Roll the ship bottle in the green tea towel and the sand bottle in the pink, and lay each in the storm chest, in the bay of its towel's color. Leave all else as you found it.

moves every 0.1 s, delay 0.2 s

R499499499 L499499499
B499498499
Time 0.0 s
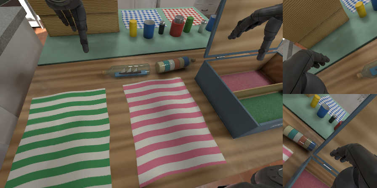C553 R585554341500600500469500595096t515488623i521606624m504606625r487607622l472604602e624509246 L460555341500600500531500405096t515512623i521394624m504394625r487393622l472396602e405531274 E482544

B497491496
B494482492
B490472487
B486464483
B484457480
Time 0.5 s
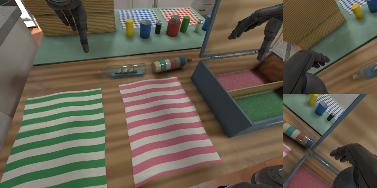C553 R586554341500600500469500595096t515488623i521606624m504606625r487607622l472604602e625509246 L460555341500600500531500405096t515512623i521394624m504394625r487393622l472396602e407531274 E482544

R503499498 B482452478
B480447475
B478443474
B478441473
B477440472
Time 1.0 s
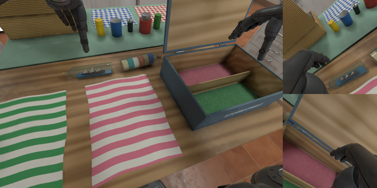C553 R586554341500600500469500595096t515488623i521606624m504606625r487607622l472604602e624509246 L460555341500600500531500405096t515512623i521394624m504394625r487393622l472396602e406531274 E482544

B478442472
B479445474
B480447476
B482452478
B485459481
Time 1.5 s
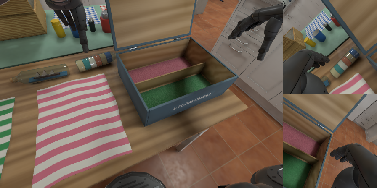C553 R585554341500600500469500595096t515488623i521606624m504606625r487607622l472604602e624509246 L459555341500600500531500405096t515512623i521394624m504394625r487393622l472396602e405531274 E482544

B487465484
R497498499 B491473488
B494483491
L498499499 B497492496
hold
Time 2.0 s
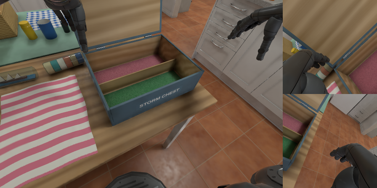C553 R585554341499600500469500595096t515488623i521606624m504606625r487607622l472604602e622509247 L459554341500600500531500405096t515512623i521394624m504394625r487393622l472396602e403531274 E482544

hold
hold
hold
hold
hold
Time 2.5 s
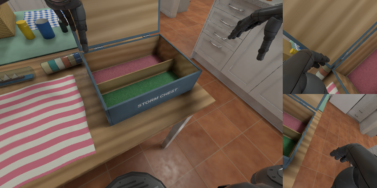C553 R585554341500600500469500595096t515488623i521606624m504606625r487607622l472604602e624509246 L460555342500600500531500405096t515512623i521394624m504394625r487393622l472396602e405531274 E482544

hold
hold
hold
hold
hold
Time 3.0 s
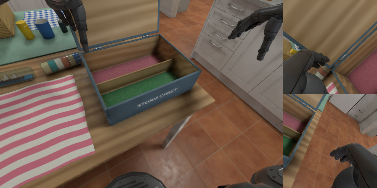C553 R585554341500600500469500595096t515488623i521606624m504606625r487607622l472604602e624509246 L460554341500600500531500405096t515512623i521394624m504394625r487393622l472396602e405531274 E482544

E512498
E538495
E571490
E601487
E617484
E616484
E598487
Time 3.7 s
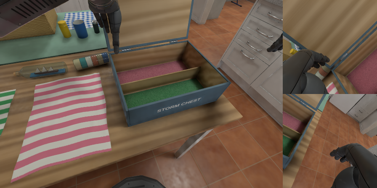C551 R620555302500600500506500600096t515488623i521606624m504606625r487607622l472604602e622510199 L503555348500600500494500400096t515512623i521394624m504394625r487393622l472396602e428532305 E503541

E565491
hold
hold
hold
hold
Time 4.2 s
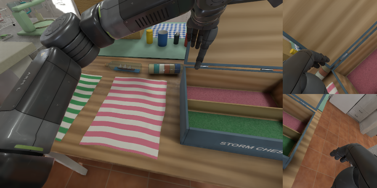C547 R638556256500600500539500592096t515488623i521606624m504606625r487607622l472604602e605511159 L543557339500600500461500408096t515512623i521394624m504394625r487393622l472396602e458533323 E523538

hold
hold
R499498498500496500500 L488501503500499498500t500499500i500501500m500502500r500502500l500501501
R499497495500492500500 L477504508499497496500t500493501i500507501m500507500r500507500l500505503
R499495493500487500500 L463508514498495494500t500489501i500512501m500512500r500512500l500508504
R500493491500483500500 L455511518498494492500t500492501i500512501m500512500r500512500l500508504
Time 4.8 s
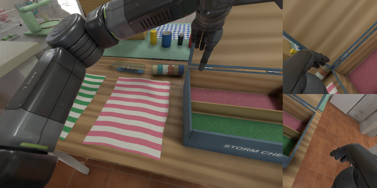C547 R638556254500600500535500594096t515488623i521606624m504606625r487607622l472604602e606513158 L540557340502600500462500408096t515510624i521397625m504396625r488396622l472397603e454535325 E524538

R501494490500480500500 L452515524498494491500t500494500i500505500m500505500r500505500l501507503
R501494489500480499500 L455518530497494490500r500504500l500501501e448522498
R501494489500481499500 L464521537497493491500t500488501i500504500m500502500l500502501
R501494490500483500500 L474524542497493491500t500497500i500502500
R501496493500486500500 L486527546498494492500t500489500i500506500m500504500
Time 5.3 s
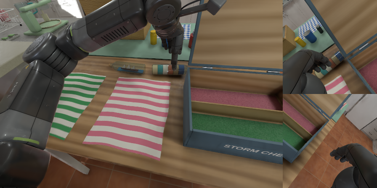C547 R640553249500600500503500600096t515488623i521606624m504606625r487607622l472604602e611524156 L520565353518598496472501404076t515498624i521408625m504406625r488408622l472406607e430545325 E524538

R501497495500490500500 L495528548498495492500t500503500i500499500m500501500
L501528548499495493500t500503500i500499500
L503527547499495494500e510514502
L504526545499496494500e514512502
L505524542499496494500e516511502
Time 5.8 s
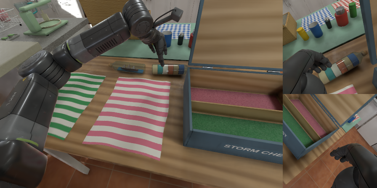C547 R640553247500600501489499599096t515488623i521606624m504606625r487607622l472604602e613528157 L518580377530595495482500402072t515496625i521410626m504409625r488408622l472407608e428555325 E524538

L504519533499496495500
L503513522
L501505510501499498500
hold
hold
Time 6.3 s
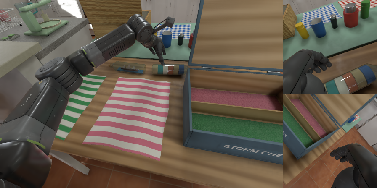C547 R640553247500600500489500599096t515488623i521606624m504606625r487607622l472604602e613528157 L520589391536593494486499401072t515496625i521410626m504409625r488408622l472407608e434560326 E524538

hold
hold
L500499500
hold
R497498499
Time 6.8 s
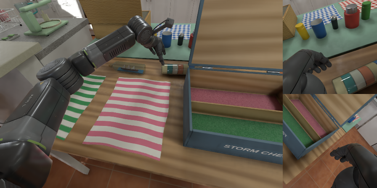C547 R640553247500600500489500599096t515488623i521606624m504606625r487607622l472604602e613528157 L520589392537593495486500401072t515496625i521410626m504409625r488408622l472407608e434560326 E524538

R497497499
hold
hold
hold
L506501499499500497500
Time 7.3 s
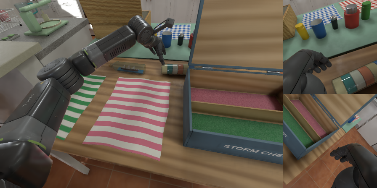C547 R640552247500600500489500599096t515488623i521606624m504606625r487607622l472604602e613528157 L521589392537593495486500401072t515496625i521410626m504409625r488408622l472407608e434560326 E524538

L515503499499499493500
L526507499499498488500
L532510498498498486500
L532516498498499486500
L528521498499499489500
L517522499500499494500
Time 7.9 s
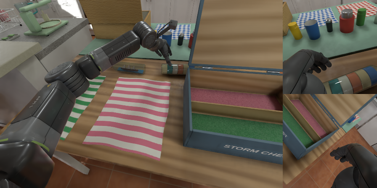C547 R640553247500600500489500599096t515488623i521606624m504606625r487607622l472604602e613528157 L534593391554584493488500401072t515496625i521410626m504409625r488408622l472407608e440566326 E524538

L509518499
L502510499
hold
hold
hold
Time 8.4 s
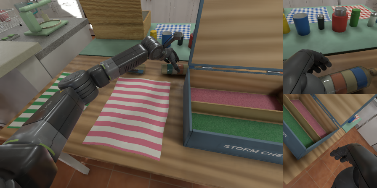C547 R640552247500600500489500599096t515488623i521606624m504606625r487607622l472604602e613528157 L540601391558581494489500401072t515497625i521410626m504409625r488408622l472407608e443571325 E524538

hold
hold
L498497499
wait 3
L499503500t500499500i500502500m500503500r500503500l500503501e499499500
L499507500t500493500i500508500m500508500r500508500l501508501
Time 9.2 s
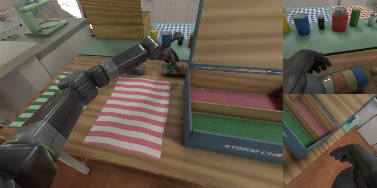C547 R640552247500600500489500599096t515488623i521606624m504606625r487607622l472604602e613528157 L539600391558581494489500401072t515497625i521410626m504409625r488408622l472407608e443571325 E524538

L498509500t500489500i500511500m500512500r500512500l500511501
L498508500t500490500i500511500m500512500r500512500l500513500
L499508499t500490500i500512500m500512500r500512500l500512500
L499507499t500491500i500507500m500499500r500499500l500505500
L499507498t500495499i500503499m500501499r500501500l500501500
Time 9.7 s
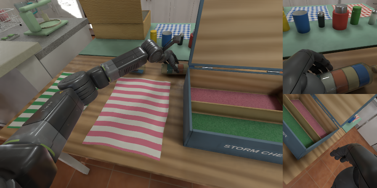C547 R640552247500600500489500599096t515488623i521606624m504606625r487607622l472604602e613528157 L539604391558581494489501401050t515487625i521423626m504421626r488422622l472422609e443572325 E524538

L499506498499500500500t500478496i500509498m500505498r500503499l500501500
Lt500465490i499519496m500511497
Lt501460487i499521495m500512497r500505499l500503500
Lt501459487i499523495m500514498r500505499
Lm500514497
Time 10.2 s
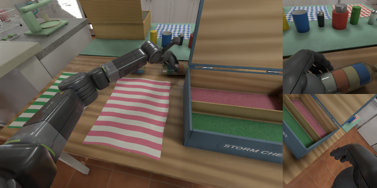C547 R640552247500600500489500599096t515488623i521606624m504606625r487607622l472604602e613528158 L539604391559581494489501401047t518484624i521423625m504422625r487422621l472423609e443573325 E524538

L499505500t500460487l500503500
hold
R499499500
L498504500t498459487m501513497r501505500l501503500
L493496501
L487486502
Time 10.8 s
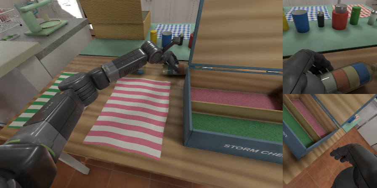C547 R640552247500600500489500599096t515488623i521606624m504606625r487607622l472604602e613528158 L539604391559580494489501401046t518485625i521424625m504423625r487423621l472425609e443573325 E524538

L476472502
L466463500r500506499
L454473494t502470488i499516495m500515497l500502500e460487496
L450487487t500524508i500487504m500497502r499502500
L453497477500502500500
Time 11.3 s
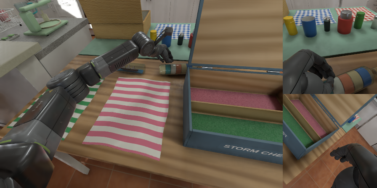C547 R640552247500600500489500599096t515488623i521606624m504606625r487607622l472604602e613528157 L527593391559581494489501401000t515450615i521443622m504436622r488429621l473427609e431568324 E524538

L471499481
L489499490
L500499498499501500500
hold
hold
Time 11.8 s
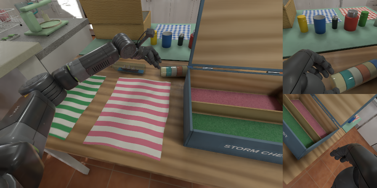C547 R640553247500600500489500599096t515488623i521606624m504606625r487607622l472604602e614528157 L514593384558581493487500401031t515476624i521430625m504430625r487429621l473428609e418568320 E524538

hold
L504499499501498501500t500504500i500496500m500496500r500496500l500496500
L510499499503497502500t500510500i500490500m500490500r500491500l500490500
L515499499504496503500t500515500i500486500m500485500r500486500l500485500
L516499500504496503500t500518500i500483500m500483500r501484500l500488500
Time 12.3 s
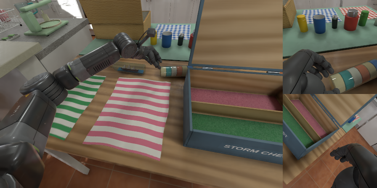C547 R640553247500600500489500599096t515488623i521606624m504606625r487607622l472604602e614528157 L517593385557582496490502401043t515482624i521424625m504424625r487423621l473421609e420568321 E524538

L516499499504495503500l500493500
L515499499504495503500t500507500
L515499499504496503500r500498500l500496499
L515499500504496503500
L515499500504495503500
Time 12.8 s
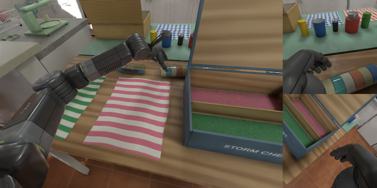C547 R640553247500600500489500599096t515488623i521606624m504606625r487607622l472604602e613528157 L525593385553585505497508400073t515497624i521409625m504409625r488409621l473410609e428569323 E524538

L515499500504495503500
L516501500504495503500
L516503500504495503500
L516509500503496503500
L515515501503497502500e519504501
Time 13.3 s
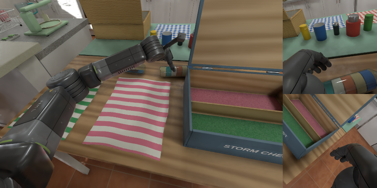C547 R640553247500600500489500599096t515488623i521606624m504606625r487607622l472604602e613528157 L533594386547587515504515401073t515497624i521409625m504409625r488409621l473408608e438569325 E524538

L512520502e514506500
L507518502501499500500
L502511501
hold
L499499499
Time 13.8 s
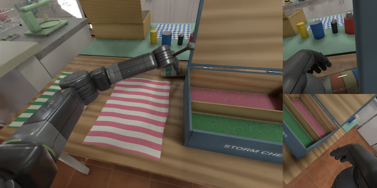C547 R640552247500600500489500599096t515488623i521606624m504606625r487607622l472604602e613528157 L538602387545587519507517402073t515497624i521409625m504409625r488409621l473408608e444572325 E524538

hold
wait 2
L499503500t500496500i500503500m500503500r500503500l500503501
L499506500t500491500i500508500m500509500r500509500l500508501
L499509499t500487500i500512500m500512500r500512500l500512501
L499509499t500488500i500512500m500512500r500512500
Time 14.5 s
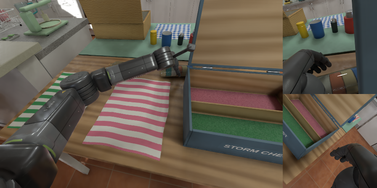C547 R640552247500600500489500599096t515488623i521606624m504606625r487607622l472604602e613528157 L538603387545587519507517402070t515495624i521411625m504411625r488411621l473410609e444573325 E524538

L499510499t500489500i500512500m500512500r500512500l499495498
L499509499t500495500i500502500m500501500r500501500l499496499
Lt501478497i500508499m500503499r500502500l499500500
Lt502462490i499516496m500507497r500504499l500502501
L499503500t502460488i499521495m500511497l500502500
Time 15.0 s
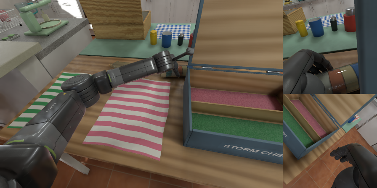C547 R640553247500600500489500599096t515488623i521606624m504606625r487607622l472604602e613528158 L538606387545587519507518402051t516487625i521421626m504421626r488421622l473414609e444575324 E524538

Lt502459487i499524495m500513497r500506499
Ll500501500
Li500524495l500502500
Lm500514497
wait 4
L498502500
L495496501
L493488502
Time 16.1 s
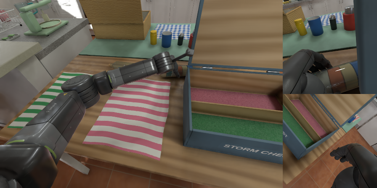C547 R640552247500600500489500599096t515488623i521606624m504606625r487607622l472604602e613528158 L538607387545587518506517402049t516484624i521421625m504421625r487421622l473417609e444575324 E524538

L491482503t501460487l500502500
L492478502
L494483500
hold
L499495499t501459486m501512497r501506499l500502500
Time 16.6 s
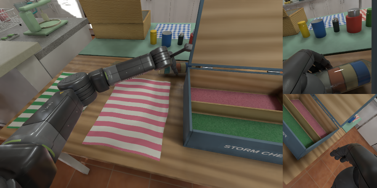C547 R640552247500600500489500599096t515488623i521606624m504606625r487607622l472604602e613528157 L535601387545588519507517402049t516485625i521422625m504422625r487421622l473419609e442572324 E524538

L499496499
hold
L494492499
L488483501e491490501
L476477500e481487501
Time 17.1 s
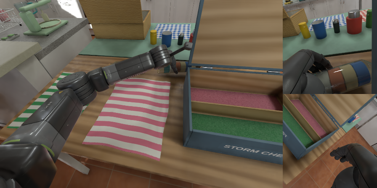C547 R640552247500600500489500599096t515488623i521606624m504606625r487607622l472604602e613528157 L534600387545588518507517402049t515485625i521422625m504422625r488421621l473419609e441572324 E524538

L462477498e466489498
L451485491500501500500e454494493
L446491484500502500500e448496488
L450496474500504500500e446498483
L455499464500505500500l499502500e447498479
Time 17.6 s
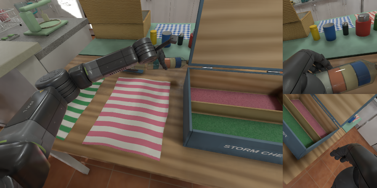C547 R640552247500600500489500599096t515488623i521606624m504606625r487607622l472604602e613528157 L517593384545587518506518402049t515485625i521422625m504422625r488421621l473419609e423568322 E524538

L462499456500507499500e449496476
L466500452499508499500e451494473
L469500451499509500500l500503500e456492472
L470500450499509500500e458490469
L470500449500509500500e458487465
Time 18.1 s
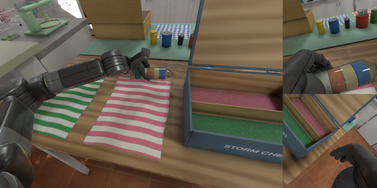C547 R640553247500600500489500599096t515488623i521606624m504606625r487607622l472604602e614528157 L498594364547587513495518402049t515485625i521422625m504422625r488421621l473420609e398566310 E524538

L470501450500509500500e460484462
L470502450499509500500
L471503452499509500500
L475510459499508500500
L483521473499505500500
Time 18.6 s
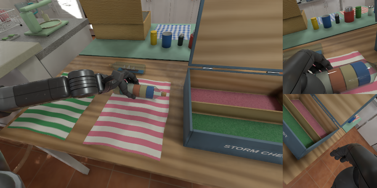C547 R640553247500600500489500599096t515488623i521606624m504606625r487607622l472604602e614528157 L483595339548587506480518404049t515486625i521422625m504422625r488422621l473420609e378558291 E524538

L491527486499503500500
L497523495
L499514499
hold
L500499500
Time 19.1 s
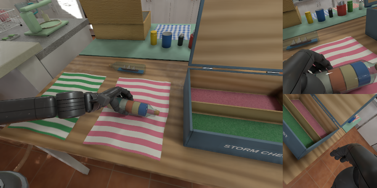C547 R640553247500600500489500599096t515488623i521606624m504606625r487607622l472604602e614528157 L478606331548587503475517405049t515486625i521422625m504422625r488422621l473420609e374555284 E524538

hold
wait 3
L500498500
L501499501
hold
hold
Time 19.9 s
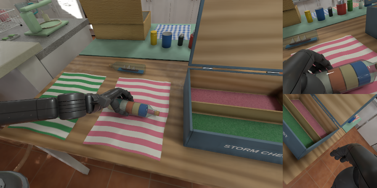C547 R640553247500600500489500599096t515488623i521606624m504606625r487607622l472604602e614528158 L479606331548587503475517405049t515486625i521422625m504422625r488422621l473420609e374556284 E524538

hold
L499500500t501467492i500517497m500509498r500504500
L499501500t500488499i500506500m500503500r500501500l500501500
Lt500501500i500499500m500499500r500499500l500499500
L500501500t500501500i500499500m500499500l500498500
Lt499501500i500498500m500498500r500498500l500497500
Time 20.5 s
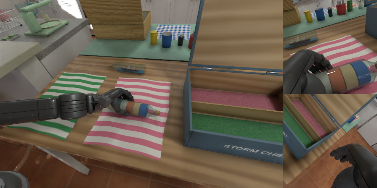C547 R640553247500600500489500599096t515488623i521606624m504606625r487607622l472604602e614528158 L479607332549587503475517405052t516488625i521421626m504421625r488421621l473420609e374556285 E524538

Lt499502500i500498500m500498500r500497500l500497500
Lt499506499i500495500m500494500r500494500l500496500
Lt500509500i500489500m500489500r500489500l500491500
L499499500t500509500i500489500m500489500r500489500l500491499
L499497500t500505500i500494500m500494500r500494500
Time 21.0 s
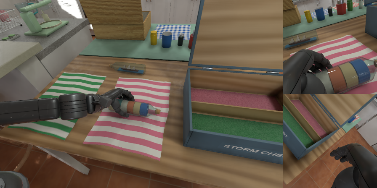C547 R640553247500600500489500599096t515488623i521606624m504606625r487607622l472604602e614528158 L479607331548587503475517405068t515495624i521411626m504412625r488412622l472410609e375556285 E524538

L499488500t500501500i500500499m500499500r500499500
L500477501i500502500m500501500
L500464504i500501500
L500459510500500502500
L498467526500500506500
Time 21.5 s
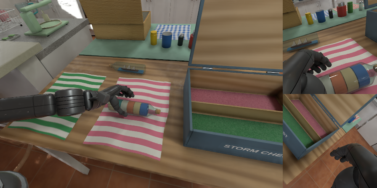C547 R640553247500600500489500599096t515488623i521606624m504606625r487607622l472604602e614528158 L479597332548588503476517405074t515498625i521409625m504409625r488408622l473410609e374554284 E524538

L498481543499500509500
L498492554499500511500
L498497555499500511500e524508533
L497499555500500511500
L497499555500500511500
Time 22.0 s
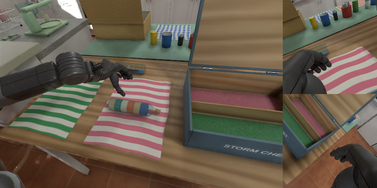C547 R640553247500600500489500599096t515488623i521606624m504606625r487607622l472604602e614528157 L478590352535594502473512404074t515498625i521409626m504409625r488408622l473410609e382558296 E524538

L497500554500500511500
L497499554500499511500
L497499555500499512500
L497499554500499512500
L497499551500500511500e537495524
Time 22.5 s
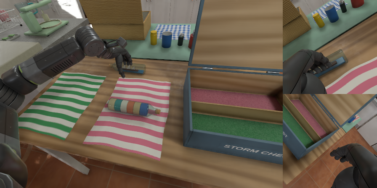C547 R640553247500600500489500599096t515488623i521606624m504606625r487607622l472604602e614528157 L476590380516599500471505404074t515498625i521409626m504409625r488408622l473410609e398560311 E524538

L497500545501500509500e534493520
L497500536501500508500
L497499526501499506500
L497499514
hold
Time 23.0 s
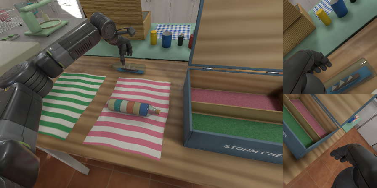C547 R640553247500600500489500599096t515488623i521606624m504606625r487607622l472604602e614528157 L474590401500600499471499404074t515498625i521409626m504409625r488408622l473410609e414557320 E524538

hold
hold
hold
hold
hold
hold
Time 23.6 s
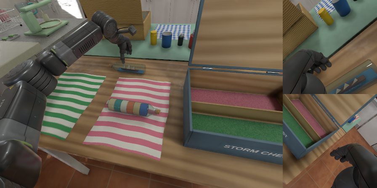C547 R640553247500600500489500599096t515488623i521606624m504606625r487607622l472604602e614528157 L474590402500600500471500404074t515498625i521409626m504409625r488408622l473410609e415557321 E524538

L499506498
L499514499
L499522499
L499525499
L499521499
L499515499
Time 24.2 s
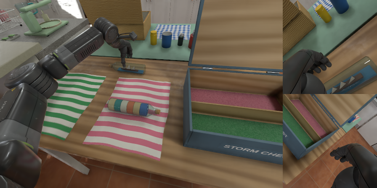C547 R640553247500600500489500599096t515488623i521606624m504606625r487607622l472604602e614528157 L474599401500600500471500404074t515498625i521409626m504409625r488408622l473410609e414561320 E524538

L499507499
hold
hold
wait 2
L499502500t500498500i500502500m500503500r500503500l499502501
L499506500t500492500i500508500m500508500r500508500l499508500
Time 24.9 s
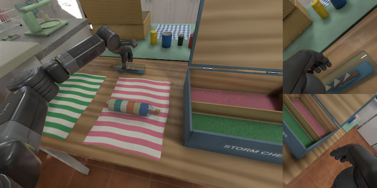C547 R640553247500600500489500599096t515488623i521606624m504606625r487607622l472604602e614528157 L474602401500600500471500404074t515498625i521409626m504409625r488408622l473410609e414563320 E524538

L499509499t500489500i500511500m500512500r500512500l499511500
L499509499t500489500i500511500m500512500r500512500l500510499
L499509499t500490500i500512500m500512500r500512500l500510500
L499508499t500490500i500510500m500501500r500505500l500506500
Lt501486498i500505499m500502499r500501500l500501500
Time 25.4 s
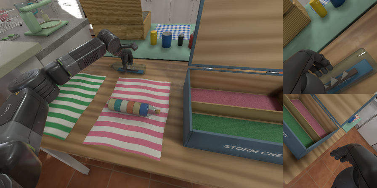C547 R640553247500600500489500599096t515488623i521606624m504606625r487607622l472604602e614528157 L474606402500600500471500404051t515488625i521422626m504422626r488422622l473423609e414564320 E524538

L499505499t502469494i500511498m500505498r500503499
Lt504458487i499518495m500510497r500505499
Lt503460488i499520495
Lt503458487i500524495m501514497l500503500
Li500524495
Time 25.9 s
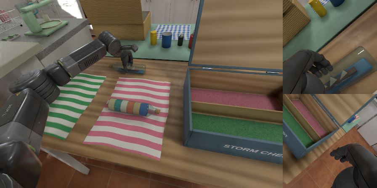C547 R640553247500600500489500599096t515488623i521606624m504606625r487607622l472604602e614528158 L474607402500600500471500404048t516485624i520422625m503422625r487422622l473424609e414565320 E524538

Lr501506499
Lt501459486l500502500
hold
L498502499
L498492499
L497480499e498489501
L490465494
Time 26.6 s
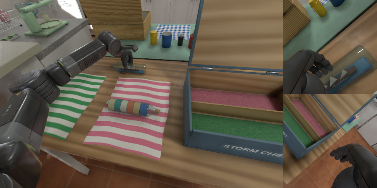C547 R640553247500600500489500599096t515488623i521606624m504606625r487607622l472604602e614528158 L474606401500600500472500404048t517485624i521422625m504422625r488423621l473426609e414565320 E524538

L480460485
L466471475
L457488469500499500500t500459486
L451499466
L451501466
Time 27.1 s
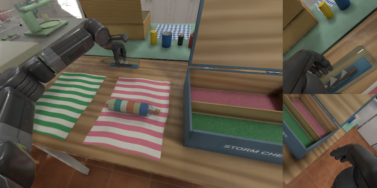C547 R640553247500600500489500599096t515488623i521606624m504606625r487607622l472604602e613528157 L462593393500600501472500404048t517485624i521422625m504422625r488423621l473426609e401559313 E524538

L451500465499499500500
L452499465
L452500465500499500500t499459486l501502500
L451500465
L451500465499499500500
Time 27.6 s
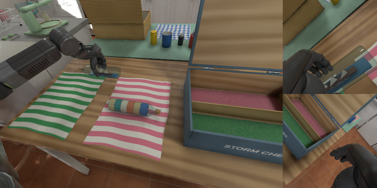C547 R640552247500600500489500599096t515488623i521606624m504606625r487607622l472604602e614528157 L438594376500600501474501404048t516485624i521422625m504422625r488423621l473426609e380556293 E524538

L451500466499499500500
L453500466e479485449
L452500466500499500500
L453502467
L457506469499499500500
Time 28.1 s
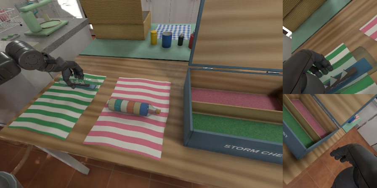C547 R640553247500600500489500599096t515488623i521606624m504606625r487607622l472604602e614528158 L411595357500600501475501403048t515485624i521423625m504422625r488423621l473426609e368548267 E524538

L468516477
L481526487
L492527495
L498519499
L500509500
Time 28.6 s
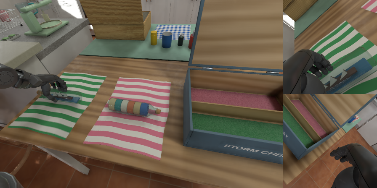C547 R640553247500600500489500599096t515488623i521606624m504606625r487607622l472604602e614528158 L399604349500600500476500403048t515485624i521423625m504423625r488423621l473426609e366543254 E524538

hold
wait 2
L500502501t499468492i500518497m500510498r500504499l500501500
Lt499489498i500506499m500504499r500501500
L500502500t500501500i500499500m500499500r500499500l500499500
Lt500501500i500498500r500498500l500498500
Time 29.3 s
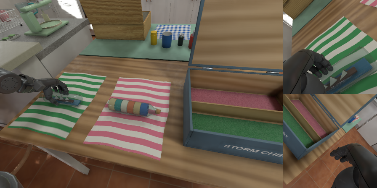C547 R640553247500600500489500599096t515488623i521606624m504606625r487607622l472604602e614528158 L399606349500600500476500403049t515486624i521423625m504423625r487423621l473426609e366543254 E524538

Lt500501500i500498500m500498500r500498500l500497500
Lt500501500i500498500m500497500r500497500l500497500
L501500501t500505500i500495500m500494500r500494500l500494500
Lt500510500i500490500m500490500r500490500l500487500
Li500489500m500489500r500489500l500488500
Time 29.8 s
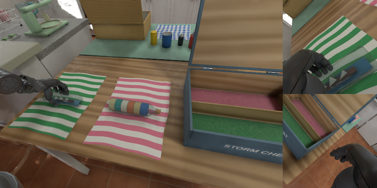C547 R640553247500600500489500599096t515488623i521606624m504606625r487607622l472604602e614528158 L399607349500600500476500403059t515491624i521418625m504417625r487417622l473420609e366543254 E524538

L500497501t500505500i500493500m500494500r500494500
L500487500t500501500i500498500l500496499
L500475499
L499462494t500499500e499501488
L496456486
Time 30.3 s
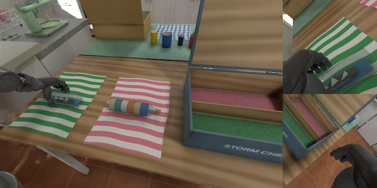C547 R640553247500600500489500599096t515488623i521606624m504606625r487607622l472604602e614528158 L399602349500600500476500403074t515498624i521409626m504409625r487409622l473408608e366543253 E524538

L491468469500499500500
L487487454
L484499447e505497440
L485502450500500499500
L489502462
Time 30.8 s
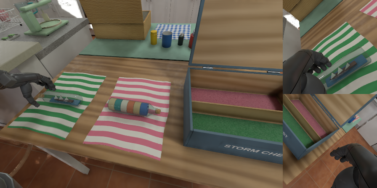C547 R640552247500600501489500599096t515488623i521606624m504606625r487607622l472604602e614528158 L393591329500600501477501403073t515497624i521409626m504409626r487409622l473407608e366541234 E524538

L493502475500499500500
L497501488
hold
hold
hold
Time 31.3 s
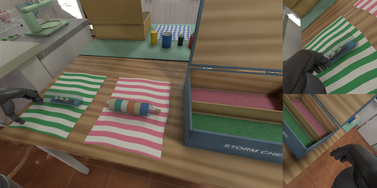C547 R640553247500600500489500599096t515488623i521606624m504606625r487607622l472604602e614528158 L390591320500600501478501403073t515497624i521409626m504409626r487409622l473407608e369542220 E524538

hold
hold
L500500501
hold
L500500502
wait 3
L500510501t500494500i500505500m500505500r500506500l500508501
L500521501t500488500i500510500m500511500r500511500
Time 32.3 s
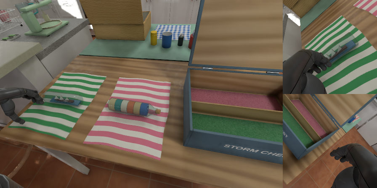C547 R640553247500600500489500599096t515488623i521606624m504606625r487607622l472604602e614528158 L390591320500600501478501403073t515497624i521409626m504409626r487409622l473407608e369542221 E524538

L501531501499501500500i500511500m500511500r500511500l500507501
L500534501t500490500i500504500m500502500r500504500
L500532501t499500500i500501500m500502500r500501500l500503500e498507503
L500525500t500498500i500503500m500502500r500501500l500503500
L501517501t501484498i500511499m500507499
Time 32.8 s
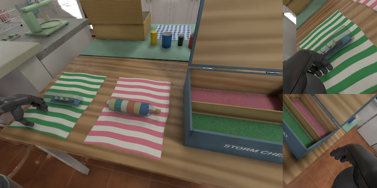C547 R640553247500600500489500599096t515488623i521606624m504606625r487607622l472604602e614528158 L390605320500600500477500403051t515485624i521419626m504418626r487419622l473417609e369543222 E524538

L500511501t500499500i500502500m500502500
L500506501
Lm500498500
L500501500t500507500i500497500m500498500
Li500498500m500498500
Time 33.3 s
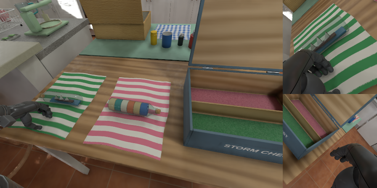C547 R640552247500600501489499599096t515488623i521606624m504606625r487607622l472604602e614528158 L390611320500600500477500403044t515481624i521423625m504422625r487421622l473419609e368544223 E524538

L500501500t500506500i500497500m500499500
L500501501t500497501i500505500m500505500r500505500l500504500
L500501502
L501501504r500505500l500504500
L501502505t500495500i500505500m500505500r500505500l500504500
L501502505t500495500i500505500m500505500r500505500l500504500
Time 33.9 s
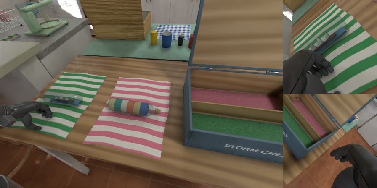C547 R640553247500600501489499599096t515488623i521606624m504606625r487607622l472604602e614528158 L390610321500600500477500403040t515482625i521427625m504426625r487425622l473423609e368544224 E524538

L501502504i500505500r500505500l500504500
L501502504t500494500i500505500m500505500r500505500l500504500
L501502505t501493499i500505500m500505500r500505500l500505500
L501502505t501493499i500505500m500505500r500505500l500505500
L501502505t501493500i500505500m500505500r500505500l500505500
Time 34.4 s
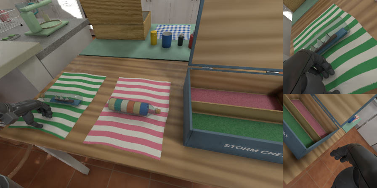C547 R640553247500600501489499599096t515488623i521606624m504606625r487607622l472604602e614528158 L391610323500600500477500403027t515477625i521435625m504434625r487434622l473430609e367544226 E524538

L500501504i500505500m500505500r500505500l500505500
L500501504t500495500i500505500m500505500r500505500l500505500
L501502504t500494500i500505500m500505500r500505500l500505500
L501502505t500493500i500505500m500505500r500505500l500505500
Lt500494500i500505500m500505500r500505500l500505500
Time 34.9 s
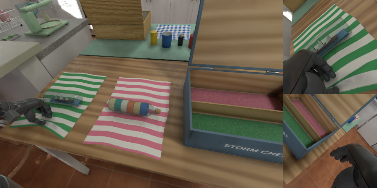C547 R640553247500600501489500599096t515488623i521606624m504606625r487607622l472604602e614528158 L391610324500600500477500403015t515471625i521442626m504441625r487441622l473437609e367544228 E524538

Lt500493499i500506500m500505500r500506500l500505500
Lt500492499i500506499m500505500r500506500l500505500
Li500506499m500505500r500506500l500505500
Lt501494500i500506499m500505500r500505500l500506500
Lt501498500i500502500m500501500l500506500
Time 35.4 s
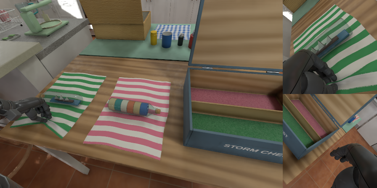C547 R640553247500600501489500599096t515488623i521606624m504606625r487607622l472604602e614528158 L391610325500600500477500403000t514464625i521449626m504449626r487450622l472445609e367544228 E524538

L501498503t502483495i499509497m500504498
L502489508t504468485i498517492m501509495
L503478515t506458476i497523488m501512493
L504469518e497502513
L505467522
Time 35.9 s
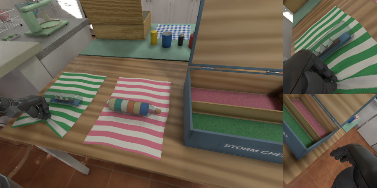C547 R640552247500600500489500599096t515488623i521606624m504606625r487607622l472604602e614528158 L392606327500600500477500403000t514461624i521450626m505450625r487453622l472451609e367544230 E524538

L506469526
L508475531
L509482536
L509489539t506461478
L509494540
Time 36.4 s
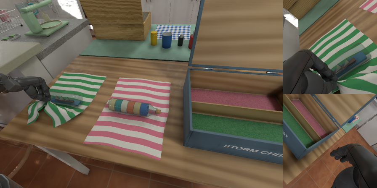C547 R640553247500600500489500599096t515488623i521606624m504606625r487607622l472604602e614528158 L395593341500600500477500403000t514460624i522450626m506450626r487453622l472451609e365545244 E524538

L509497540
L510500540
L510504540
L509510538
L508517535
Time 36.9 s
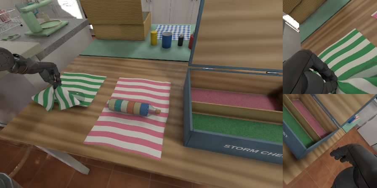C547 R640553247500600500489500599096t515488623i521606624m504606625r487607622l472604602e614528158 L400592361500600500477500403000t514460624i522450626m506450626r487453622l472451609e367547265 E524538

L507523531
L506524527
L505521521
L503514514
L502506506
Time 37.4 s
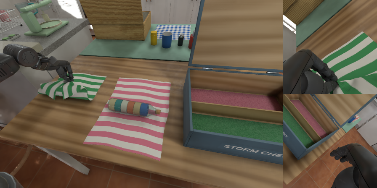C547 R640553247500600500489500599096t515488623i521606624m504606625r487607622l472604602e614528158 L403602376500600500477500403000t514460624i522450626m506450626r487453622l472451609e372552279 E524538

hold
hold
hold
hold
hold
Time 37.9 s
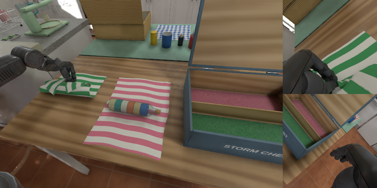C547 R640553247500600500489500599096t515488623i521606624m504606625r487607622l472604602e614528158 L404604377500600500477500403000t514460624i522450626m506450626r487453622l472451609e372552280 E524538

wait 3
Lt505467484i497519491m498510495
Lt515462481i500498500m498504498r500498501
Lt529456476i502463503m497469508r497482505l496494501
Lt538452469i504431490m499429500r494446502l486471501
Lt533458463i503425469m501409480r493422487l484447491
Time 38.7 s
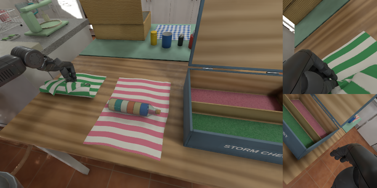C547 R640553247500600500489500599096t515488623i521606624m504606625r487607622l472604602e614528158 L404604377500600500477500403000t523445620i524433629m503443628r487448624l472450610e372552280 E524538

Lt518473466m502433473r496428474l492441480
Lt506482476i501474479m502470481r501457477l498459479
Lt498491489i500492492m501491492r502480483l502480486
Lt496497498m500493493r502492492l502492492
Lt524518503l502495495
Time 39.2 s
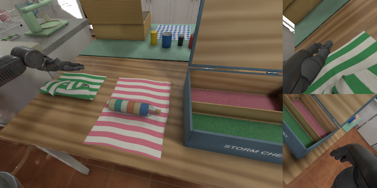C547 R640553247500600500489500599096t515488623i521606624m504606625r487607622l472604602e614528158 L404604377500600500477500403027t558397574i527358598m504353608r482359602l458383591e372552280 E524538

Lt532519495m500496495
Lt534522492
Lt530525487
Lt526529487
Lt522531487
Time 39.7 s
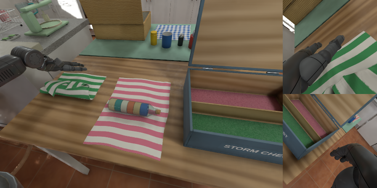C547 R640553247500600500489500599096t515488623i521606624m504606625r487607622l472604602e614528158 L404604377500600500477500403058t598425566i527357597m504347602r482356598l460378586e372552280 E524538

Lt518534485
Lt513534485
Lt508533484
Lt503532484
Lt500529485
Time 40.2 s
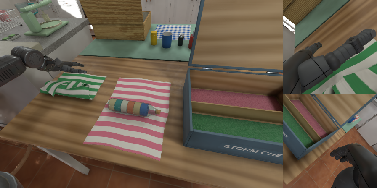C547 R640553247500600500489500599096t515488623i521606624m504606625r487607622l472604602e614528158 L404604377500600500477500403096t622475544i527357597m504347602r482356598l460378586e372552280 E524538

hold
hold
L500496494503500499500
L498493487507500498500
L496490476511499498500e486491463
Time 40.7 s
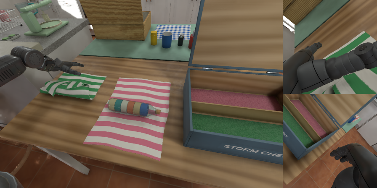C547 R640553247500600500489500599096t515488623i521606624m504606625r487607622l472604602e614528157 L404604377501600501477501403096t622499532i527357597m504347602r482356598l460378586e372552279 E524538

L497491468514499497500
L500498458514500497500
L504507452512500497500
L507513450510500497500
L509515452508500497500e498502452
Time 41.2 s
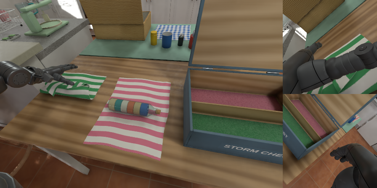C547 R640553247500600500489500599096t515488623i521606624m504606625r487607622l472604602e614528158 L403602361504597523478524405096t622499531i527357597m504347602r482355598l460378586e366545256 E524538

L507519462506501498500e499514460
L505523474505501498500e500521472
L503522487
L502519497500500500500
L503512510
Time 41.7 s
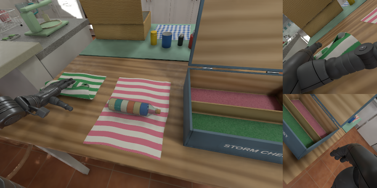C547 R640553247500600501489499599096t515488623i521606624m504606625r487607622l472604602e614528158 L406612344508594534479535409096t622499531i527357597m504347602r482355598l460378586e365551238 E524538

L504507521
L506506531i500502502
L508507539
L509508542
L509508542
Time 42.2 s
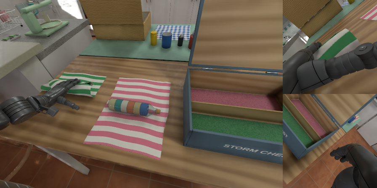C547 R640553248500600501489500599096t515488623i521606624m504606625r487607622l472604602e614528158 L409615355508594534479535409096t622499531i527356596m504347602r482355597l460376583e365555250 E524538

L509507543
L509507543
L509507541
L509507539
L507506532
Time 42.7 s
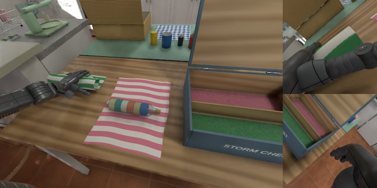C547 R640553247500600500489500599096t515488623i521606624m504606625r487607622l472604602e614528158 L414618377508594534478535409096t622499531i527356596m504347602r482355597l460377585e369555272 E524538

L505503524
L501495513
L499485504
L497474492
L496470480e490503473
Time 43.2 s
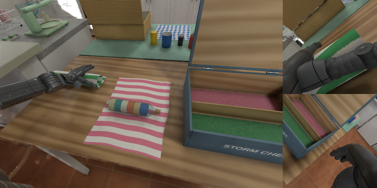C547 R640553247500600500489500599096t515488623i521606624m504606625r487607622l472604602e614528157 L416616385508594533479534408096t622499531i527357597m504347602r482355597l460378586e372554280 E524538

L493478466e485506462
L490491458e486509456
L491504460
L493513469
L497517483
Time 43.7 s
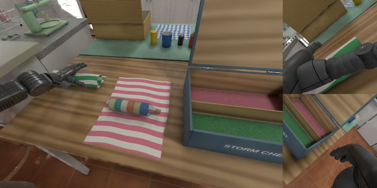C547 R640552247500600501489500599096t515488623i521606624m504606625r487607622l472604602e614528158 L412609367508594534479535409096t622499531i527357597m504347602r482355597l460378586e367557263 E524538

L499517496
L503511510
L505507521
L507506531
L508508538
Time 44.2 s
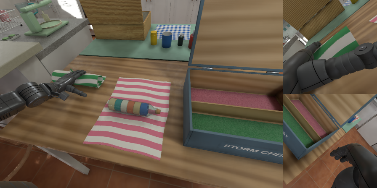C547 R640553247500600501489499599096t515488623i521606624m504606625r487607622l472604602e614528158 L412614370508594535479535409096t622499531i527356596m504347602r482355597l460375583e367558263 E524538

L510508542
L510509542
L510508542
L509507542
L509506542
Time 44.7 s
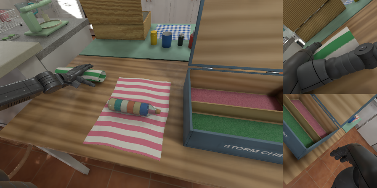C547 R640553247500600500489500599096t515488623i521606624m504606625r487607622l472604602e614528158 L417616388508594534478535409096t622499531i527357597m504347602r482355597l460376583e374554284 E524538

L509506540e526492537
L507505533
L504503524
L501494512e507499508
L499483505e499499499
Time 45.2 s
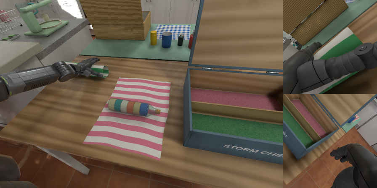C547 R640553247500600500489500599096t515488623i521606624m504606625r487607622l472604602e614528158 L421618405507594533478534409096t622499531i527357597m504347602r482355597l460378586e385551300 E524538

L495469502497499500500e496496496
L493460502493499502500
L490459502487500503500
L489463503484501503500
L488468503483501503500
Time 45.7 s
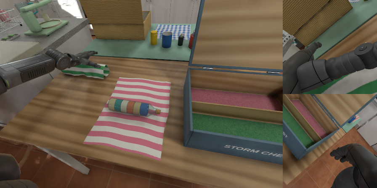C547 R640553247500600500489500599096t515488623i521606624m504606625r487607622l472604602e614528158 L418604406505597524479525405096t622499531i527357597m504347602r482355597l460378586e385548299 E524538

L489472502485500503500
L491477501489500503500
L494484500492500502500
L497492500
L498497500499500501500
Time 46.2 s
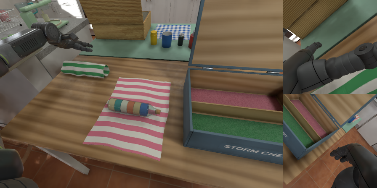C547 R640553247500600500489500599096t515488623i521606624m504606625r487607622l472604602e614528157 L413591406501600500477500403096t622499531i527357597m504347602r482355597l460378586e392543306 E524538

hold
hold
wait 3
Lt498505513i499504505m500502502
L500499499t483514544i498510512m500511511r501505505l500501501
Lt459519566i496525521m500520516r502511510l503505506
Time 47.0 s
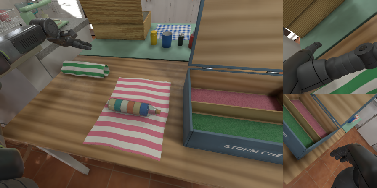C547 R640553247500600500489500599096t515488623i521606624m504606625r487607622l472604602e614528157 L412591406500600500477500403096t622499532i527357597m504347602r482355597l460378586e393542306 E524538

Lt430516568i495532522m500533518r504526519l507511512
Lt414501549i497524515m500531513r504529518l509513513
Lt437495525m500521507r503523512l507509508
Lt467494508i499506503m500513503r501513505l505505504
Lt489497501r501506502l503505503
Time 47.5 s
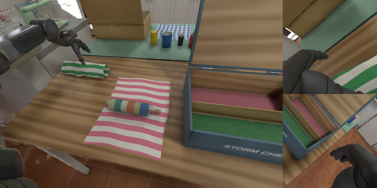C547 R640553247500600500489500599096t515488623i521606624m504606625r487607622l472604602e614528157 L412591406500600500477500403096t540518620i522390622m504384624r487384618l467390598e393542306 E524538

L500500499t492497501i500504501m500507500r500505501l502505503
L500504496500499500500t494495501i500508501m500507500r500507501l501506504
L499511492500497500500t496491501i500508501
L498519492m500505500r500506500
L499524494500498500500m500505500r500505500
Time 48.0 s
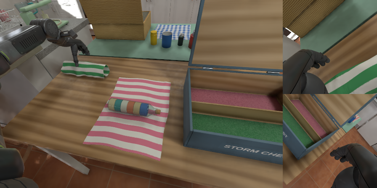C547 R640553247500600500489500599096t515488623i521606624m504606625r487607622l472604602e614528157 L412592406500600500478500402096t516510624i521400625m504397625r487397622l472397603e391543305 E524538

L500522497t500493501i500504501m500503500l500503502
L500516498t500500501i500501500m500502500
L500508499t500501500
hold
Li500499500l500499500
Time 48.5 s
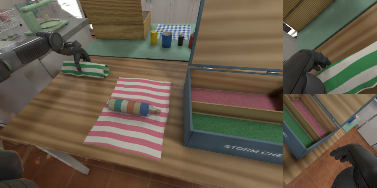C547 R640553247500600500489500599096t515488623i521606624m504606625r487607622l472604602e614528157 L412602403500600500481500402083t515502625i521405626m504402625r487402622l472402606e390546304 E524538

hold
hold
L500506500t500495500i500506500m500505500r500505500l501504502e501498500
L500514500t500489500i500511500m500511500r500511500l501508503
L499517499t500488500i500512500m500512500r500512500l501508503
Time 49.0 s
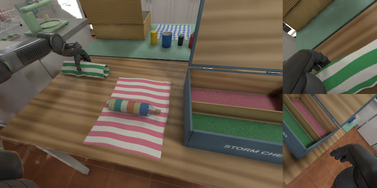C547 R640553247500600500489500599096t515488623i521606624m504606625r487607622l472604602e614528157 L412603404500600500481500402083t515502624i521405625m504403625r487403622l472403606e390546304 E524538

L499515499t500489500i500512500m500512500r500512500l500509502
L500509499t500489500i500512500m500512500r500512500l500511501
Lt500490500i500512500m500512500r500512500l500512500
Lt500490500i500512500m500512500r500512500l500510500
Lt500495500i500503500m500501500r500507500
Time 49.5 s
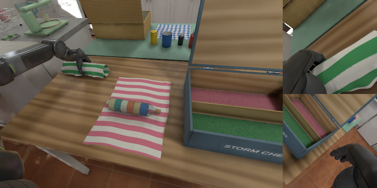C547 R640552247500600500489500599096t515488623i521606624m504606625r487607622l472604602e614528157 L412609403500600500481500402050t515488625i521423626m504424625r487422622l473421609e391547305 E524538

Lt501476496i500511497m500504498r500505500l500505500
Lt502460490i500519495m500508497r500504499
Lt503456486i499522494m500510497
Lt502457486i499524494m500511497r500505499l500502500
Lm500512497r501506498
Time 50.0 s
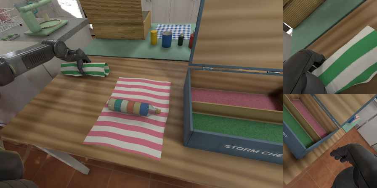C547 R640552247500600500489500599096t515488623i521606624m504606625r487607622l472604602e614528157 L412610403500600500481500402046t517485624i521424625m504425625r487425622l472424609e391547305 E524538

Li500525494
Lt501459486i500526493m501513496
Lt501458486m501514496
hold
L500496499
L500486499
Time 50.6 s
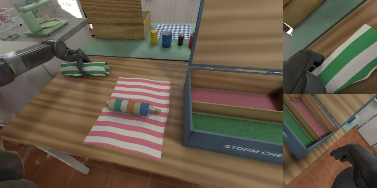C547 R640552247500600500489500599096t515488623i521606624m504606625r487607622l472604602e614528157 L412610403500600500481500402045t518484624i520423625m504425625r487426621l472424609e391547305 E524538

L502474498
L510462494
L520457488499500500500
L533463480499501500500e493488492
L543475474r500505499e494490492
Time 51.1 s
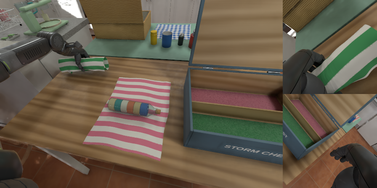C547 R640552247500600500489500599096t515488623i521606624m504606625r487607622l472604602e614528157 L416597401500600500481500402045t518484624i520423625m504425625r487426621l472424609e389544303 E524538

L548484470499501500500e497491493
L549486470498501500500
L549487470498502501500
L550485470
L550486470499501500500
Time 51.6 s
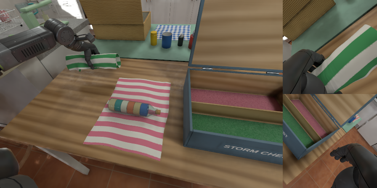C547 R640553247500600500489500599096t515488623i521606624m504606625r487607622l472604602e614528157 L439589388499600498479498402045t518484624i520423625m504425625r487426621l472424609e388540301 E524538

L549486470498501500500e512486508
L549486471e515484510
L549486470498501500500e518482511
L549486470e520483512
L549486470499502500500e523483513
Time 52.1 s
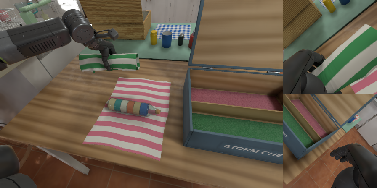C547 R640553247500600500489500599096t515488623i521606624m504606625r487607622l472604602e614528157 L464582372499600496477496403045t518484624i520423625m504425625r487426621l472424609e393533305 E524538

L549487470498502500500e526481513
L549487470e530480513
L548488470e533481513
L549489469499501500500e536480512
L548491469e538480510
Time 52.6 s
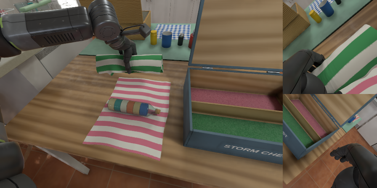C547 R640553247500600500489500599096t515488623i521606624m504606625r487607622l472604602e614528157 L489576357498600494476494403045t518484624i520424625m504425625r487426621l472424609e407524311 E524538

L548492468e541481509
L548494468e543484508
L548495468499501499500e545485506
L547498467e548487504
L547497467e549486500
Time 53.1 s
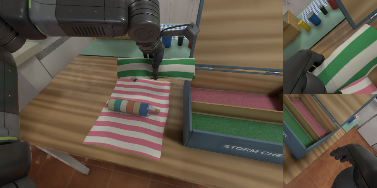C547 R640553247500600500489500599096t515488623i521606624m504606625r487607622l472604602e613528157 L513573341498600493475493404045t518484624i520424625m504425625r487426621l472424609e429515316 E524538

L547497467
L547497467
L547497467
L547498467e553494489
L547498467
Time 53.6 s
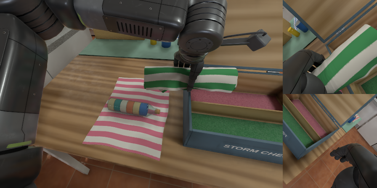C547 R640553247500600500489500599096t515488623i521606624m504606625r487607622l472604602e613528157 L538573325498600493474493404044t518484624i520424625m504425625r487426621l472424609e454510315 E524538

L546497468
L546497467
L546497468e551512484
L544497469e550524488
L539498472e544531491
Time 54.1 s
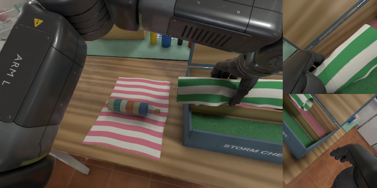C547 R640552247500600500489500599096t515488623i521606624m504606625r487607622l472604602e613528158 L564572307498600493474493404044t518484624i520424625m504425625r487426621l472424609e480511307 E524538

L531498477e537523488
L522498483
L511497491501500499500
hold
hold
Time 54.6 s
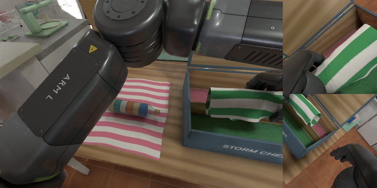C547 R639553248500600500489500599096t515488623i521606624m504606625r487607622l472604602e613528158 L577573298498600493474493404044t518484624i520424625m504425625r487426621l472424609e495520303 E524538

hold
hold
hold
hold
L497497499
hold
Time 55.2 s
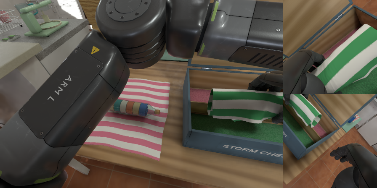C547 R640553248500600500489500599096t515488623i521606624m504606625r487607622l472604602e613528158 L577573298499600493474493404044t518484624i520424625m504425625r487426621l472424609e495520302 E524538

hold
hold
hold
L498508499
L498519499500500501500e504517505
Re501503501 L498530500e506527508
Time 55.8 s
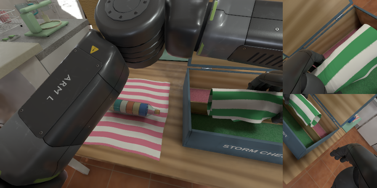C547 R640553248500600500489500599096t515488623i521606624m504606625r487607622l472604602e613528158 L577575298498600493474493404044t518484624i520424625m504425625r487426621l472424609e495520303 E524538

L499534500e507534509
L499535500e505533508
L498536499e505531506
L498535499e504532505
L499534499e503531504
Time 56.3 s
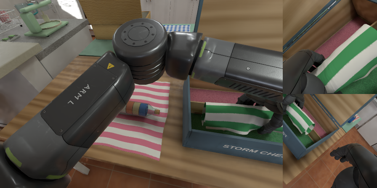C547 R639553247500600500489500599096t515488623i521606624m504606625r487607622l472604602e613528158 L576591298497600493474493404044t518484624i520424625m504425625r487426621l472424609e497535307 E524538

L499528500e504530502
L499522500e503527501
L499516499e502520500
L498512499
L498506499
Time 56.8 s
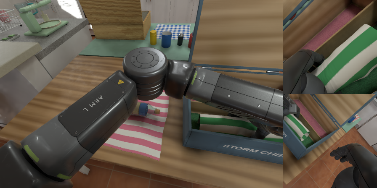C547 R639553247500600500489500599096t515488623i521606624m504606625r487607622l472604602e613528158 L576605298497600493474493404044t518484624i520424625m504425625r487426621l472424609e498549309 E524538

hold
hold
L499498500
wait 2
L499500499i500526494
Lt499471493i500517497m500506498r501499500l500497501
Lt497495500i500498500m500493500r500489501l501491500
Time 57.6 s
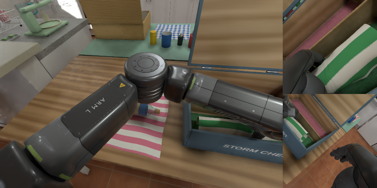C547 R639553247500600500489500599096t515488623i521606624m504606625r487607622l472604602e613528158 L576607298498600493474493404044t518484624i520424625m504425625r487426621l472424609e498551309 E524538

L499498500t497513500i500486500m500484500r500484500l500484498
Lt498517500i500485500m500483500r500484500l501488498
Lt499518500i500486500r500491499
Lt500507500i500495500m500496500
Li500500499l500498499
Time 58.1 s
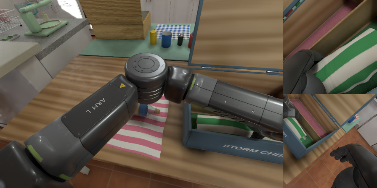C547 R639553247500600500489500599096t515488623i521606624m504606625r487607622l472604602e613528158 L576607298498600493474493404076t515498624i521408626m504408625r487408622l473408608e498551309 E524538

Lt500498500i500502500l499498499
L498497500
L498488499l500501501
L499476499
L499466499l500501501
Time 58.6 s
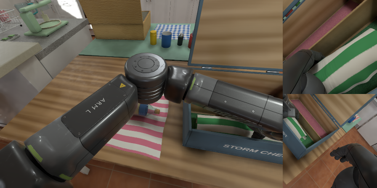C547 R639553247500600500489500599096t515488623i521606624m504606625r487607622l472604602e613528158 L576606298498600493474493404077t515499624i521408626m504407625r487407621l472406607e498550309 E524538

L499459500l500499500
L499451500e499466495
L496446500e497455493
L485452502e486453498
L472463506501501499500e473464508
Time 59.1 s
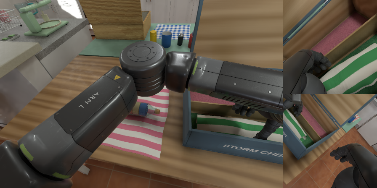C547 R639553247500600500489500599096t515488623i521606624m504606625r487607622l472604602e613528158 L576588298498600493474493404077t515499624i521408626m504407625r487407621l473406608e497536307 E524538

L457478511501502499500e462478518
L448491513501503500500
L444499514501503500500
L444501514502503500500
L445501514502502500500e449499517
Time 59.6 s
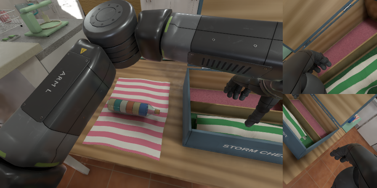C547 R639553248500600500489500599096t515488623i521606624m504606625r487607622l472604602e613528158 L559575303499600495471495404077t515499624i521408626m504407625r487407621l473406607e477526317 E524538

L445500514501502500500
L444500514501503500500
L444500514502503500500
L444501513502502500500
L444501513501502500500e437507498
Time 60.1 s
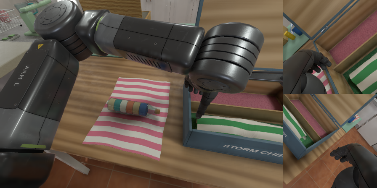C547 R640553247500600500489500599096t515488623i521606624m504606625r487607622l472604602e613528158 L531576310500600498467498406077t515499624i521408626m504407625r487407621l473406607e448528324 E524538

L444502514501502500500e436510493
L444503514e435513488
L444505514e435517483
L445504514500501500500e436519476
L445506514e437522470
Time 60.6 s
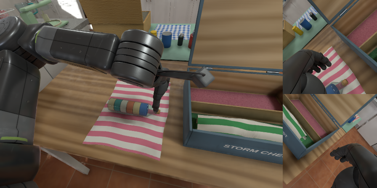C547 R640553247500600500489500599096t515488623i521606624m504606625r487607622l472604602e614528158 L501577318500600500464501407077t515499624i521408626m504407625r487407621l473406607e416534319 E524538

L445506514e441524464
L445507514e443521457
L444508514
L444507514
L446508514
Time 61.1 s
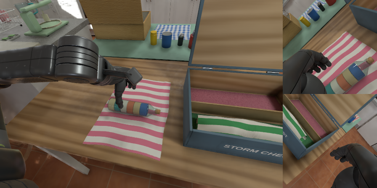C547 R640553247500600500489500599096t515488623i521606624m504606625r487607622l472604602e614528158 L476581325500600500463500407077t515499624i521408626m504407625r487407621l473406607e385545300 E524538

L450513514
L457518512
L472521508
L487519504
L498512501
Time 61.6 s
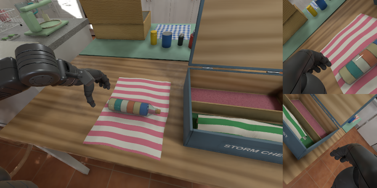C547 R640552247500600501489500599096t515488623i521606624m504606625r487607622l472604602e614528158 L452587331500600500463500407077t515499624i521408626m504407625r487407621l473406607e370553276 E524538

hold
L500500500
hold
hold
hold
hold
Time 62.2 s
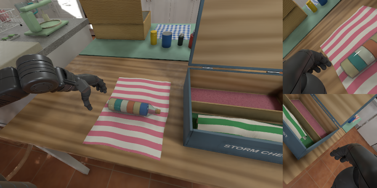C547 R640552247500600500489500599096t515488623i521606624m504606625r487607622l472604602e614528158 L450591331500600500463500407077t515499624i521408626m504407625r487407621l473406607e370553275 E524538

L501500502
hold
L501500501
hold
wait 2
B500497501
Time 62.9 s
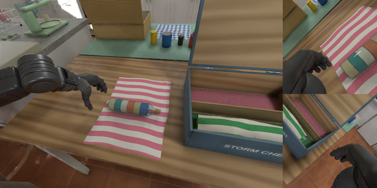C547 R640552247500600500489500599096t515488623i521606624m504606625r487607622l472604602e614528158 L451591332500600500463500407077t515499624i521408626m504407625r487407621l473406607e370553275 E524538

B498489505
B496476511
B494462517
B492451521
B491445524
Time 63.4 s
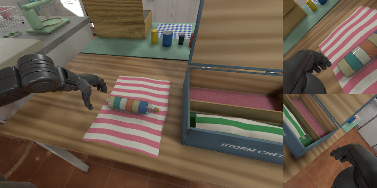C547 R641552247501600500489500599096t515488623i521606624m504606625r487607622l472604602e616528157 L451592331501600500463500407077t515499624i521408626m504407625r487407621l473406607e372553275 E524538

B491442525
B492444524
B493449523
L499501502 B494457520
B495467515
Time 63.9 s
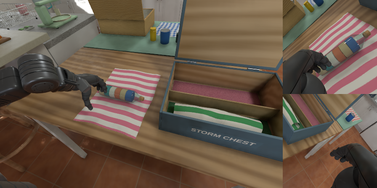C547 R640553247500600501489499599096t515488623i521606624m504606625r487607622l472604602e611528159 L450591332500600501463501407077t515499624i521408626m504407625r487407621l473406607e368553278 E524538

B497480508
hold
hold
hold
hold
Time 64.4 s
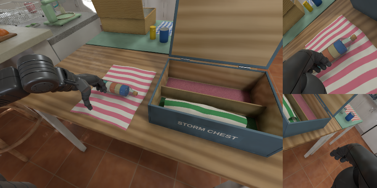C547 R639552248500600500489500599096t515488623i521606624m504606625r487607622l472604602e613528158 L450592332500600501463501407077t515499624i521408626m504407625r487407621l473406607e369553275 E523538

hold
hold
hold
hold
L502510499t500499500m500501500r500502500
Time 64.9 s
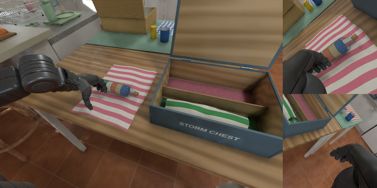C547 R640553247500600500489500599096t515488623i521606624m504606625r487607622l472604602e614528158 L451591332500600500463501407077t515499624i521408626m504407625r487407621l473406607e370553276 E524538

L504520498t500493500i500505500m500507500r500508500l500504502
L505530498t500488500i500511500m500512500r500513500l500510502
L503534499t500488500m500512500l500510501
L502532499t500496500i500509500m500505500r500505500l500503500
L500525500t500497500m500503500r500502500
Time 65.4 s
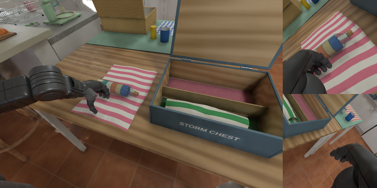C547 R640552247500600500489500599096t515488623i521606624m504606625r487607622l472604602e614528158 L452602331500600500463500407057t515489624i521417626m504418626r487419621l473416611e370553276 E524538

L500517500t500497500i500501500l499502499
L499511501t501484498i500507499m500506499
L500506501t500499500i500501500m500501500
Li500499500
Lt500507501
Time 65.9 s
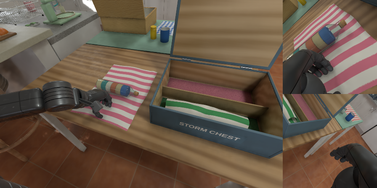C547 R640552247500600500489500599096t515488623i521606624m504606625r487607622l472604602e614528158 L453611331500600501463501407041t515479624i521424625m504423625r487420621l472419609e371553277 E524538

Lt500506501m500498500
L499502500t500506500
Lt500499500i500503500m500503500r500503500l500505500
L499502501t500496500i500505500m500505500r500505500l500506500
L500502503i500505500l500506500
L501502504i500506500m500505500r500505500l500506500
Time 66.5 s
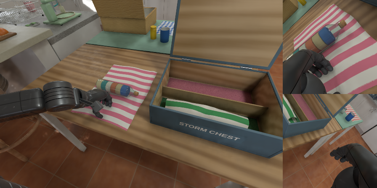C547 R640553247500600500489500599096t515488623i521606624m504606625r487607622l472604602e614528158 L453611331500600501463501407044t515483624i521424626m504424625r487424621l472424609e371553277 E524538

L501502504t501496500i500506500m500505500r500505500l500506500
L501502504t501495500i500506500m500505500l500506500
L500502504i500506500m500505500r500505500l500505500
L500502503t501495500i500506500m500505500r500504500l500505500
L501502503t500495500i500506500m500505500r500504500l500505500
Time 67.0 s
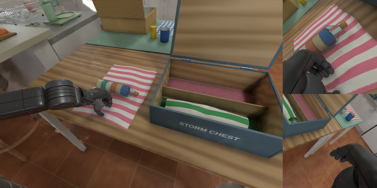C547 R640553247500600500489500599096t515488623i521606624m504606625r487607622l472604602e614528158 L453610333500600501463501407034t515479624i521431626m504431625r487430621l472432609e371553279 E524538

L501502504t500495500i500507500m500505500r500504500l500505500
L501502504t500494500i500507500m500505500r500504500l500505500
L500502503t500494500i500507499m500505500r500504500l500505500
L500502503t500494500i500508499m500505500r500504500l500505500
L501502503t500494500i500507499m500505500r500504500l500505500
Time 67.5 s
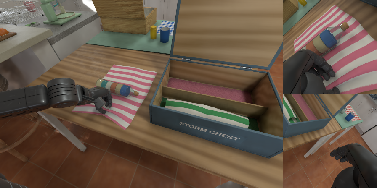C547 R640553247500600500489500599096t515488623i521606624m504606625r487607622l472604602e614528158 L454610335500600501463501407019t515473625i521439626m504439625r487436621l472439609e372553280 E524538

L501502503t500494500i500506500m500505500r500505500l500505500
Lt501493500i500505500m500505500r500505500l500505500
Lt501493500i500505500m500505500r500505500l500505500
Lt501493500i500506499m500506500r500505500l500505500
Lt501492499i500507498m500506499r500505500l500504500
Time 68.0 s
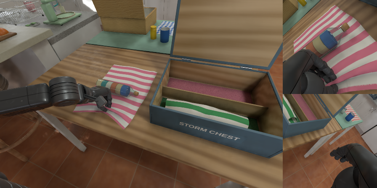C547 R640553247500600501489500599096t515488623i521606624m504606625r487607622l472604602e614528158 L454610335500600501463501407005t514466625i521447626m504446626r487444621l472447609e373553282 E524538

Lt501497499i500506498m500506499r500505500
L500500503t502484495i499510497m500504498r500507500
L502492508t504469487i498517493m501507496r500505500
L504482514t506457478i497524488m501510494
L507472518t507458477i497524488
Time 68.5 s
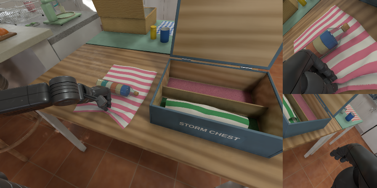C547 R640552247500600500489500599096t515488623i521606624m504606625r487607622l472604602e614528158 L455609337500600500463500407000t514463625i521449626m504450626r487452622l472451609e373553282 E524538

L508468521m500511494
L510469524
L511473528
L513479532t508462478i496523488
L513485535e518492525
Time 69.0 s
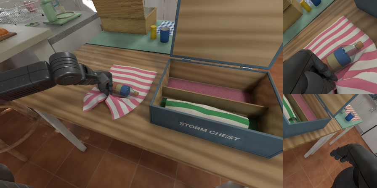C547 R640552247500600500489500599096t515488623i521606624m504606625r487607622l472604602e614528158 L460594349500600500463500407000t512459624i522451625m501450626r487453622l472451609e378552291 E524538

L514492536
L514495537t508461478m504513493
L514500537i496523488
L514502537
L514509536
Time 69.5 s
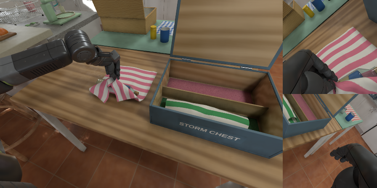C547 R640553247500600500489500599096t515488623i521606624m504606625r487607622l472604602e614528158 L466591366500600500463500407000t512458624i522451625m501450626r487453622l472451609e389549303 E524538

L513515533
L511522529e520504516
L509524526e519504514
L507521520
L504515514
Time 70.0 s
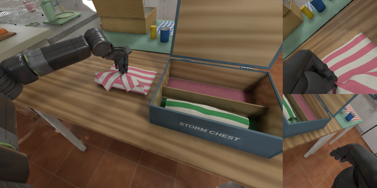C547 R640552247500600500489500599096t515488623i521606624m504606625r487607622l472604602e614528157 L473599382500600500463500407000t512458624i522451625m501449626r487453622l472451609e400551312 E524538

L502508506
L500502502
hold
hold
hold
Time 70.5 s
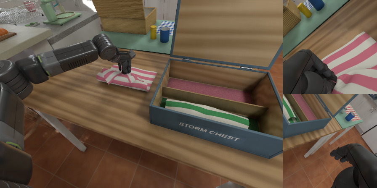C547 R640553247500600500489500599096t515488623i521606624m504606625r487607622l472604602e614528157 L474604386500600500463500407000t512458624i522451625m501449626r487453622l472451609e403552315 E524538

hold
L499499499
L499498498
hold
hold
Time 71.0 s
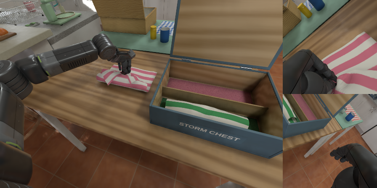C547 R640553247500600500489500599096t515488623i521606624m504606625r487607622l472604602e614528157 L474604385500600500463500407000t512458624i522451625m501449626r487453622l472451609e402552314 E524538

hold
Lt507467483i497520490m504512494
Lt514464482i499507497m503508497r500499501
Lt526459478i502471504m500478507r497483505l497495501
Lt536454471i504437495m497435501r495453504l489477502
Lt539454463i505418471m500410479r493424490l483453495
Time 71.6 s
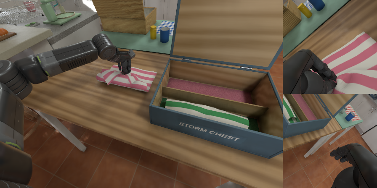C547 R640553247500600500489500599096t515488623i521606624m504606625r487607622l472604602e614528157 L474604385500600500463500407000t514456624i523447626m505446627r487452622l472451609e402552314 E524538

Lt521467464i501442470m502428474r497424474l490438479
Lt508481474m502463477r501452475l496454479
Lt500489485i499493492r502478482l502476484
Lt498497497i500496495m500493493r501491491l502491493
Lt516511503l502495495
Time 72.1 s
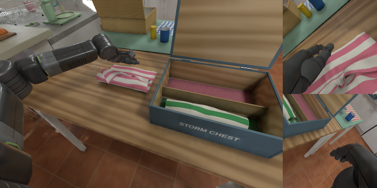C547 R640553247500600500489500599096t515488623i521606624m504606625r487607622l472604602e614528157 L474604385500600500463500407028t557398577i527359600m504352608r482361604l458385593e402552314 E524538

Lt528516496r500498498
Lt529517493
Lt526518490
Lt521519492
Lt518519493
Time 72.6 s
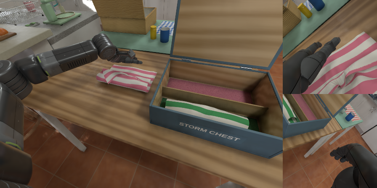C547 R640553247500600500489500599096t515488623i521606624m504606625r487607622l472604602e614528157 L474604385500600500463500407048t588415570i527356597m504347602r482355598l460378586e402552314 E524538

Lt516520492
Lt514522491
Lt513524490
Lt511525489
Lt509524489
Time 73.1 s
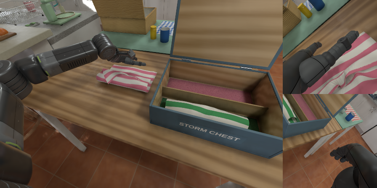C547 R640553247500600500489500599096t515488623i521606624m504606625r487607622l472604602e614528157 L474604385500600500463500407080t613447557i527356597m504347602r482355598l460378586e402552314 E524538

Lt506525488
Lt504526487
Lt501529485
L498498497502500499500t499523488
L496495492504500498500
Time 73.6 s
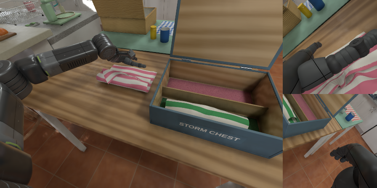C547 R640553247500600500489500599096t515488623i521606624m504606625r487607622l472604602e614528157 L474604385500600500463500407096t623486539i527356597m504347602r482355598l460378586e402552314 E524538

L492492484508500497500
L489490476512500496500
L485494467513500495500
L482502460512500495500
L480510455511500495500
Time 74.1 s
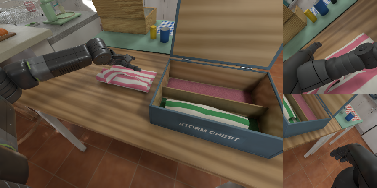C547 R640553247500600500489500599096t515488623i521606624m504606625r487607622l472604602e614528157 L471601377506599516464517408096t622500531i527356596m504347602r482355598l460378586e391553306 E524538

L480514455509501496500
L483518461507501497500
L487522472505500498500
L492523483503500498500
L496520493
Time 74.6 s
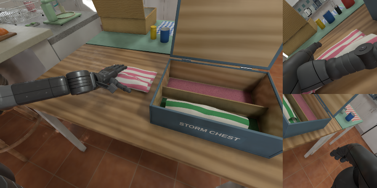C547 R640553247500600500489500599096t515488623i521606624m504606625r487607622l472604602e614528158 L462608358512594531465533412096t622500531i527356596m504347602r482355598l460378586e377556289 E524538

L501514504
L505508515
L509507525
L513507534e518504526
L515508538e522503529
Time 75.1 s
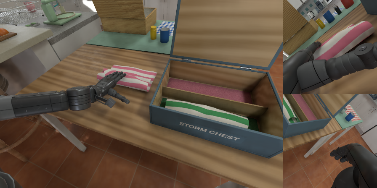C547 R640553247500600501489499599096t515488623i521606624m504606625r487607622l472604602e614528158 L463614360514593533465536413096t622500531i527355595m504346601r482353595l460378586e379557292 E524538

L516509541
L515509541
L515509540
L515508540
L515508539
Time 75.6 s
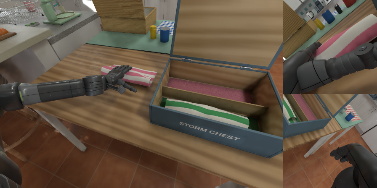C547 R640552247500600500489500599096t515488623i521606624m504606625r487607622l472604602e614528158 L470616378513593533465536413096t622500531i527356596m504347602r482355597l460375582e390559305 E524538

L513508535
L509506527
L505500518i500501501e514497510
L501491508
L497480498
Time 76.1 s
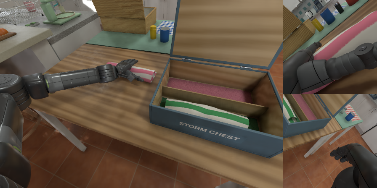C547 R640553247500600500489500599096t515488623i521606624m504606625r487607622l472604602e614528158 L477617395513594532465535413096t622500531i527356596m504347602r482355597l460377586e400560313 E524538

L494470487
L489472474
L485483462
L483497459
L486509466
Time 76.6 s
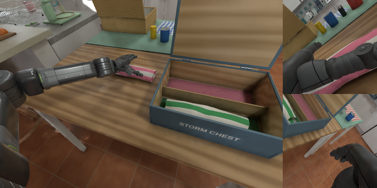C547 R640553247500600500489500599096t515488623i521606624m504606625r487607622l472604602e614528158 L473607386513594532465535413096t622500531i527357597m504347602r482355597l460378586e393556307 E524538

L490515477
L496517489
L501514502e504501504
L505509514
L509507525
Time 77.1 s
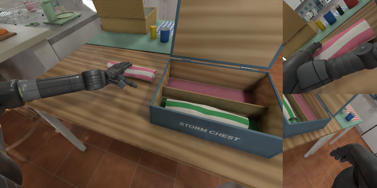C547 R640553247500600500489500599096t515488623i521606624m504606625r487607622l472604602e614528158 L470613377513593533466536413096t622500531i527355595m504345600r482354596l460378586e387558302 E524538

L513508534
L515508538
L515509539
L515509540e532500523
L515509540e535499523
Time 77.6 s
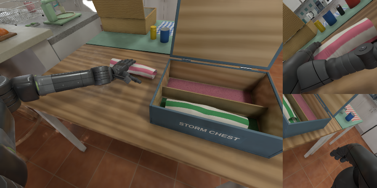C547 R640553247500600500489500599096t515488623i521606624m504606625r487607622l472604602e614528158 L476615393513593533465536413096t622500531i527357596m504347602r482354597l460374581e398559311 E524538

L514508540
L513508539
L511507535
L509506527
L505499517
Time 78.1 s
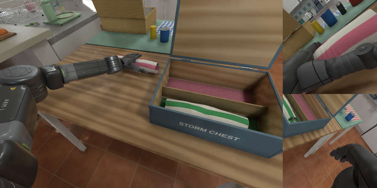C547 R640553247500600500489500599096t515488623i521606624m504606625r487607622l472604602e614528158 L483617412512594532465535413096t622500531i527357596m504347602r482355597l460376584e415559321 E524538

L501489508
L499476503498500500500
L499462500495500502500e503473502
L500458499491499504500e509469503
L501461499486499505500
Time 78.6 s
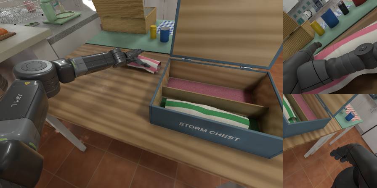C547 R640552247500600500489500599096t515488623i521606624m504606625r487607622l472604602e614528157 L485610415511595529465531412096t622500531i527357597m504347602r482355597l460378586e420554322 E524538

L502467498484500506500
L502469498485501506500
L502474498487501505500
L501480498491500503500
L500488498495500502500
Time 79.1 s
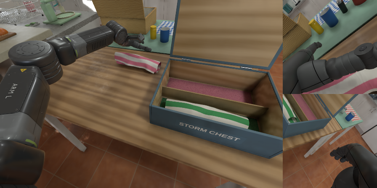C547 R640553247500600500489500599096t515488623i521606624m504606625r487607622l472604602e614528157 L485595414503600507463508407096t622500531i527357597m504347602r482355597l460378586e430544325 E524538

L498495499498500501500
hold
hold
hold
Lt500501505i500502502
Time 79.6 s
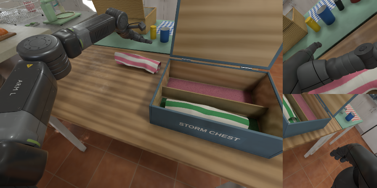C547 R640553247500600500489500599096t515488623i521606624m504606625r487607622l472604602e614528157 L485590414500600500463500407096t622500531i527357597m504347602r482355597l460378586e433543325 E524538

Lt491510532i498505507m500506506r500502502
Lt470518559i496520519m500521516r502510510l502503503
Lt441519570i495529522m500533519r503518515l505507508
Lt415508558i496529519m500537516r504530519l509514513
Lt427499533m500522507r503522513l510514512
Li499508503m500514503r502514507
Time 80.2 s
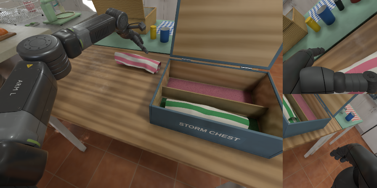C547 R640553247500600500489500599096t515488623i521606624m504606625r487607622l472604602e614528157 L485591414500600500463500407096t581518601i522381618m504373620r485369610l463382591e433543325 E524538

Lr501510504
Lt490498501r501507502
L499502500500501500500t493494501i500509501m500507500r500510501l501504503
L499507501500504500500t495495501r500506500
L500515501500505500500t498492501m500505500r500505500
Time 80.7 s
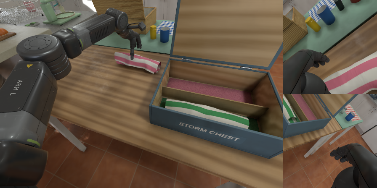C547 R640553247500600500489500599096t515488623i521606624m504606625r487607622l472604602e614528157 L485591414500600500463500407096t518513623i521395624m504393625r487393621l472395601e433543325 E524538

L499523501500505500500m500505500r500505500
L499525500t500490501i500504501m500502500l500504502
L499520500500502500500t500499500i500500501m500502500r500502500l499500500
L499512499i500499500m500502500r500501500l500503501
hold
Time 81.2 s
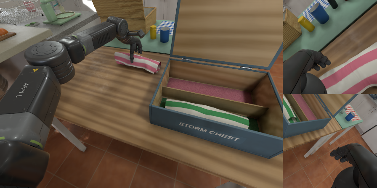C547 R640553247500600500489500599096t515488623i521606624m504606625r487607622l472604602e614528157 L486600414500600500457500410083t515501625i521405625m504401625r487402621l472400605e434549326 E524538

hold
hold
L499506500t500497500i500503500m499503500r500503500l500513504e502500500
L499514500t500491500i500509500m499509500r500509500l500519504
L499517500t500488500i500513500m500512500r500513500l500520503
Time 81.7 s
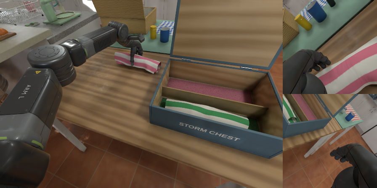C547 R640553247500600500489500599096t515488623i521606624m504606625r487607622l472604602e614528157 L486602414500600500456500410085t515503624i521403625m504403625r487402621l472403605e434549326 E524538

L499515499t500488500i500513500m500512500r500513500l500514500
L499508499t500489500i500513500m500512500r500512500l500510500
Lt500489500i500512500m500512500r500512500l500505500
Lt500489500i500512500m500512500r500512500l501501500
Lt499500500i500504500m500504500r500505500
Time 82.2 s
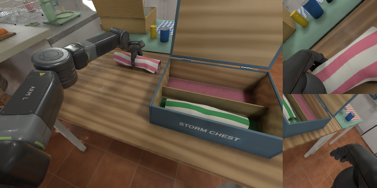C547 R640553247500600500489500599096t515488623i521606624m504606625r487607622l472604602e614528157 L486609414500600500456500410053t516490625i521423625m504422625r487422621l471425609e434552326 E524538

Lt500483498i500508499m500502499r500504500l501502500
L499499500t501466493i500515496m500506497r500503500
Lt503455487i500522494m500510497r500504500l500503500
Lt503456487i499523494m501511497r500505500
Lt502457487i499523494m501512497r500505499
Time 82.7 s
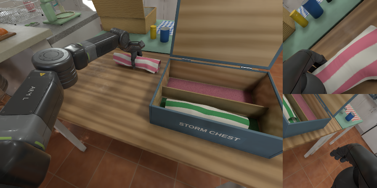C547 R640553247500600500489500599096t515488623i521606624m504606625r487607622l472604602e614528157 L485610414500600500456500410047t516488624i521426625m504426625r487427622l472426609e435552326 E524538

Lt502458487i499524494m501513497r501507498
Lt502458487
Lt502457486i500525493
Lm500514496
L499495499i500526493
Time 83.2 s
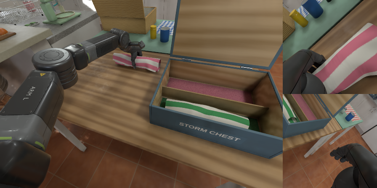C547 R640552247500600500489500599096t515488623i521606624m504606625r487607622l472604602e614528157 L486610414500600500456500410045t518486624i520425625m504426625r487427622l472426609e434552326 E524538

L499486499
L499473497
L498459491
L497449483500499500500e481473494
L495451470e470470490
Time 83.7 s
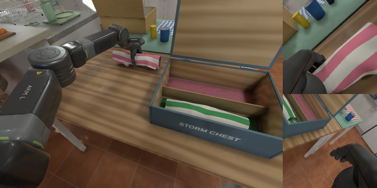C547 R640552247500600500489500599096t515488623i521606624m504606625r487607622l472604602e613528156 L485601413500600500456500410045t519485624i521425625m504426626r488427622l472426609e432548325 E524538

L493457459500498500500t501456486e462473486
L493465452500498500500e460479483
L496467452500498500500e467480483
L505469451499498500500m501514496
L515472452
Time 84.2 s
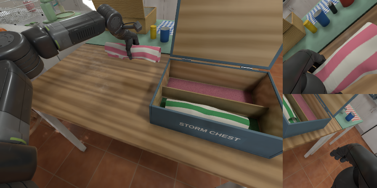C547 R640553247500600500489500599096t515488623i521606624m504606625r487607622l472604602e614528157 L483582394500600501459501409045t519485624i521425625m504426626r488427622l472426609e414536318 E524538

L529479457499499500500
L540484463
L548490470e529485508
L552494475e536484509
L552496478e540487509
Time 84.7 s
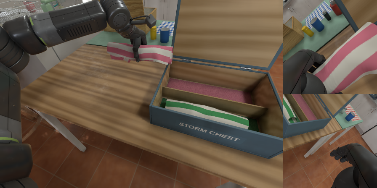C547 R640553247500600500489500599096t515488623i521606624m504606625r487607622l472604602e614528157 L501574373500600500460500408045t519485624i521426625m504426626r488427622l472426609e416529318 E524538

L552496478e543491509
L552496478e545492507
L552495478e546491504
L552496479e548493502
L551496479e549493499
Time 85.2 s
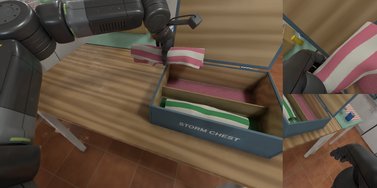C547 R640552247500600500489500599096t515488623i521606624m504606625r487607622l472604602e613528157 L528572362500600500460500408045t519485624i521426625m504426626r488427622l472426609e438523321 E524538

L552496478
L551497478
L549496480
L544496482e546501490
L534496485e538498489
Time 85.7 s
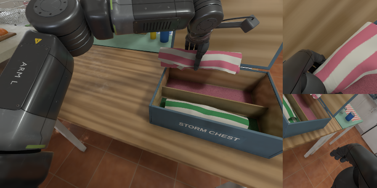C547 R640553247500600500489500599096t515488623i521606624m504606625r487607622l472604602e613528157 L552573353500600500460500408045t519485624i521426625m504426626r488427622l472426609e462523320 E524538

L524496489
L511495494
hold
hold
hold
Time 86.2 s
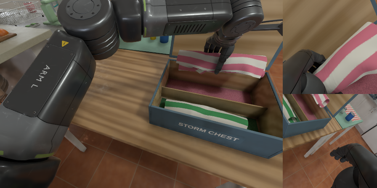C547 R640553247500600500489500599096t515488623i521606624m504606625r487607622l472604602e613528157 L563573348500600500460500408045t519485624i521426625m504426626r488427622l472426609e473523317 E524538

L499497499
hold
L499501499
L499510499
L498521499501499501500
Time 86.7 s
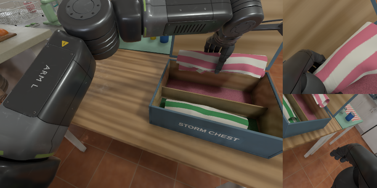C547 R640553247500600500489500599096t515488623i521606624m504606625r487607622l472604602e613528157 L563573348500600500460500408045t519485624i521426625m504426626r488427622l472426609e473523317 E524538

L498530500
L499534499
L499535499e502516504
L499534499e504515503
L498534499e504516503
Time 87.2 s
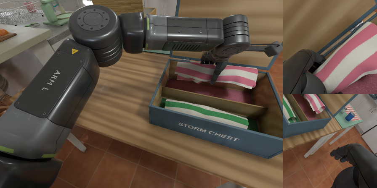C547 R640553247500600500489500599096t515488623i521606624m504606625r487607622l472604602e613528157 L563589348500600501461500408045t519485624i521426625m504426626r488427622l472426609e474530319 E524538

L499529499e504515502
L498524499e504512501
L499518499e504509500
L499513500
L499509499
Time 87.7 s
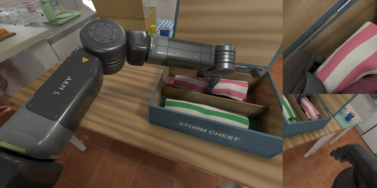C547 R640552247500600500489500599096t515488623i521606624m504606625r487607622l472604602e613528157 L563604348500600501461501408045t519485624i521426625m504426626r488427622l472426609e475537320 E524538

L498502500
hold
hold
hold
hold
hold
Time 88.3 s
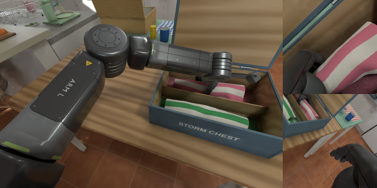C547 R640553247500600500489500599096t515488623i521606624m504606625r487607622l472604602e613528157 L563607348499600501461500408045t519485624i521426625m504426626r488427622l472426609e476538320 E524538

L499499499t500458487i499524494m500513496r500505499
L499500499t498473495i499513498m500504498r500498500l501497501
Lt496498501i500493501m500490500r500486500l500485500
Lt496513500i500483500m500482499r500485500l500482499
Lt497516500i500483499m500482499r500484500l500487498
Lt499515499i500486498m500489499
Lt500505499i500496499m500497500r500495499l500497499
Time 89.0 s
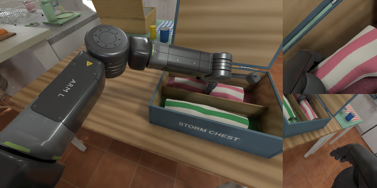C547 R640553247500600500489500599096t515488623i521606624m504606625r487607622l472604602e613528157 L563607348500600501461501408073t515497625i521409625m504408625r487410622l472408608e476539320 E524538

Li500501500
hold
L499497499
L499488499
L499477500
L498467500
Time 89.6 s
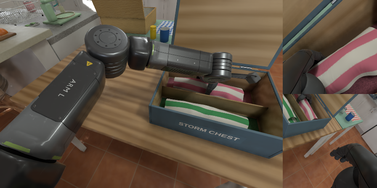C547 R640553247500600500489500599096t515488623i521606624m504606625r487607622l472604602e613528157 L563607348499600501461500408077t515499624i521408625m504407625r487407621l472406607e476538320 E524538

L498462499e497480496
L499454499e497476494
L498448499e497474493
L490449497
L479456495
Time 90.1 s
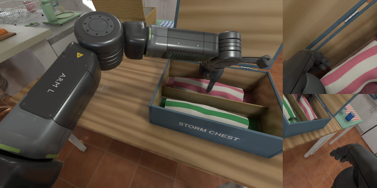C547 R640553247500600500489500599096t515488623i521606624m504606625r487607622l472604602e613528157 L563589348500600501461501408077t515499624i521408625m504407625r487407621l472406607e474528318 E524538

L465470492
L453484489
L446491487e448487504
L445492486e449489501
L447492486e449493499
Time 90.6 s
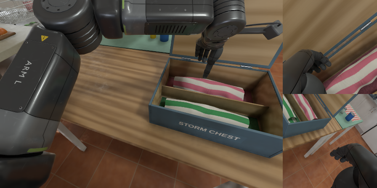C547 R639552247500600500489500599096t515488623i521606624m504606625r487607622l472604602e613528157 L548572344500600501461501408077t515499624i521408625m504407625r487407621l472406607e455519319 E524538

L448495486e450497497
L447493487e449498494
L446493487499500500500e448500491
L446492487e447502488
L447493487
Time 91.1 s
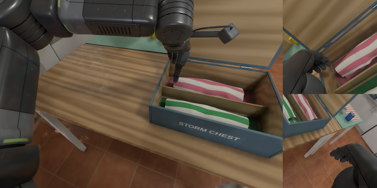C547 R640553247500600500489500599096t515488623i521606624m504606625r487607622l472604602e613528157 L522569338500600501461501408077t515499624i521408625m504407625r487407621l472406607e429517317 E524538

L450494487
L456494489
L465495492
L474496494
L486498497
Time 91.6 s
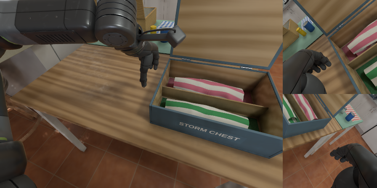C547 R640553247500600500489500599096t515488623i521606624m504606625r487607622l472604602e614528158 L496566332500600501461501408077t515499624i521408625m504407625r487407621l472406607e407522310 E524538

L495499499
hold
hold
L499499500
hold
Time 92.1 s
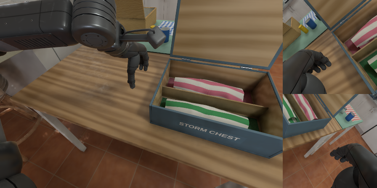C547 R640553247500600500489500599096t515488623i521606624m504606625r487607622l472604602e614528158 L493566331500600501461500408077t515499624i521408625m504407625r487407621l472406607e403523309 E524538

hold
hold
hold
hold
hold
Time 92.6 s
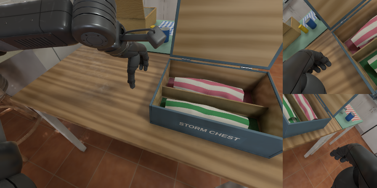C547 R640553247500600500489500599096t515488623i521606624m504606625r487607622l472604602e614528158 L493566331500600500461500408077t515499624i521408625m504407625r487407621l472406607e403523309 E524538

hold
hold
hold
hold
hold
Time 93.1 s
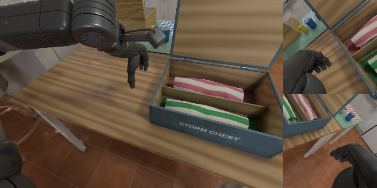C547 R640553247500600500489500599096t515488623i521606624m504606625r487607622l472604602e614528158 L493566331500600500461500408077t515499624i521408625m504407625r487407621l472406607e403523309 E524538

done
